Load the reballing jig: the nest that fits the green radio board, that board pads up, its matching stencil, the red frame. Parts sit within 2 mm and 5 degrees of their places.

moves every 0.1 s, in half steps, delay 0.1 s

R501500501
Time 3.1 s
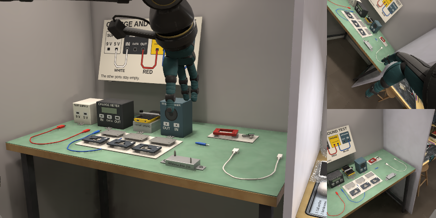C513 R506533404500600500537500593080t513490603i518589604m503590605e422492367

R500504511t500506501i500494501m500494500
R496510527t500511501i500489501m500488500
R491522555500502500500t500508501i500494501m500489500
R486532584t500505500i500496500m500495500
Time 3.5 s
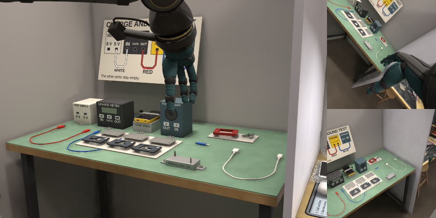C513 R505535406500600500537500593071t513497605i518580606m503581605e422492367

R482542608500504500500t500503500i500498500
R479548624500504500500t500512501i500492501m500497500
R477550631500504500500t500501500i500501500m500499500
R477552633501504499500t500508500i500496500m500496500
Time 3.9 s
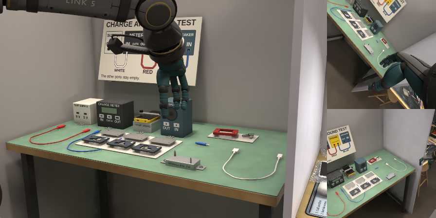C513 R502542425500600500540500592059t513505605i518576606m503577605e423492368

R476552635501504499500t500496499i500501499m500501500
R476554635501506499500m500501500
R476554635m500501500
R477554636501504499500i500501500
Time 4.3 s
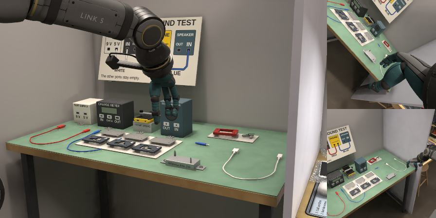C513 R498551448500600499542501591061t513503604i518576605m503577605e428492374

R477552636503504500500
R477552636503504500500
R477552636503504500500
R479554635501504499500
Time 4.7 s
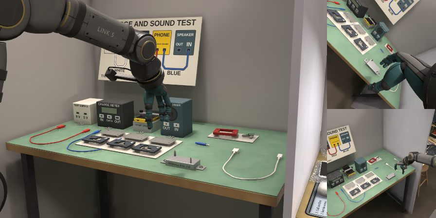C513 R494560471500600500544500590062t513502604i518577605m503577605e438494384

R477554633501506499500
R477554633
R476552632501506499500
R480550628
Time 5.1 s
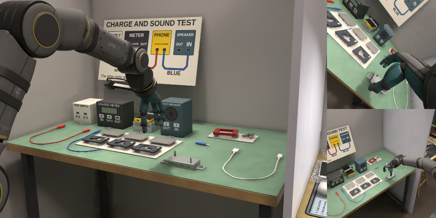C513 R489569495500600500547500588062t513502604i518577605m503577605e444502400

R482546611501504499500
R488542588501504499500
R490542565
R494544550
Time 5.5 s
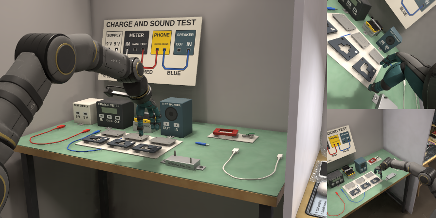C513 R486578513500600499549500587062t513502604i518577605m503577605e446515417

R495548534
R499546521
R499534510
R500518503
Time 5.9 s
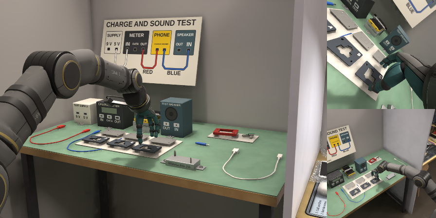C513 R485586519500600500549500587062t513502604i518577605m503577605e446523423

hold
R501500499
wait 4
R501498499
hold
hold
hold
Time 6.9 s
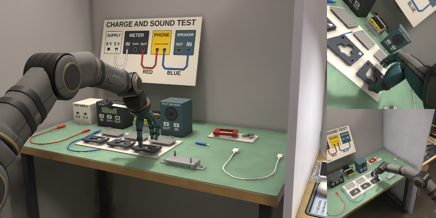C513 R485587519501600500549500587062t513502604i518577605m503577605e446524424

R500508500
R500518500
R500524500
R500522500
R501518499
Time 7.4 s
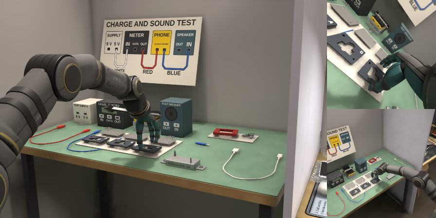C513 R485590519501600500549500587062t513502604i518577605m503577605e446525424

R501516499
hold
hold
R500500500
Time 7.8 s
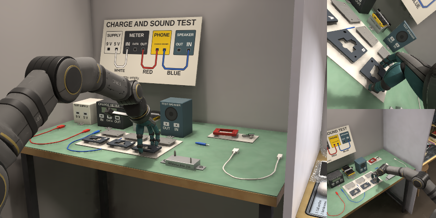C513 R485593519501600500549500587062t513502604i518577605m503577605e446526424

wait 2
Rt500506500i500495500m500494500
Ri500490500m500490500
Rt500506500i500494500m500495500
Rt500505500i500495500m500495500
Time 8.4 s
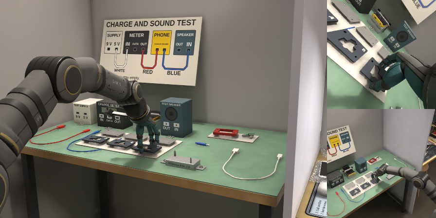C513 R485593519501600500549500587052t513506604i518571605m503571605e446526425

Ri500499500m500499500
Rt500509500i500495500m500497500
Rt501515499i500492499m500496499
Rt501515499
R501496499t501515499i500491499m500494499
R501490499
R501476499
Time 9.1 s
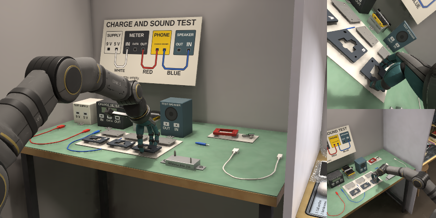C513 R485593519501600500549500587049t513508604i518570605m503570605e446526425

R500460500
R506444494
R514438486
R530444468
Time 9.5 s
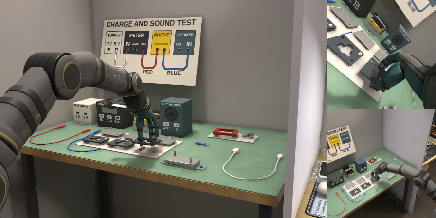C513 R485586519501600500549499587049t513508605i518570605m503570605e446524423

R550462445
R568480424501500501500
R583492408
R584498406
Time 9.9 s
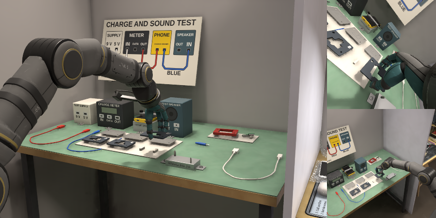C513 R494579509500600501549499587049t513508605i518570605m503570605e449517417

R579502412
R565508427
R551518444500500500500
R536526460
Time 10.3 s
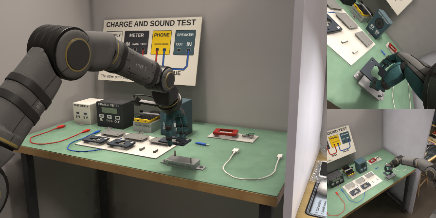C513 R507580495500600501549499587049t513508605i518570605m503570605e455512408

R522534477
R511530488
hold
R501506499
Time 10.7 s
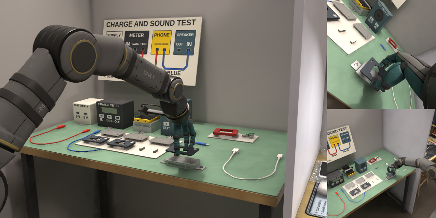C513 R511585491500600501549499587049t513508605i518570605m503570605e458512405

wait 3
R500500500
R501502501497500500500
R503504500496498499500
R503506500
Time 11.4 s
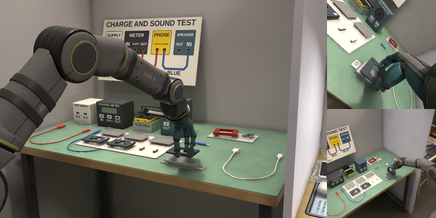C513 R512586490500600500549500587049t513508605i518570605m503570605e458512406

R503508500
R501512501
R500512500
R500512500
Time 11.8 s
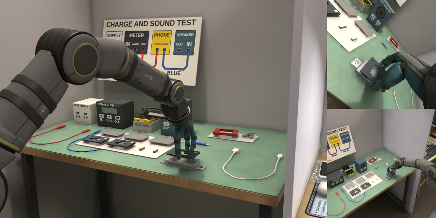C513 R512587491501600499548500588049t513508605i518569605m503570605e459513406

R500500500
hold
hold
Rt500512498i499489499m500493499
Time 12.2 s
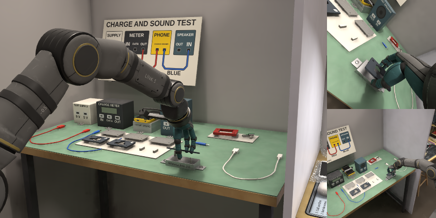C513 R512588491501600499548500588040t513514604i518567605m503568605e459514407

hold
Rt500510499m500493499
Rt500492502i500505501m500502501
Rt499488502i501509501m500505501
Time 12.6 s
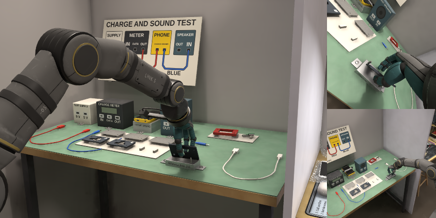C513 R512588491501600499548500587022t513524603i517557604m503561604e459513407

hold
Rt500495500
hold
hold
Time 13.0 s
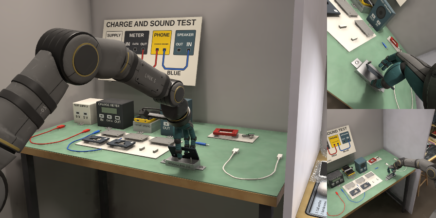C513 R512588491501600499548500587041t512512605i518566605m503566605e459513407

hold
Rt500499500i500502500m500502500
R499500499499500499500t500493500i500507500m500507500
R499500499497498497500t500490500i500511500m500511500
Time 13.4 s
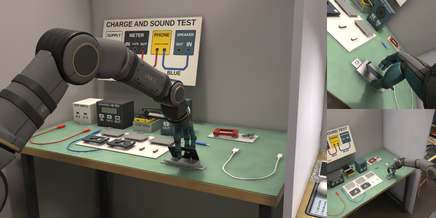C513 R512588491501600499548500587043t513511605i518567605m503567605e459513407

R499502499497496494500
R499502499497494492500m500505500
R497504497496492490500
R496504496494492489500
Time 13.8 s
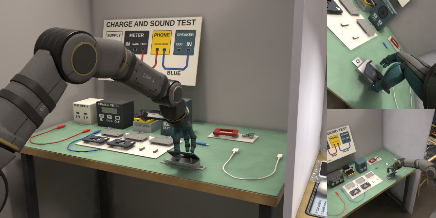C513 R512588490505600498546500589062t513502605i518577605m503577605e458513407

R496506496493490487500
R496504496494490486500
R497504497494490486500
R497504497493490487500
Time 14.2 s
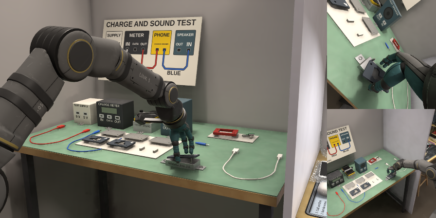C513 R511589489512599494541500591063t513502605i518577605m503577605e456512407

R496506496493492487500
R496504496494492489500
R497504497496494490500
R499502499496494493500
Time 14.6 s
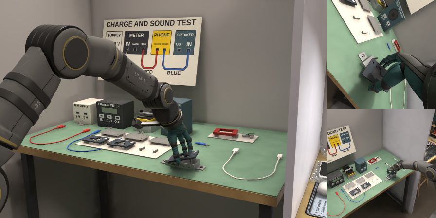C513 R511590489520598492536501593063t513502605i518577605m503577605e454511408

R499502499
hold
hold
hold
R501496499501496499500
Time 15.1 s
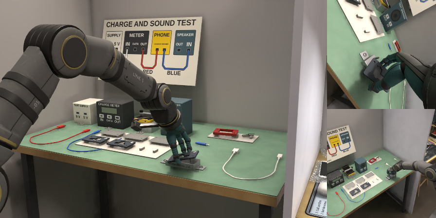C513 R510590488523597490534501594063t513502605i518577605m503577605e453511408

R501494499501494499500
R503492497503490497500
R503494500503490497500
R504496498
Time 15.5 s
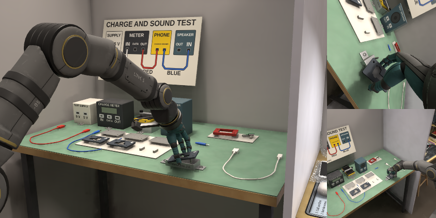C513 R511589488524597492531500595063t513502605i518577605m503577605e454511407

hold
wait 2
Rt500502500i500497500m500497500
Rt500508500i500491500m500492500
Rt500501500i500499500m500499500
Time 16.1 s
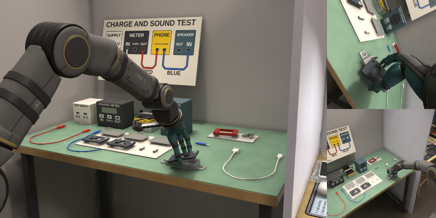C513 R511589488525597493529499596062t513502605i518577605m503577605e455510406

Rt500506500i500497500m500498500
Rt500503500i500496500m500496500
hold
Rt500499500i499500500m500495500
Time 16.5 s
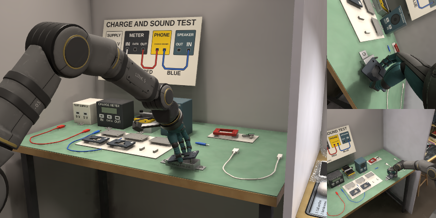C513 R511589488525597493529499596051t513507605i518571605m503571606e455510406

Rt500505500i500498500m500500499
Rt500511499i500495499m500499499
Rt501516498i500491499m500498499
R500498500t501514499m500496500
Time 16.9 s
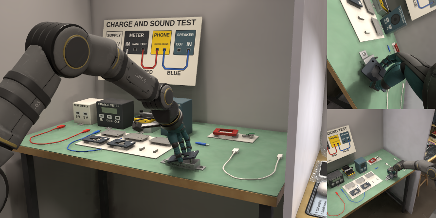C513 R511589488525597493529499596050t513508605i518570605m503571605e455510406

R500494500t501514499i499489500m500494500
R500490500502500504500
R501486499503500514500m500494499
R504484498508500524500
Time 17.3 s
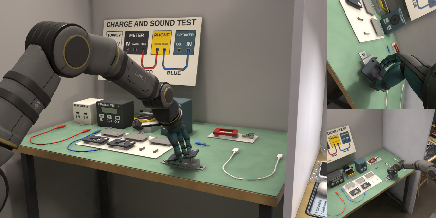C513 R511588488524597494529499596049t513508605i517570606m503570606e455510406

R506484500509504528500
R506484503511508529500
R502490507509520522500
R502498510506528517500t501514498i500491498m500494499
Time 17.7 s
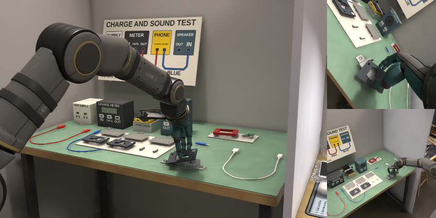C513 R511586489508600498532499595036t513516604i517563605m503567605e460512403

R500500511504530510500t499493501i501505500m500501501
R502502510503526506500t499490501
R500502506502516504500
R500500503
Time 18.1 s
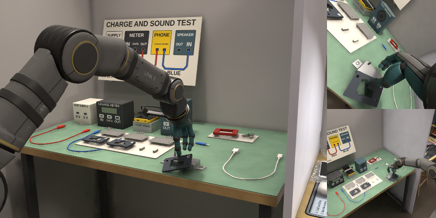C513 R511586490501600500547499588038t513515605i518565605m503566605e459512405

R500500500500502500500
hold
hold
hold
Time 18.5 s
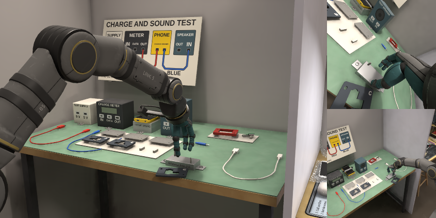C513 R511586491501600500549499587042t513512604i518566605m503567605e458512406

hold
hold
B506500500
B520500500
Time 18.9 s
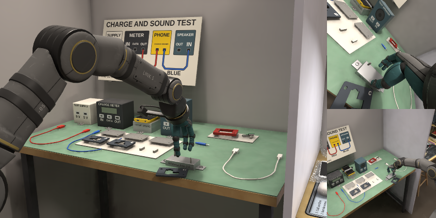C513 R511586491501600500549499587042t513512604i518566605m503567605e458512406

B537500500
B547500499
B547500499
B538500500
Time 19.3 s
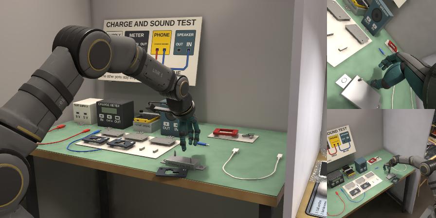C513 R517586505501600500549499587042t513512604i518566605m503567605e463512417

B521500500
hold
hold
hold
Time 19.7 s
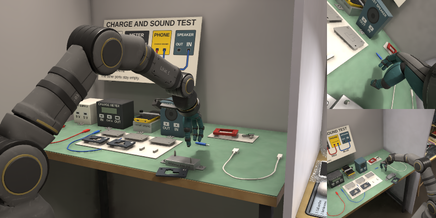C513 R519586511501600500549499587042t513512604i518566605m503567605e467512427

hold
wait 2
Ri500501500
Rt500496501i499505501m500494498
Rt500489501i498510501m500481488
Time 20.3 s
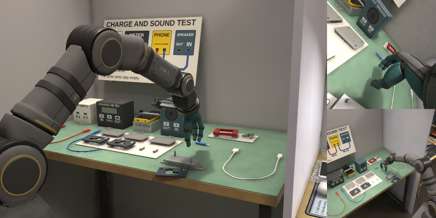C513 R519586511501600500549499587042t513512604i518566605m503567605e467512426

Rt500484500i496517500m501473471
Rt500483498i496517498m502477465
Rt500487498i497510498m501489473
Ri498505498
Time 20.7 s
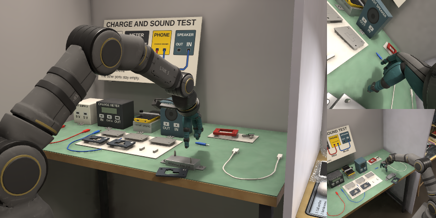C513 R519586511501600500549499587052t513497605i514584606m504540579e467512426

Rm500499494
Rm500500496
R500494500t500503501i500496501
R500478500t500508501i500491496
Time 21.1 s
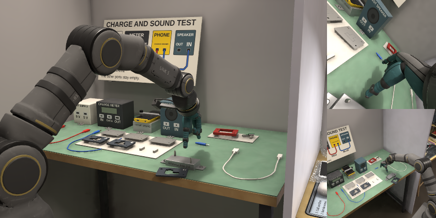C513 R519586511501600500549499587059t512490603i513586605m505536564e467512426

R497464497500504500500t500511497i500488491
R491462486500516500500t500513491i500491489
R480470472500530500500t500511487i500492488
R467484454500550500500t501510489i501491494
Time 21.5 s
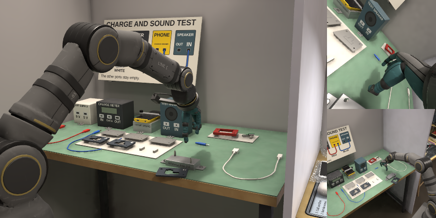C513 R519581511501600500551499586040t513502601i513572598m505537563e464510426

R458492443500564500500t501511494i501490497
R452498435500572500500t501510497i501495499
R452496432501576501500t500506499
R452498432501576501500t499500499i500496499m500500499
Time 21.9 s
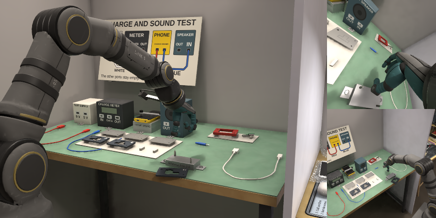C513 R512579502501600501577499564022t514515591i514562592m505537563e450503425

R453498433499578501500t500499500i500498500m501500500
R455500434497576500500t500501500
R458504440497576500500t501503500
R466506451499572499500t500501500i500497500
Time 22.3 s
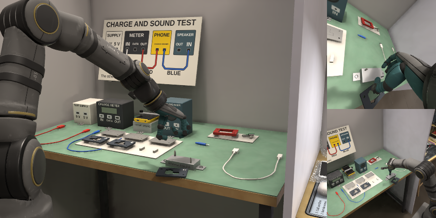C513 R504579490500600501597500523019t513516590i514560591m505537562e437499423

R472512462497562500500t500499500i500500501
R478522468499544501500t500501500i500501500
R480534472499524501500i500501500
R484546476
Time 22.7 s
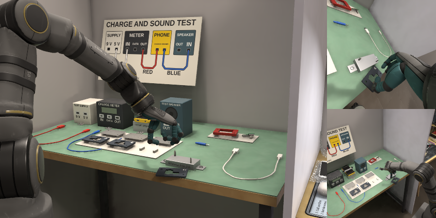C513 R498581482500600501599500485018t514517590i514559592m506537562e433500424

R488552483
R494554492
R498544496
R501528499
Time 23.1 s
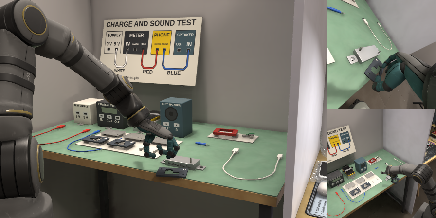C513 R496589479500600501598500481016t514519590i514560592m506537562e431501426

hold
hold
hold
R500510500500502500500
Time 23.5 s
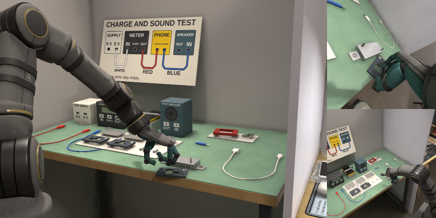C513 R496593479500600501598500481016t514519590i514560591m506537562e431502428

R500518500497502500500
R501524499
R501520499
R501516499
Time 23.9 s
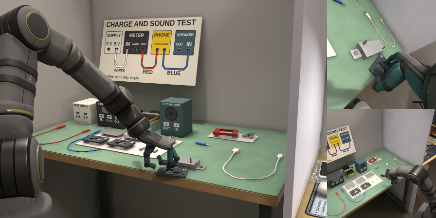C513 R496596479500600500598500480016t514519590i514560591m506537562e431504430

R500512500
hold
hold
hold
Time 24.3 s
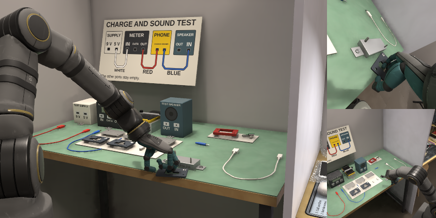C513 R496598479500600500598500480016t514519590i514560591m506537562e431505431

hold
R500500500
R500502500
hold
hold
R501502499
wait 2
R501502501t501505500i500496501
hold
Ri501496500
R500502500i500495500
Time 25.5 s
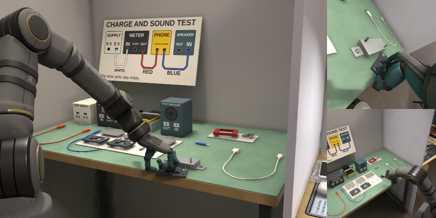C513 R496598478500600500598500480012t514522590i514557591m506537562e431505431

Rt500502500
Rt499497500i500496500
Rt500499500i500499500
Rt500502499i500498499m500500498
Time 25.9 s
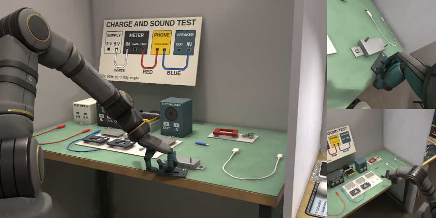C513 R496598478500600500598500480009t514523591i515553591m506537562e431505431

Rm500500497
Rt500504499i500497499
Rm500500497
Ri500496499
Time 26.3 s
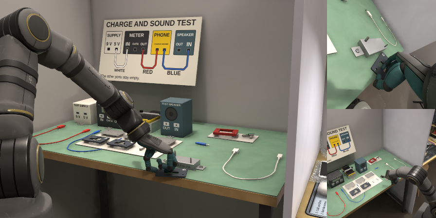C513 R496598478500600500598500480008t514524590i515553591m506537559e431505431

Ri501496499m500500497
Rt501504498i501495498
R501498501
R501496501m500500497
R501490501
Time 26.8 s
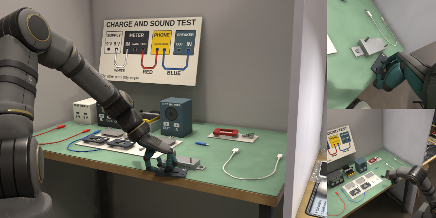C513 R496598479500600500598500480008t515524590i515553591m506537556e431505431

R501486499
R501484499
R500486500t499504499m500501499
R500490500
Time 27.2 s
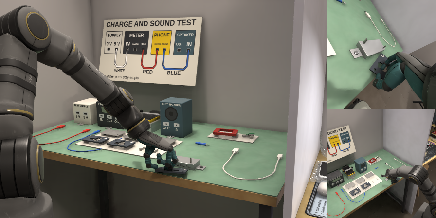C513 R496596478500600500598500480008t515524590i515553591m506537554e431504430

hold
hold
hold
R503502500
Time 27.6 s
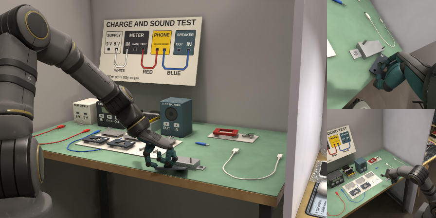C513 R496595478500600500598500480009t514524591i515553591m506538553e431503429

R503506500
R503510500
R500512500
R500512500
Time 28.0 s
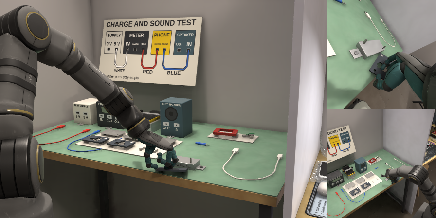C513 R496596478500600500598500480009t514524591i515553591m506538553e431504430

hold
hold
hold
Rt500503499i500496499
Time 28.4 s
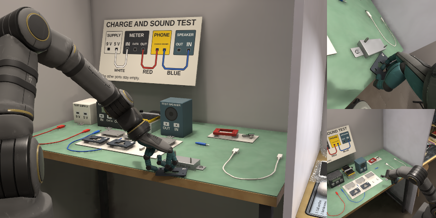C513 R496598478500600500598500480009t514524591i515553591m506538553e431504431

Rt500501500i500499500
Rt500499500i500501500
Rt500498500i500502500
Rt500497500i500503500
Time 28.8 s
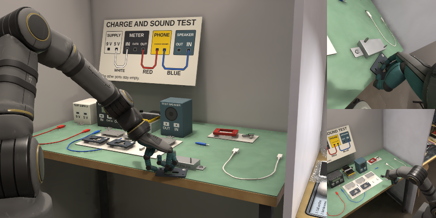C513 R496598478500600500598500480009t514523591i515553591m506538553e431504431

Rt500497500i500505500m500499504
Ri499504500m500500505
Rm500500505
R501502501m499500505
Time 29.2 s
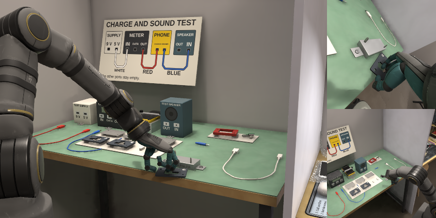C513 R496597478500600500598500480014t514520591i514558592m506537557e431504431

R502502504
R503504508m500499503
hold
Rm500500501
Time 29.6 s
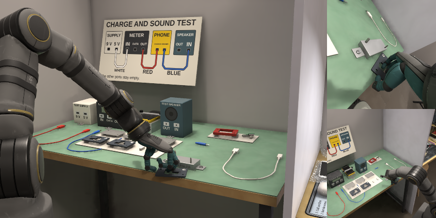C513 R496598479500600500598500480015t514520591i514558592m505537562e431505431

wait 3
R501498499
Ri500501500
hold
hold
Rt500503500i500497500
Rt501505500i501495500
hold
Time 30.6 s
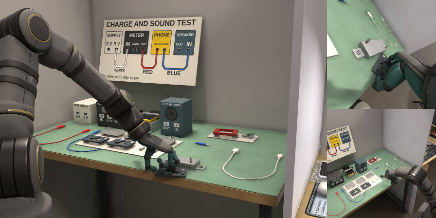C513 R496598479500600500598500480014t514521591i514559592m505537562e431505432

Ri501495500
Ri500495500
R501500501t500497499i500499499
Rt500500498i500498498m500500499
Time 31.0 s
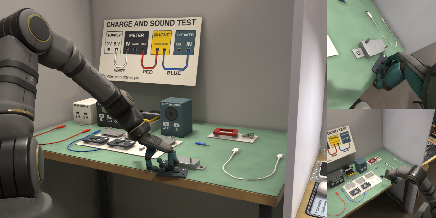C513 R496598479500600500598500480008t515524591i515553592m505537562e431505432

Rt500502498i501498498m500500497
Rt500504499i501496499
R500496500500502500500m500500497
R500492500500504500500t500504499i500495499m500500497
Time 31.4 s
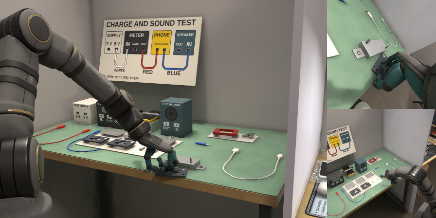C513 R496598480500600500598500480008t515524590i515553591m505537560e431505432

R500486500500506500500i500495498
R501484499500506500500t500505498m500500497
R501484499500506500500
R503488500
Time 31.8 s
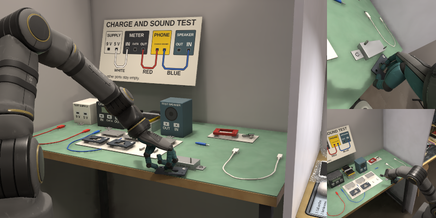C513 R496596480500600500597500477008t515524591i515553592m505537557e431505431

R501492501500504500500i501494498m500500498
R501496501500502500500
R500498500
Rm500501499
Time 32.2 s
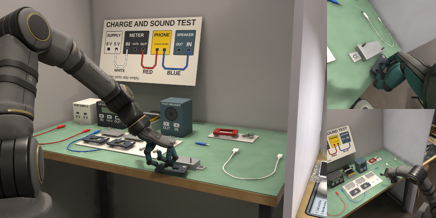C513 R496594480500600500597500475008t515524591i515553592m505537554e431504431

hold
R501498501
R503494506501506499500
R504490510504512496500
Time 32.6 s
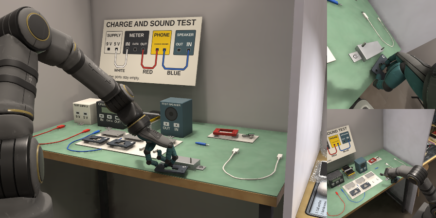C513 R496594480500600500597500475009t515524591i515552592m505538553e431504431

R506484514507520493500
R507478515507524493500
R510470518506526494500
R515464520503524497500
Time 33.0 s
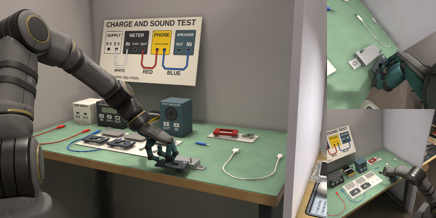C513 R497591482504600503593497464009t515524591i515552592m505538553e430506432

R519470526501520499500
R525482535500514500500
R529494542500508500500
R531500546500504500500
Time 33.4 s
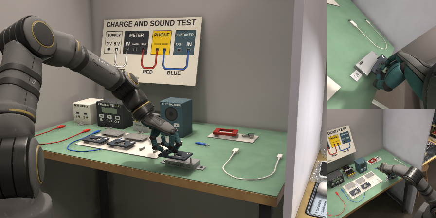C513 R500587487505600503588497453009t515524591i515552592m505538553e432508436

R526502542
R522502535
R516500521
hold
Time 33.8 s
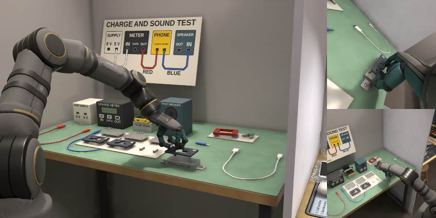C513 R505587494505600503588497452009t515524591i515552592m505538553e435515442

hold
R500500500
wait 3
R501500499500502500500
R500502500
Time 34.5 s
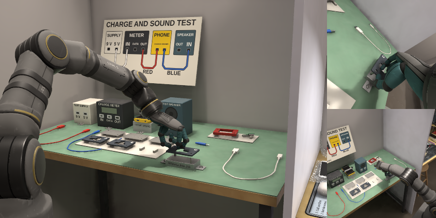C513 R505587495506600503588497452009t515524591i515552592m505538553e436516442

R500506500
R500508500
R500510500
R501510499
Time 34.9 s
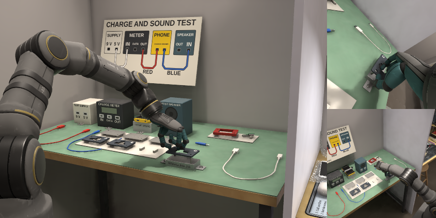C513 R505588495506600503587497452009t515524591i515552592m505538553e436516443

R501512499
R501512499
R500514500
R500514500
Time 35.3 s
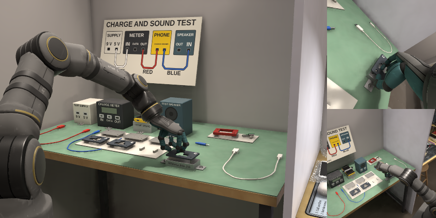C513 R505590495506600503587497451009t515524591i515552592m505538553e436517443

R500514500
R501512499
R501508499
hold
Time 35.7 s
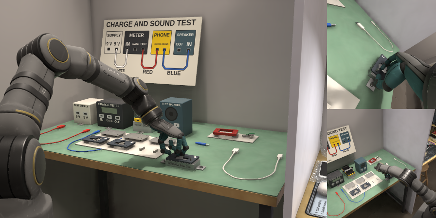C513 R505593495506600503587497452009t515524591i515552592m505538553e436518444

R500502500
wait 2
Rt500502499i501497498
Rt500499500i500499500
Ri500501500
Rt500498500i500502500
Rt500497500i500503500
Rt499497500i499504500
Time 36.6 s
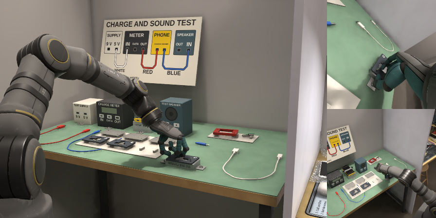C513 R505593495506600503587497452011t515522591i515554592m505538553e436518444

Rt499496500i499506500m500499503
Rt499498500m500499506
Rt500499500m500499506
Rm500500505
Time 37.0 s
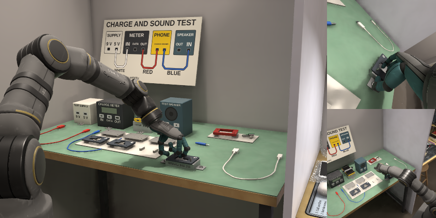C513 R505593495506600503587497452017t514519591i514560592m505537557e436518444

R503496500m500500504
R503488500
R503478500
R501466499
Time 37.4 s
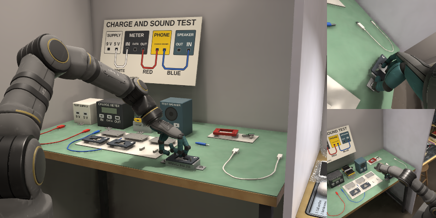C513 R505592495506600503587497452017t514519591i514560592m505536562e436518444

R500456500
R500446500
R500446500
R501452499
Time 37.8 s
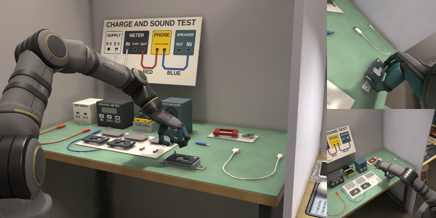C513 R505585495506600503587497452017t514519591i514560592m505537562e436515442

R501468499
hold
hold
hold
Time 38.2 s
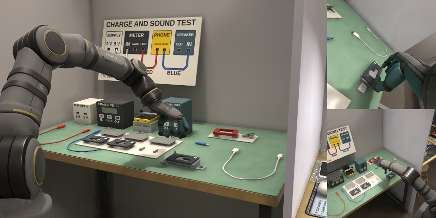C513 R505579495506600503587497452017t514519591i514560592m505537562e436513440

R500500500
B505497498
B515492496
B527486493
B537480490
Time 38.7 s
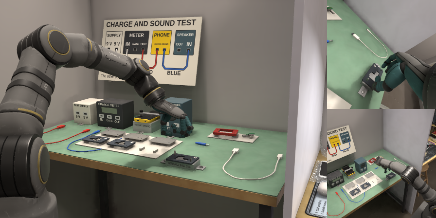C513 R509579497506600503587497451017t514519591i514560592m505537562e438513442

B545475487
B552471485
B558469483
B561467482
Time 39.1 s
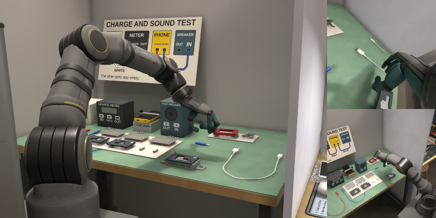C513 R530579507506600503585497448017t514519591i514560592m505537562e456513454

B561467482
B559467483
B556469484
B550473485
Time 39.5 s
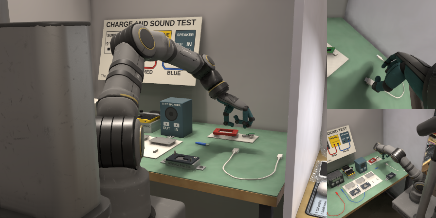C513 R558579520506600503582497444017t514519591i514560592m505537562e481513470

B542477487
B532482490
B522488494
B511494497
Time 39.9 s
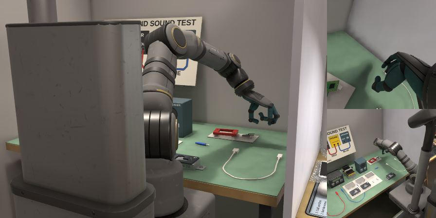C513 R577580527506600502581497441017t514519591i514560592m505537562e500513481

hold
hold
hold
hold
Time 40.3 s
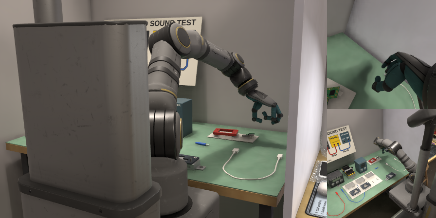C513 R579579527506600502580497441017t514519591i514560592m505537562e503513482

R500500503497490500500t500499500i500501500
R499500507494480500500t500496500i500503499
R497498514490462502500
R496498521486448503500
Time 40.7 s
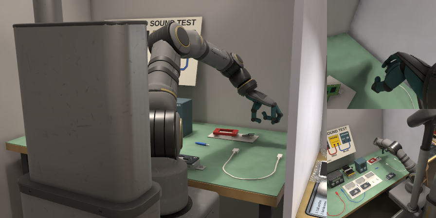C513 R579579528506600501584495447020t514516591i514562591m505537562e503513482

R493498524485438505500
R495500526483432506500
R493500527482428507500
R495500528482428510500
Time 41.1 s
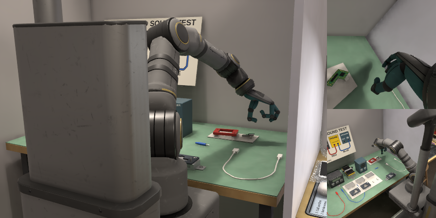C513 R577579532504600493598495482022t514515591i514563591m505537562e502510480

R492500528483428512500
R493498527485428513500
R493498527483428514500
R495498528485430516500
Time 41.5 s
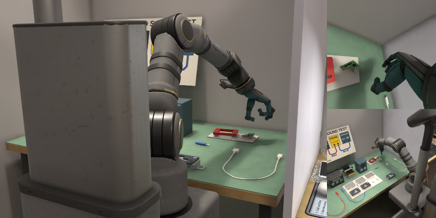C513 R576579537503599483597502526022t514515591i514563591m505537562e505507476

R496500527483430517500
R495500526483430520500
R495502523485430522500
R495502523485430524500
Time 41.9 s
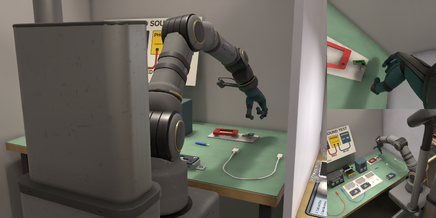C513 R575579541501596473577516562022t514515591i514563591m505537562e511507474

R496502521486430526500
R496504518485430527500
R498504517486432529500
R497506514485434530500
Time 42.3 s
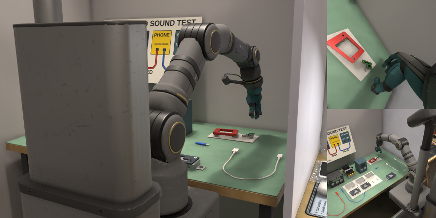C513 R574580545500594465541532585022t514515591i514563591m505537562e521512474

R499506513488440530500
R497510514489450526500
R495524520495468517500
R492538526
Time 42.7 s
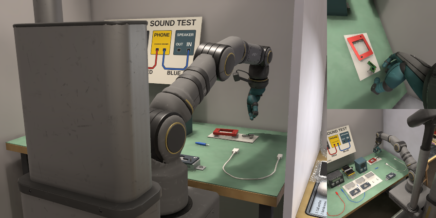C513 R573581547498590457504543590022t514515591i514563591m505537562e531524478

R493544521
R496542513
R500528503
R500514500
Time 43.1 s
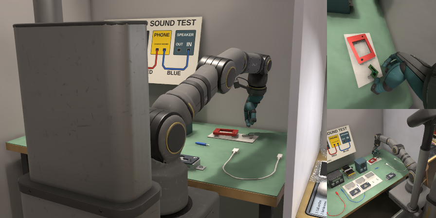C513 R572588550498590457500543590022t514515591i514563591m505537562e532533482

hold
hold
R501508496499500499500
R501518493
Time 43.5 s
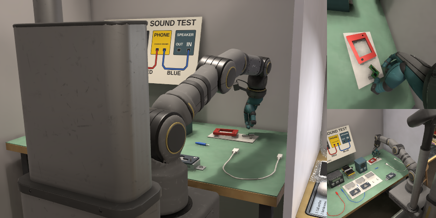C513 R572589550498590457500543590022t514515591i514563591m505537562e532533482

R501522490
R500520489500500497500
R501516490
R500514492
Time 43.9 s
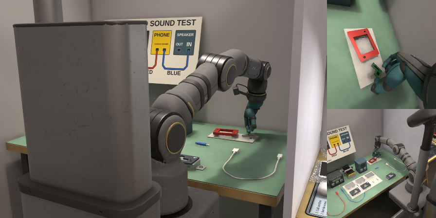C513 R572593549499590456500544590022t514515591i514563591m505537562e532531481

R500510494
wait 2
Ri499501501
hold
Rt500503500i500498501
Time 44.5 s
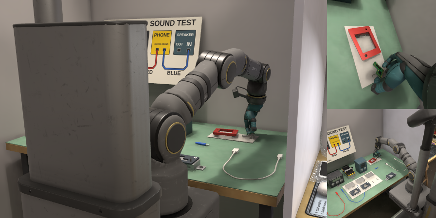C513 R572595548499590457501543590022t514515591i514563591m505537562e532529480

Rt500505500i500496501
Ri500496501
Rt500504500i501495500
Ri501495500
Rt500502500i501495500
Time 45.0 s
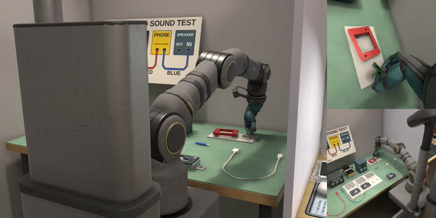C513 R572595548499590457501543590016t514519591i514560592m505537562e532529481

Rt500502500i500495500
Rt500502500i500495500
Rt501503500i501495500
Rt501503500i501495500
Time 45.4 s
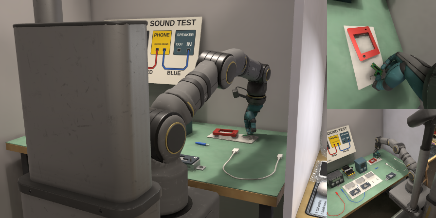C513 R572595548499590456501544590011t514522591i514555592m505537562e532529481

Rt501503500i501495500
Rt500503500i500495500
Rt500503500i500495500
Rt500503500i501495500
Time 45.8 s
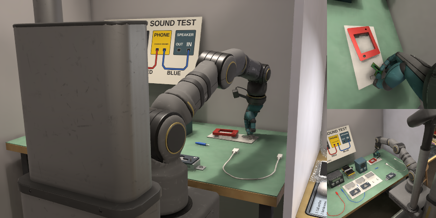C513 R572595548499590456501544590004t515526591i515549592m505537562e532530481

Rt500503500i501495500
Rt500504499
Rt500505499i500498499
hold
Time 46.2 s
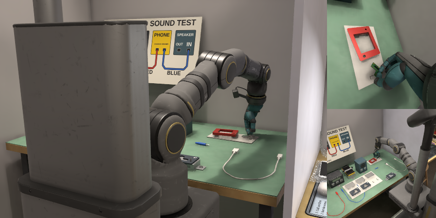C513 R572595548499590456501544590000t515529591i516543592m505536562e532530481

Rt500504500
Rt500504500
Rt500504500
Rt500500499i500498499
Rt501502498i501496498m500500499
Rt500501498m500500497
Rt500502499i500497499m500500498
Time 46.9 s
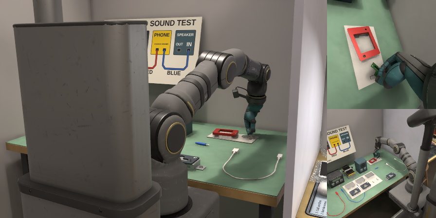C513 R572595548499590456501544590000t515533590i516543592m505537562e532530481

R501494501t500498500i499502500
R502492504t500492502i499511501m500500501
R502490504t499490500i498514500m500500502
R500492503t499489500i498514500
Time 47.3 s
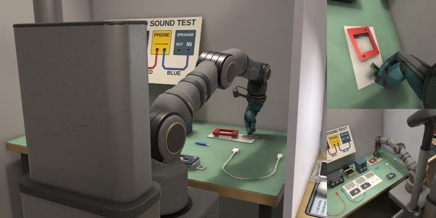C513 R572594548499590456501544590000t515531590i516545592m505537560e532530481

hold
R500498500m500500501
hold
hold
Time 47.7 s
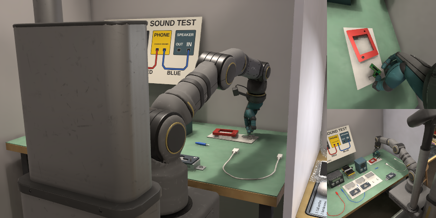C513 R572593549499590456501544590015t514520590i514559592m505536562e532530481

hold
R497502497503492500500
R494504494507486498500
R494508494
R497506494
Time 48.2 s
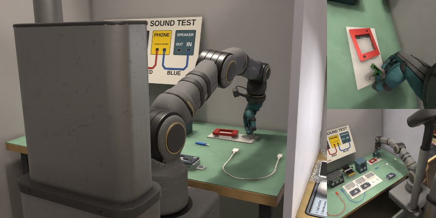C513 R572594548502591458496542591015t514520590i514559592m505536562e532529480

R501508496
R501506496
hold
hold
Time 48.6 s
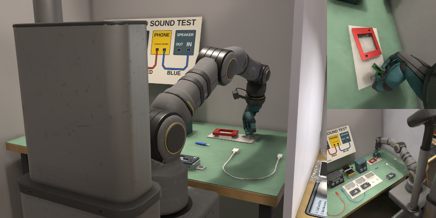C513 R571595548503591460495541591015t514520590i514559591m505536562e532527479

hold
Rt500499500i500501500
R501500499t500498500i500502500
R500496500500498500500
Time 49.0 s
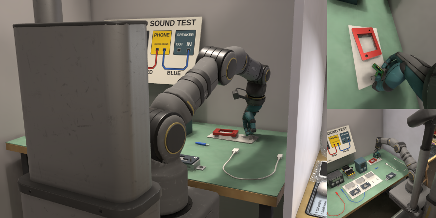C513 R571595548503591460495540591015t514520590i514559591m505536562e532527479

R500494500507496496500
R499494499514494491500i499502501
R498498496514494491500i500500501
R498502496
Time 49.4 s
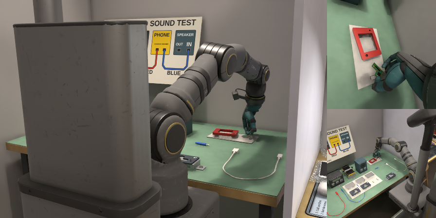C513 R572594548506593464494536593018t514518590i514561592m505536562e532524477

R500504497i500499500
R501504499
hold
R501502499
hold
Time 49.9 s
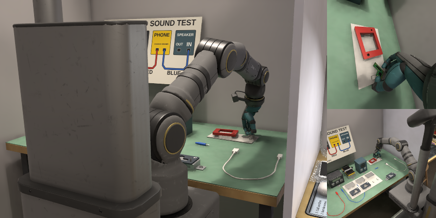C513 R571595547508594466494534594017t514518590i514560592m505536562e531522476

hold
hold
R501502499
Ri500501500
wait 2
Rt501505500i501496500
R501502499500500500500
Ri500495500
Rt500501500i499500500
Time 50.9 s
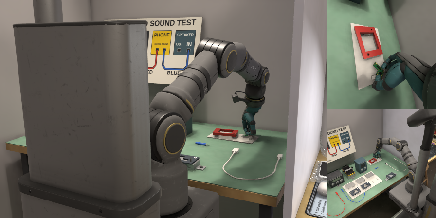C513 R572595547508594467494534594013t514521591i515558591m505536562e531522476

Rt500500499i500498499m500500499
Rt500502498i501496498m500500497
Rt500502499
Rt500504499i501495499m500500497
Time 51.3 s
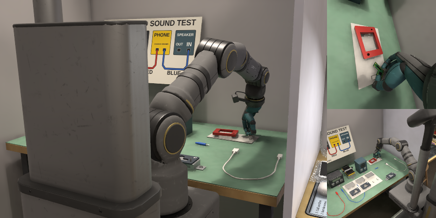C513 R572595547508594467493534594013t514521590i514558591m505537561e531522475

Rm500500497
hold
Rm500500497
hold
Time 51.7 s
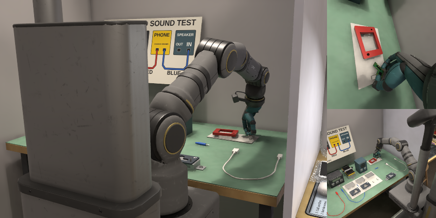C513 R572595547508594467494534594013t514521590i514558591m505537557e531522475

R499496499
R499490499i501494498m500500498
R500472500
R500450500
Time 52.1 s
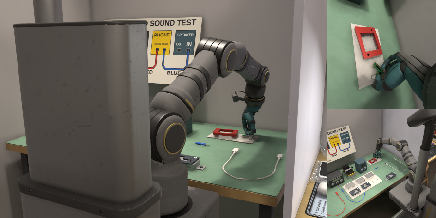C513 R571595547508594466494534594013t514521590i515557592m505537555e531521475

R494432494m500501498
R484426485t500503500i500497500
R475436476502490504500
R475458476502480507500t501501501i500498502m500499510
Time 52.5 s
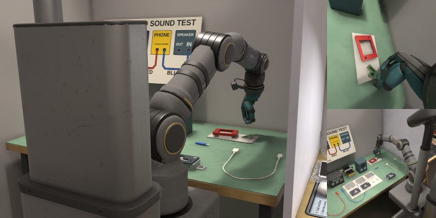C513 R570584546508594467493534594006t514526589i515551590m505538553e529517473

Rt500502501i500497502m500499510
Rt500503501i500497501
Rt500503500i501495500
Rt500504500i501495500
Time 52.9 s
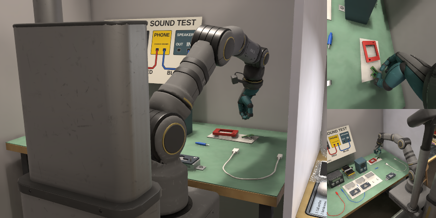C513 R567580544508594468484533593002t515528591i515548592m505536562e528514470

Rt500504500i501495500
Rt500499500i499500500
R503506500504502496500t500493500i499511500
R503514503510504490500t499487501i498514500
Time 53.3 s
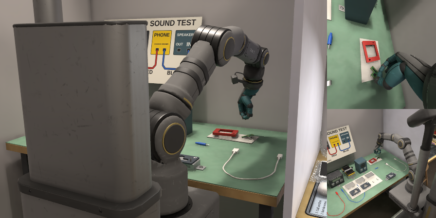C513 R567580544508594468484533593000t515530591i516545592m505537562e529514470

R506528506518510481500t499487501i498516500
R509540508526514475500t499491500i498511500
R509540508526514475500t499495499
R509534505524512478500
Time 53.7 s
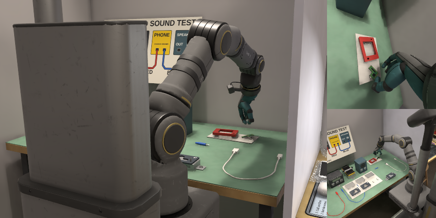C513 R569585545517596478493523597020t514517591i514562592m505537563e526510468

R506520503515506487500
hold
R501502501
hold
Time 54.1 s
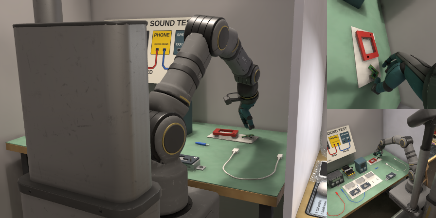C513 R570589546524596486498515599022t513515590i513564592m505537563e524508466

hold
R501510499
R504518498500502500500
R506524497
R506522497
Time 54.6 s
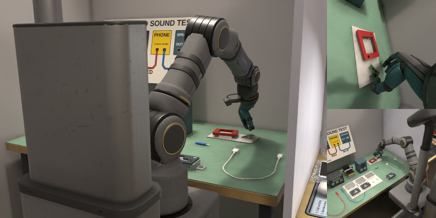C513 R570590546524596486499515599022t513515590i513564592m505537563e525508466

R506520497
R506516497
R504510498
hold
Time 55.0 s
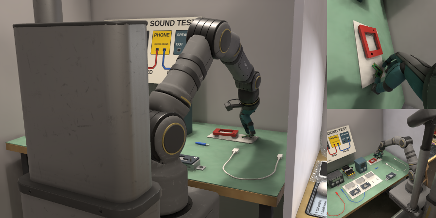C513 R571594546524596485499515599022t513515590i513564592m505537563e526510467

hold
hold
Rt501503500i501497499
Rt501505500i501495500
Ri501495500
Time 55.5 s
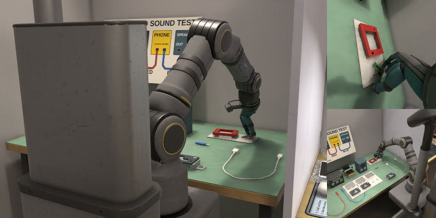C513 R571595545524596485499515599020t513517590i514562591m505537563e526510467

Ri500495500
Rt500502500i500495500
Ri500495500
Ri500499500
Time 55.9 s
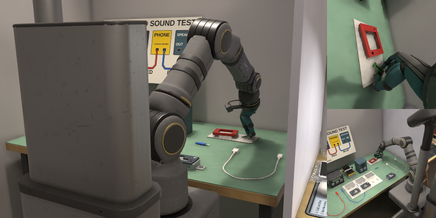C513 R571595545524596485499515599014t514520591i514557592m505537563e526510467

Ri500498498m500500499
Rt500503499i501496498m500500497
hold
Rt500505498i501494498m500500497
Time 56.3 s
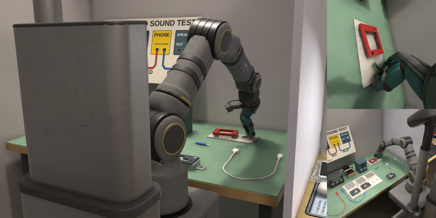C513 R571595545524596485499515599013t514520591i514556591m505537561e526510467

R500498500m500500497
R500494500
R500490500m500500497
R501486499
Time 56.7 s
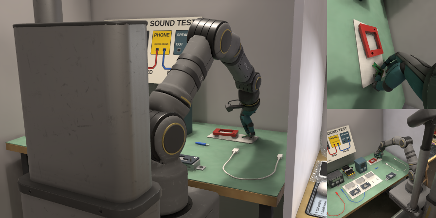C513 R571594545524596485499515599013t514521591i514556592m505537557e526510467

R501486499
R501486499m500500498
hold
hold
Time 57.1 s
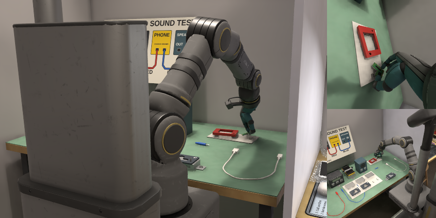C513 R571592545524596485499515599013t514521591i514556592m505537555e526509466

Rm500501498
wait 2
R500482500
R499464499
R493442493
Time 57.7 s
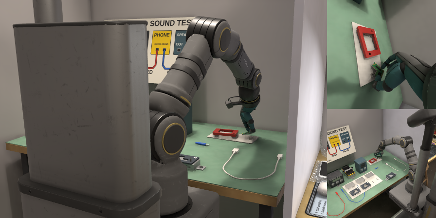C513 R571591545524596485499515599014t514521591i514556592m505538553e525509466

R486434486500496500500
R480444481497482503500
R474466478493464507500
R464486468490446510500
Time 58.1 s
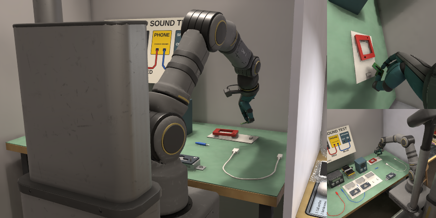C513 R569581543524596486496515599014t514521591i514556592m505538553e522505462

R454494459489436512500
R444496449488430513500
R439498448488428513500
R438500446488426513500
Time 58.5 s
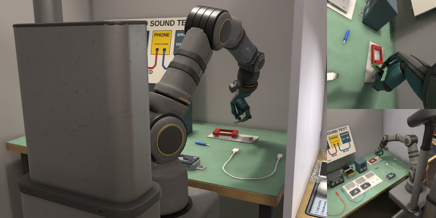C513 R561579537523597488462520590014t514521591i514556592m505538553e525503457

R438500443486426512500
R438500443487426510500
R437500445487426510500
R437502445487426510500
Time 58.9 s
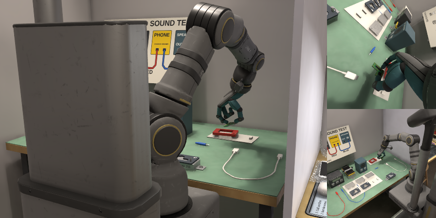C513 R551579527522597491426522563014t514521591i514556592m505538553e525502454

R437502445487424510500
R438500443489424509500
R438500443489424509500
R438500443487426507500
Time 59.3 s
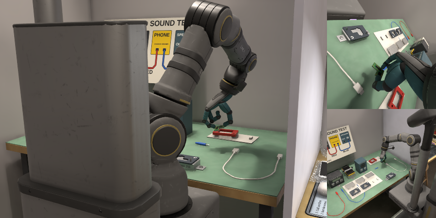C513 R539579518520598494405521522014t514521591i514556592m505538553e523501452

R437500445487426507500
R437500445489426506500
R437500445490426504500
R438500443490426504500
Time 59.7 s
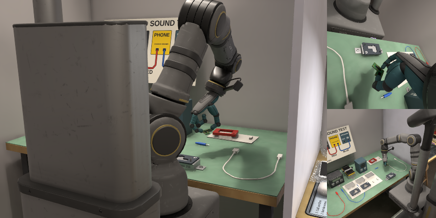C513 R528579508518598497404517477014t514521591i514556592m505538553e520499451

R441500446490426504500
R448502453490426504500
R457502461490428504500
R468504472492436503500
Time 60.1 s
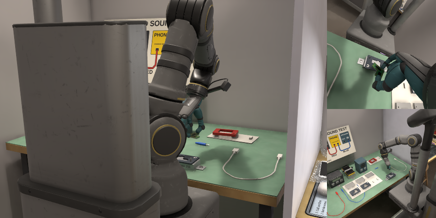C513 R518579499517599500423513437014t514521591i514556592m505538553e513496450

R475506476493448502500
R475516476497468500500
R473528474
R476536479
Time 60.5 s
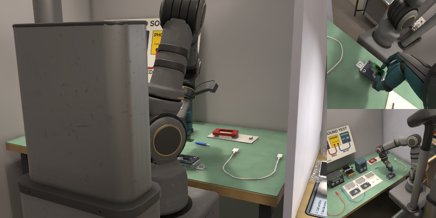C513 R512581494516599501449509415014t514521591i514556592m505538553e510495449

R484538488
R494526494
hold
hold
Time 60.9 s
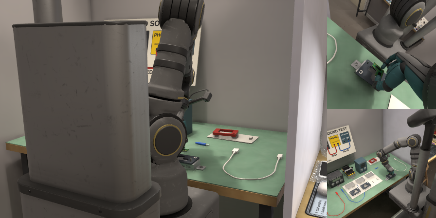C513 R509587491516599501450509414014t514521591i514556592m505538553e510495450

hold
R501500501
R501504501
R501510501499500499500
R500512500497500497500
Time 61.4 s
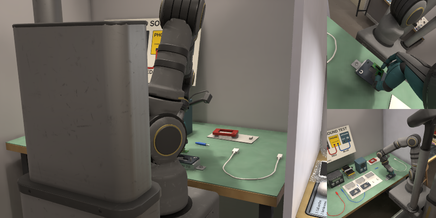C513 R509587491516599501450509414014t514521591i514556592m505538553e510495450

R499514501
R499512501
R501512501
R501512501
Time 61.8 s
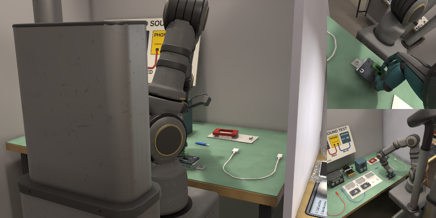C513 R509590491517599500450509414014t514521591i514556592m505538553e512496452

R501512501
R500508500
R499504499
R500502497497500511500
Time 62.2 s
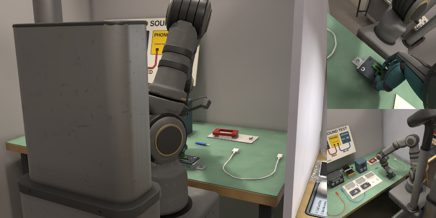C513 R509592492517599500450509414014t514521591i514556592m505538553e513497453

R503504500496500521500
R503506500496500524500
R503506500498500517500
R503504500
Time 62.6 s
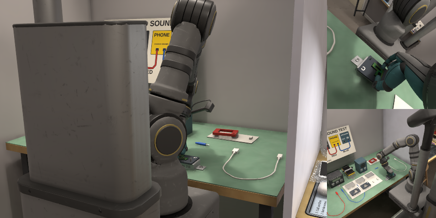C513 R509593491508600498449502414014t514520591i514556592m505538553e517499454

R503504500
hold
hold
R500500500
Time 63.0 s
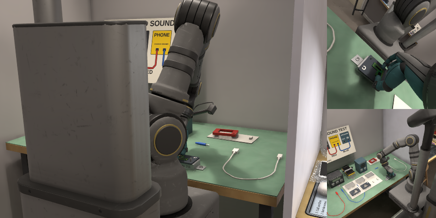C513 R509593491504600498449500414014t514521591i514556592m505538553e518499454

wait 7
Rt501503498i501496499
Rt500501500i500499500
R501502499t500499500i500501500
Rt499498500i499502500
Rt499497500i499503500
R503502500t499497500i499504500
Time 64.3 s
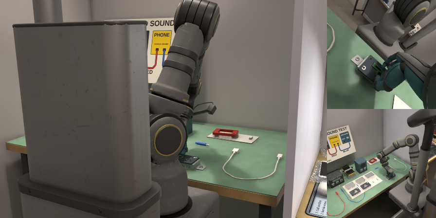C513 R508593491504600498449500414015t514520591i515557591m505538553e518499454

Rt500495500i500506500
Rt500495500
Rt500495501i500505501
hold
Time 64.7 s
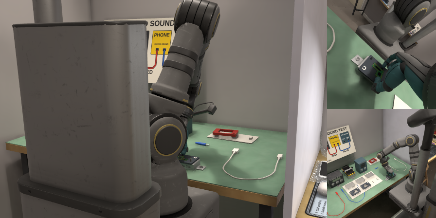C513 R509593491504600498449500414021t513516590i514561591m505538553e518499454

Ri499503501
Rt500501500i499500500m500499510
R501500501t500503500i500497500m500499508
R500494500t500505499i500495499m500500503
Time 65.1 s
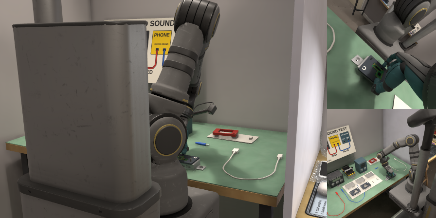C513 R509593491504600498449500414023t513514590i514563591m505536557e518499454

R500486500m500500497
R500476500t501500500i499502501m500500503
R501468501t500498501i499504501
R501468501
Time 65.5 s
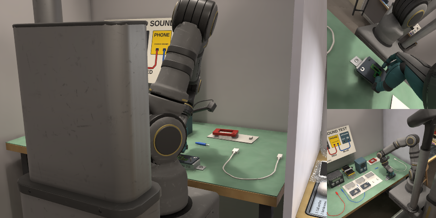C513 R508590491504600498449500414018t514518590i514560591m505536560e517498453

R503472500i500501500
hold
R501492499
hold
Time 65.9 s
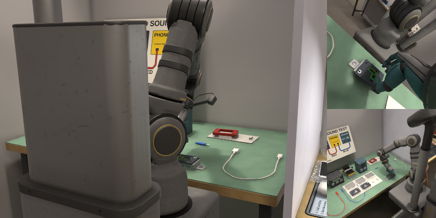C513 R509586491504600498449500414021t513516591i514563591m505537563e514497451

hold
R500498500
R501492501
R501484501
R501478501
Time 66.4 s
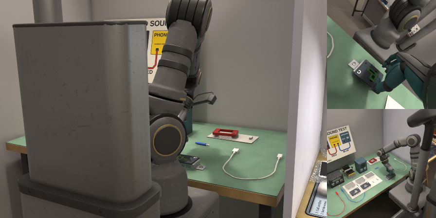C513 R509585491505600498449500414021t513516591i514563591m505537563e513497451

R501474499
R501474499
R501476499
R501484501
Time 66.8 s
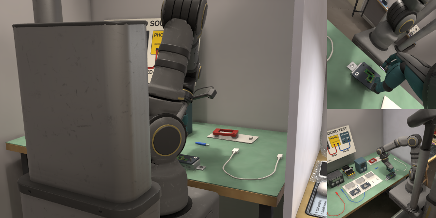C513 R509581491504600498449500414021t513516591i514563591m505537563e511495449

hold
hold
hold
hold
B500506500
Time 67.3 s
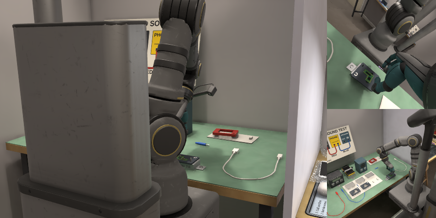C513 R509579491505600498449500414021t513516591i514563591m505537563e510495449

B499516500
B498528500
B497539501
B497549501
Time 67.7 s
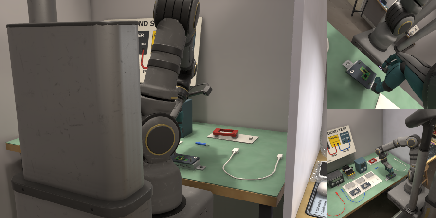C513 R504579494504600498449500414021t513516591i514563591m505537563e505495451

B496558501
B496564500
B496569500
R500498500 B496571501
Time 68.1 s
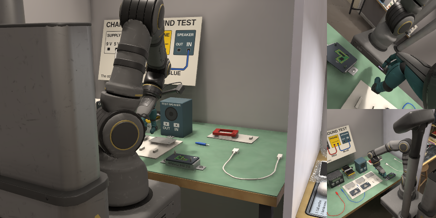C513 R483579504504600498449500414021t513516591i514563591m505537563e485495461

B495571501
B495569501
B496565501
B497558501
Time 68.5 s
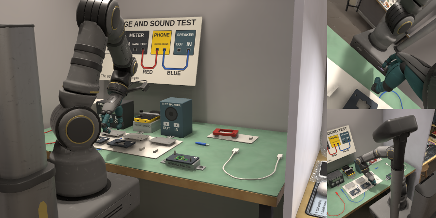C513 R457579516505600498450500414021t513516591i514563591m505537563e458495473

B497550500
R504500498 B497540500
B498530500
B499518500
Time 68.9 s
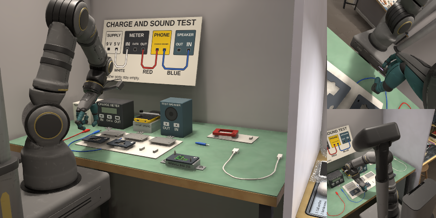C513 R438579525505600498450500414021t513516591i514563591m505537563e439495482

hold
hold
hold
hold
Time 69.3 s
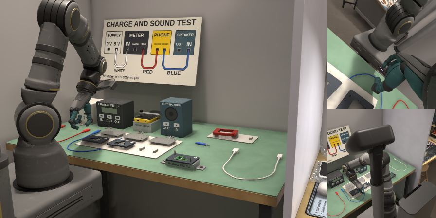C513 R434579527505600498450500414021t513516591i514563591m505537563e435495484

hold
Rt500499502i500502503m500500502
Rt501494508i500509510m499500513
Rt501485513i501521513m498515532
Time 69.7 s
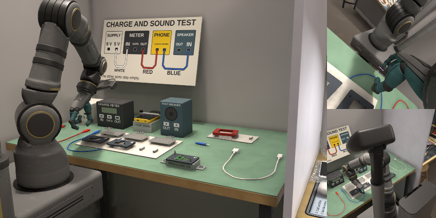C513 R434579527505600498450500414022t513515592i514564593m505536564e435495485

Rt498477510i503520509m498543539
Rt499481504i504515502m499547528
Rt500489500
Rt500496500i502503500
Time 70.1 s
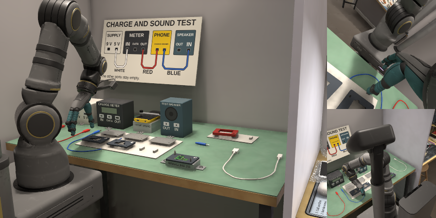C513 R434579527505600498450500414076t513493604i516587604m503577606e435495485

Rm500509499
Rt499499500
hold
Rt500504501i500496501m500499500
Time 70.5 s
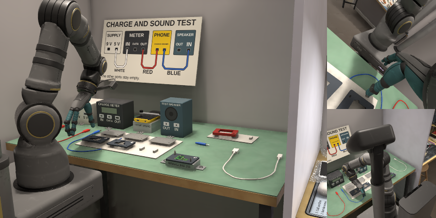C513 R434579527505600498450500414080t513490604i518589604m503589605e435495484

R503500503500508500500t500510501i500492501m500492500
R506500508500518500500t500511501m500488500
R510500515503536500500t500505500i500494500m500495500
R512500522503552500500t500503500i500495500m500495500
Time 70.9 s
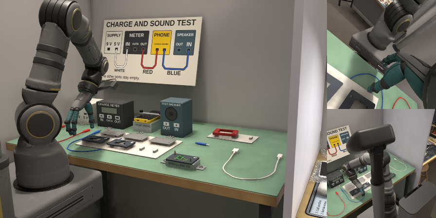C513 R435579528504600498444500417068t513500605i518581605m503580605e436495485

R515498528504566498500t500503500m500499500
R516498532504574498500t500499500i500499500
R516498532506576500500t500499500m500499500
R516500532504576501500t500499500
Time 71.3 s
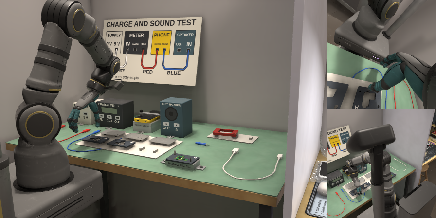C513 R437579533505600498417503445064t512501605i518577605m503578605e438495484

R519500532504578501500t500501500
R518500534504578501500
R518498534506578500500
R516498532506578500500
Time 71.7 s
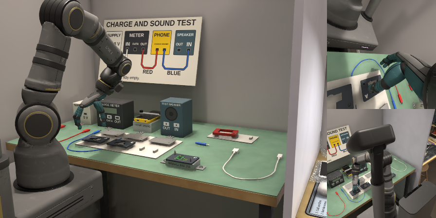C513 R440579539503600499401503489063t513501605i518578605m503577605e437495482

R518498534504578501500
R516500532504578501500
R518500534503576500500
R516500532503578500500
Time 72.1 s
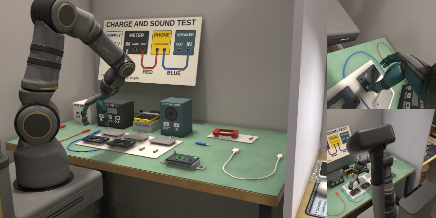C513 R442579544503600500407503536063t513502605i518578605m503577605e433493480

R518498534504578501500
R518498534504578501500i500499500
R518498534504576501500
R516500532503576500500
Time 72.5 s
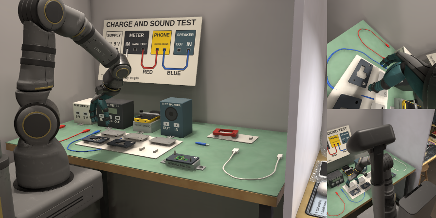C513 R445579550502600500434501575063t513502605i518577605m503577605e427492477

R516500532503578500500
R515500531504578501500
R515500528504578501500
R512500525504578501500
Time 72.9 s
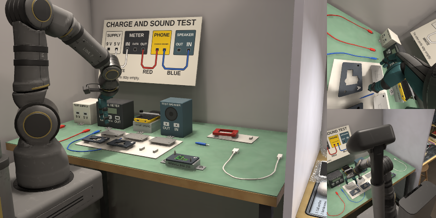C513 R448579556502600501475500597063t513502605i518577605m503577605e420492476

R510502521501578501500e456502499
R509502520501578501500e449506507
R509502517501574501500e438510515
R507502515504568501500e424518527
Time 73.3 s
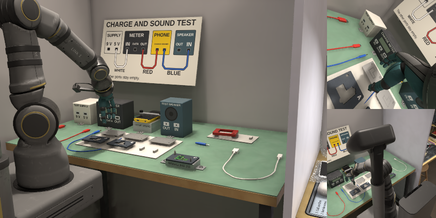C513 R449580559501600501522499598063t513502605i518577605m503577605e413492475

R510512518503550500500
R515524528501530501500
R516536529
R512540522
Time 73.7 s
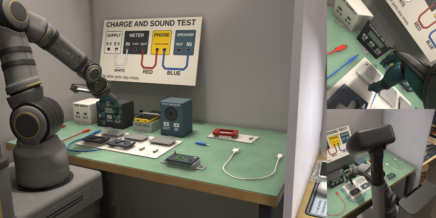C513 R451582563501600502548498587063t513502605i518577605m503577605e403495481

R506530511
R503516506
hold
hold
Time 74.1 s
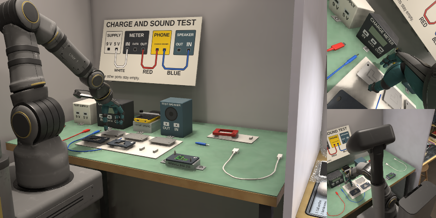C513 R452587566501600502549498587063t513502605i518577605m503577605e408495486

R500500500
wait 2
R501510499500502500500
R501520499
R501526499
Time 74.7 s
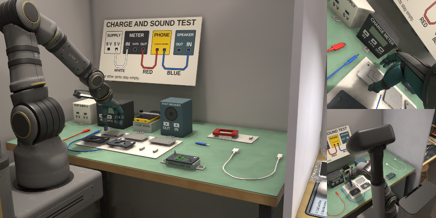C513 R452587566501600502549498587063t513502605i518577605m503577605e409495486

R501524499
R503520500
R503516500
R501510501
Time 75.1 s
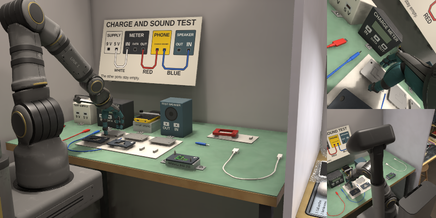C513 R452592565501600502550498587063t513502605i518577605m503577605e411495488

hold
hold
hold
Rt500502500i500497500m500497500
Rt500504500i500495500m500495500
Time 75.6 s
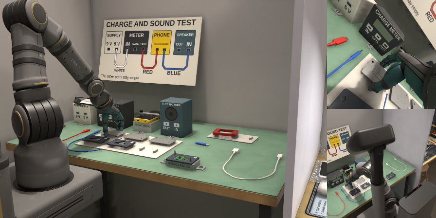C513 R452593565501600502549498587063t513502605i518577605m503577605e412495489

Ri500495500m500495500
Rt500504500i500495500m500495500
Rt500504500i500497500
hold
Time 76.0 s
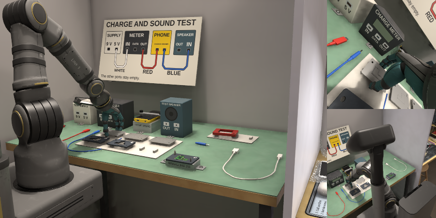C513 R452593565501600502549498587053t513506605i518571605m503571605e412495489

Ri500498500
Rt500506500i500495500m500498500
Rt501509500i500494500m500497500
hold
Rt501510499i500493499m500496499
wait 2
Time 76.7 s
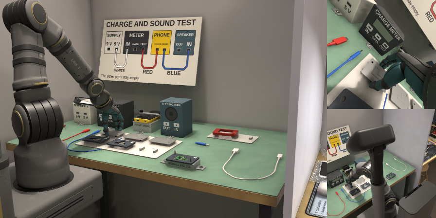C513 R452593565501600502549498587050t513507605i518569605m503570605e412495489

Rt500509500i500494500m500497500
Rt500507500i500495500m500498500
R503494500t500506500i500496500
R503486500
R500466500499500501500t500507500
R501450499
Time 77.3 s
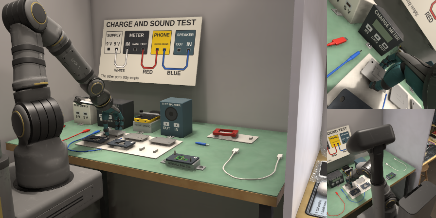C513 R452592565501600502549497587050t513506604i518569605m503570605e412495489

R508436489t500508500
R522436474i500495500
R540452452
R555472434
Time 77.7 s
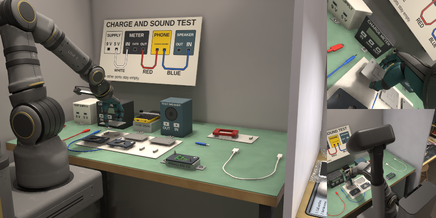C513 R453583564501600502549498587050t513507605i518569605m503570605e407494483

R565490418t500509500
R570498412
R570500409i499494500m500497500
R572500411
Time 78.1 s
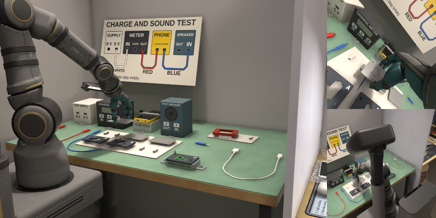C513 R463579551500600502549498587050t513507605i518569605m503570605e409493475

R572498411t501509499e501500490
R570498412499500499500t501510499
R570500412
R570500412
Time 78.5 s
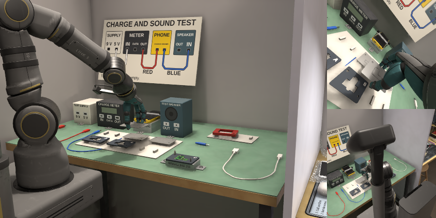C513 R475579536500600502549498587050t513507604i517569606m503570605e410492472

R570500412t500508500
R570500412t500507500i500495499
R570500412t500506500
R570500412m500498499
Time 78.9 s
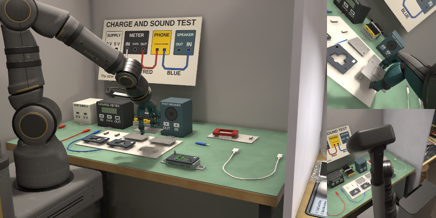C513 R488579520501600502549498587050t513507604i517569606m503570606e415492472

R570500412i500496500
R567500412t500506500
R563502419t500507500
R558506425t500508500i500495500
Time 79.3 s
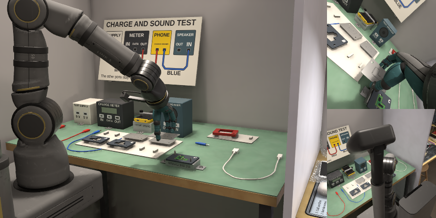C513 R500579505501600502549498587050t513506604i517569605m503570605e423492471

R550514440t500509500m500497500
R540524450i500494500
R528532468
R515536481
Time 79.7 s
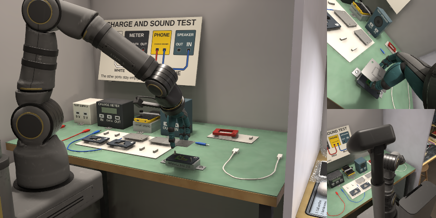C513 R509581493501600502549498587050t513507605i518569605m503570605e433493470

R507526493
hold
hold
hold
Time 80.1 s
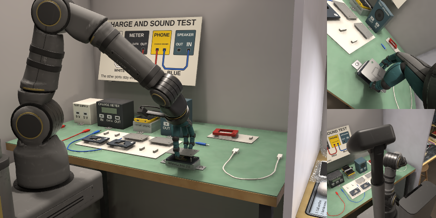C513 R511586490501600501549498587050t513507605i518569606m503570605e437494469

hold
hold
R500500503
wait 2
R500500503
R502502504503502503500
R502504504
R502506504
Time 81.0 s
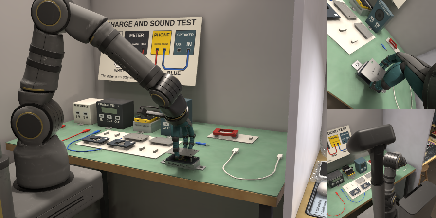C513 R511586491500600502549498587050t513507605i518569606m503570605e437494469

R501510501
R500512500
R500512500
R500512500
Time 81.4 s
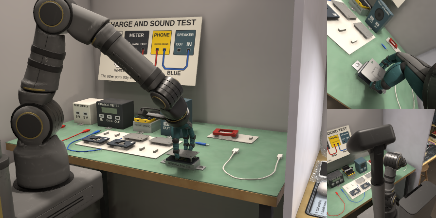C513 R511588491500600503550498587050t513507605i518569606m503570605e438494469

R501512501
R501514501
Rt501510499i500494499
R500506500
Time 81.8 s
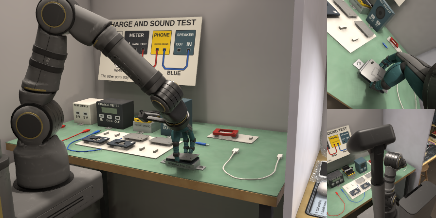C513 R511590491500600503550498587050t512507605i518569606m503570605e440494469

hold
Rt500509500
Rt500507500i500495500
Rt500505500i500496500m500498500
Rt500503500i500498500m500499500
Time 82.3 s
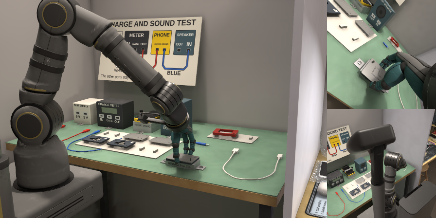C513 R511591491500600503550498587050t512507604i518569605m503570605e440495469

Rt500501500i500499500m500499500
Rt500499500i500501500m500501500
Rt500499500i500502500m500502500
Rt500498500i500503500m500503500
Rt500497500i500503500m500503500
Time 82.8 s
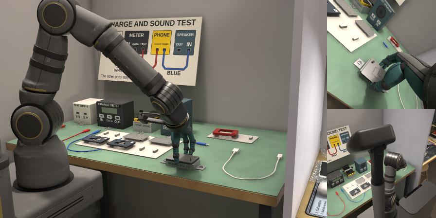C513 R511591491500600503550498587054t512505604i518571605m503572605e440495469

Rt500495500i500506500m500505500
Rt500497500
Rm500503500
hold
hold
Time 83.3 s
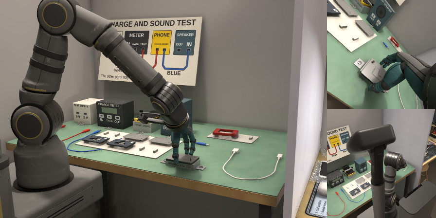C513 R511591491500600503550498587063t512501604i518577605m503577605e440495469

R501498501
R501494501
R500490503
R499476501
R500458500
R509446511
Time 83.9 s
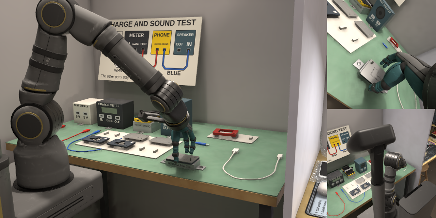C513 R511589491500600503550498587063t512501604i518577605m503577605e439494469

R523446533500498500500
R541460564499496501500
R560478594499494501500
R573494614500494500500
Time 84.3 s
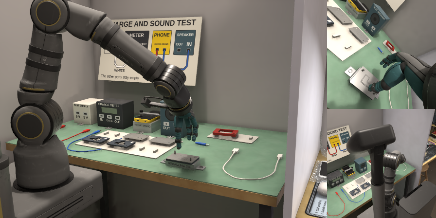C513 R514580496500600502549498587063t512501604i518577605m503577605e437494470

R579500626499494499500e580532524
R582502628500494497500
R583500630500494497500
R583500630500494497500
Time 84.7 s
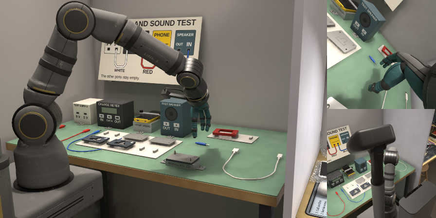C513 R527579516499600501546500589063t512501604i518577605m503577605e450499474

R582500631500494497500
R578502624500492497500
R573504612500492497500
R561510595
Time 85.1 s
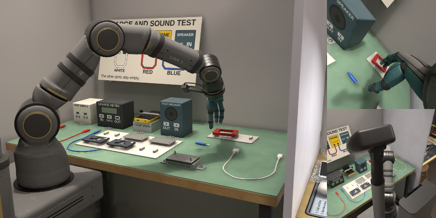C513 R541579539499600500542500591063t512501604i518577605m503577605e464510484

R548518574
R534528552501498499500
R520536531
R513534515
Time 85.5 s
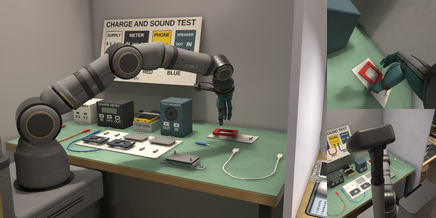C513 R550582553500600500539500592063t512501604i518577605m503577605e473525493

hold
R503508503
hold
hold
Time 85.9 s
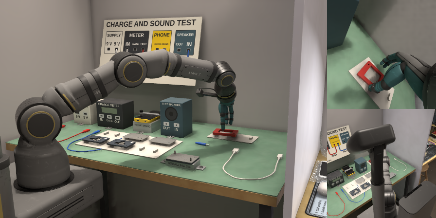C513 R552586555500600500539500592063t512501604i518577605m503577605e475530495

hold
hold
hold
R499498499
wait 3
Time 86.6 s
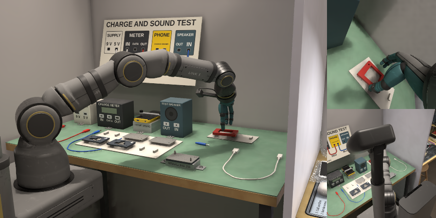C513 R551586555500600501539499592063t512501604i518577605m503577605e475529495

R501510499
R501518499
R500524500
R500522500
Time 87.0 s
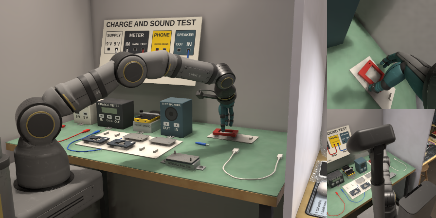C513 R552588555500600501539499592063t512501604i518577605m503577605e475530495

R500520500
R500518500
R500512500
hold
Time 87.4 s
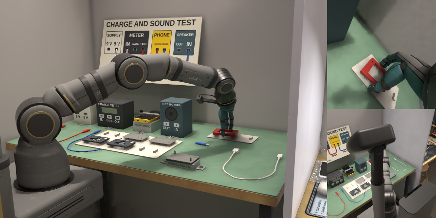C513 R552592555500600501539499592063t512501604i518577605m503577605e475531495

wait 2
Rt501503500i500497500m500497500
Rt501509500i500491500m500492500
Rt501503500i500498500m500499500
Rt500508500i500495500m500498500
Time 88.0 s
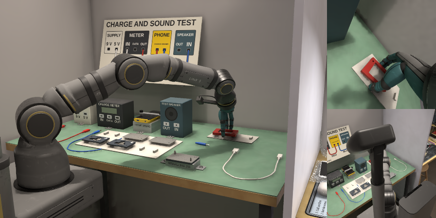C513 R552592555500600501539499592057t513504604i518574605m503574605e475531495

Rt499500500i500496500m500496500
Ri500495500
Rt500499500i500501500m500498500
Rt501508500i500498500m500501500
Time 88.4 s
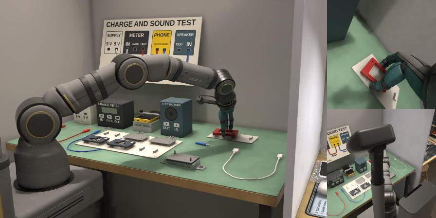C513 R552592555500600501539499592052t512506604i518570605m503570606e475531495

Rt501514500i500495500m500500499
Rt501517498i500491499m500497499
R500498500t501514498m500495499
R500492500i499489499m500494499
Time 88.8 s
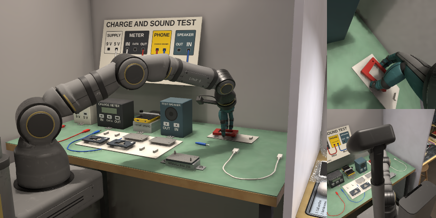C513 R552592555500600501539499592050t513509605i518571605m503572605e475531495

R500482500t501513499
R499464499
R497448497
R490440487500504500500
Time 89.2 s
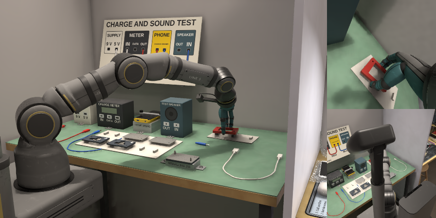C513 R552590555500600501539499592049t513508604i517570605m503571605e475530495

R484442476500512500500
R481460471499532501500
R481478471499550501500
R478492468499566501500
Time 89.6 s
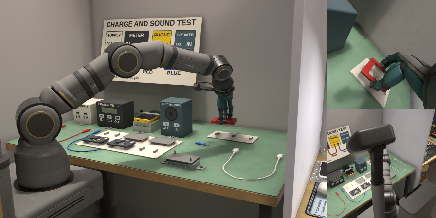C513 R550580552500600501546499589049t513508604i517570605m503570605e471522493

R474496461500574500500
R471496453500576500500
R468498450500576500500
R466500448499576501500
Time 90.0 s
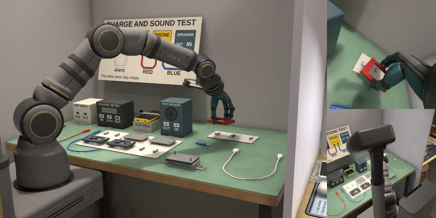C513 R545579545500600501578500563049t513508604i517570605m503570605e459510494

R466500448497576500500
R466498448497576500500
R468498450497576500500t500515499i500491500m500496500
R468498450497576500500e439512558
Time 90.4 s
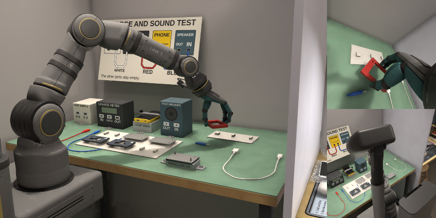C513 R539579536500600501598500522049t513508604i517570605m503570605e446505501

R469498448497578500500
R466498448497578500500
R466498448497576500500
R466498448497576500500
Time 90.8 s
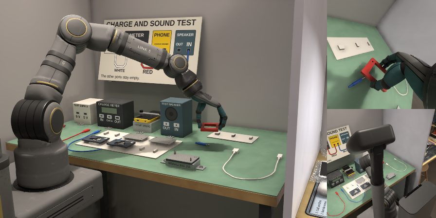C513 R534579527500600501597501475049t512509605i518570606m503571605e436507509

R468498450497576500500
R468498450496576502500
R468500450496576502500
R468500450496576502500
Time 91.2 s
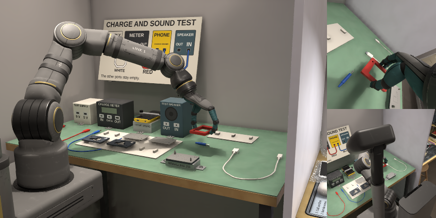C513 R528579517500600501576501435049t512509605i518570606m503571605e432512516

R466500448497578500500
R466500448499578501500
R466500448499576501500
R468500450499576501500
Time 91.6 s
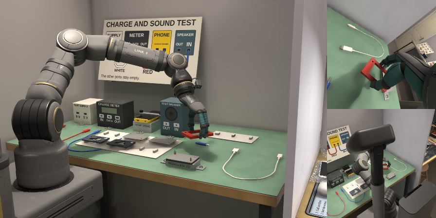C513 R522579508500600500538500408049t512509605i518570606m503571605e433516520

R469500451499576501500
R472500457499576501500
R477500464499576501500
R484500473499572501500
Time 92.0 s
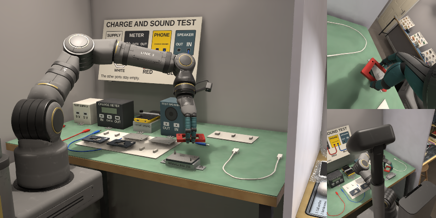C513 R517579500500600500493500400049t512509605i518570606m503571605e438520521

R487502479499564501500
R485508475499546501500
R479516466499526501500
R481526468
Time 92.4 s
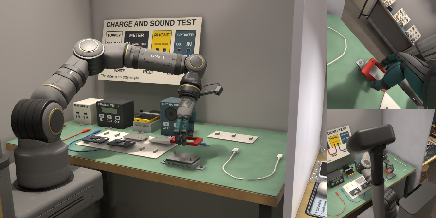C513 R514580495500600499455499411049t512509605i518570606m503571605e445523520

R485530478
R491524489500500500500
hold
hold
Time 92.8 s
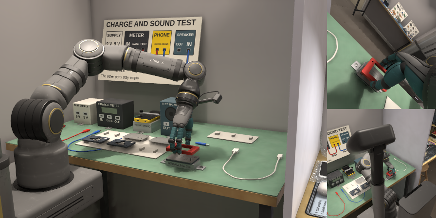C513 R511584491499600499451499413049t512509605i518570606m503571605e445524521

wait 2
R501502501500502497500
R501504501498504496500
R500508500
R500508500e497510509
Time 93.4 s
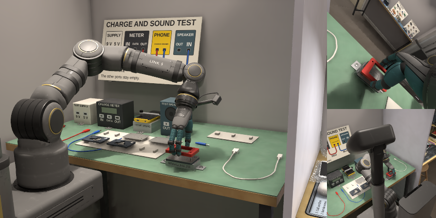C513 R511585491501600499450499413049t512509605i518570606m503571605e444524521

R500510500499500499500
R500510500
R500512500
R500512500
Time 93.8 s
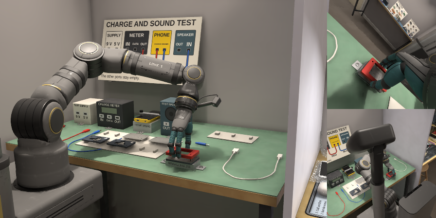C513 R511587491502600497450499414049t512509605i518570606m503571605e444525523

R500512500t502514499i500490499
R500510500
R501506499
R501504499
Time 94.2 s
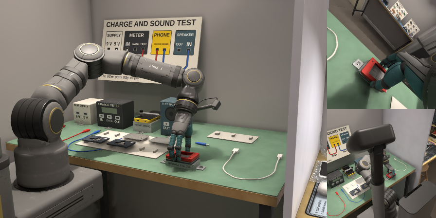C513 R511589491502600498450499414049t513508605i518570606m503571605e444526523

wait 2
Rt501511499i500493499m500497500
R500500500t500504500i500498500m500499500
Rt500499500i500501500m500501500
Rt500499500i500501500m500501500
Rt500498500i500502500m500502500
Rt500498500i500502500m500503500
Rt500495500i500505500m500505500
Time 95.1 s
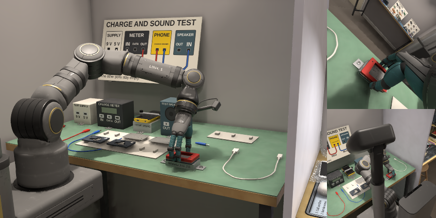C513 R511589490502600498450499414054t513506605i518572605m503572605e444526523

Rt500496500
hold
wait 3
R500498500
R500488500
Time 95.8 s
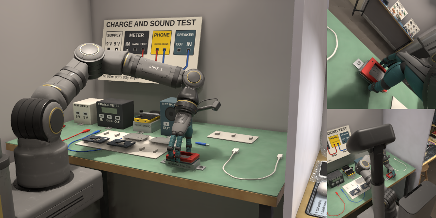C513 R511589490502600498450499414062t512502605i518576605m503577605e444526523

R500474500
R500452500
R501434499
R501418499
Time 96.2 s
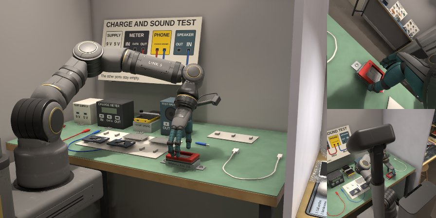C513 R511584491502600498450499414062t513502605i518576605m503577605e444525522

R501412499
R500422500
R500442500
R500466500
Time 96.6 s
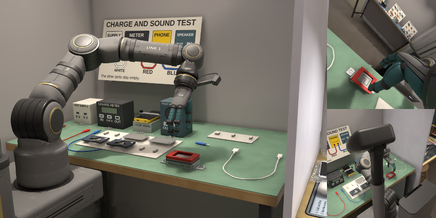C513 R511570490502600498450499414062t513502605i518576605m503577605e442520519

hold
hold
hold
hold
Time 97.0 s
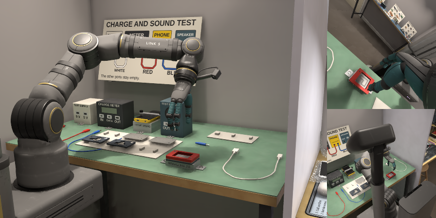C513 R511567490502600498450499414062t513502605i518576605m503577605e442518519

hold
hold
hold
hold
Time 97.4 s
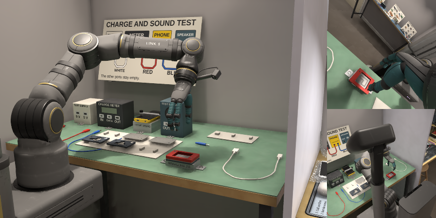C513 R511567490502600498450499414062t513502605i518576605m503577605e442519519

hold
hold
hold
hold
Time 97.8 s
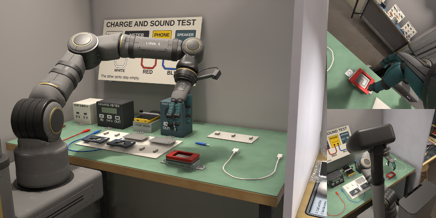C513 R511567490502600498450499414062t513502605i518576605m503577605e442519519

done
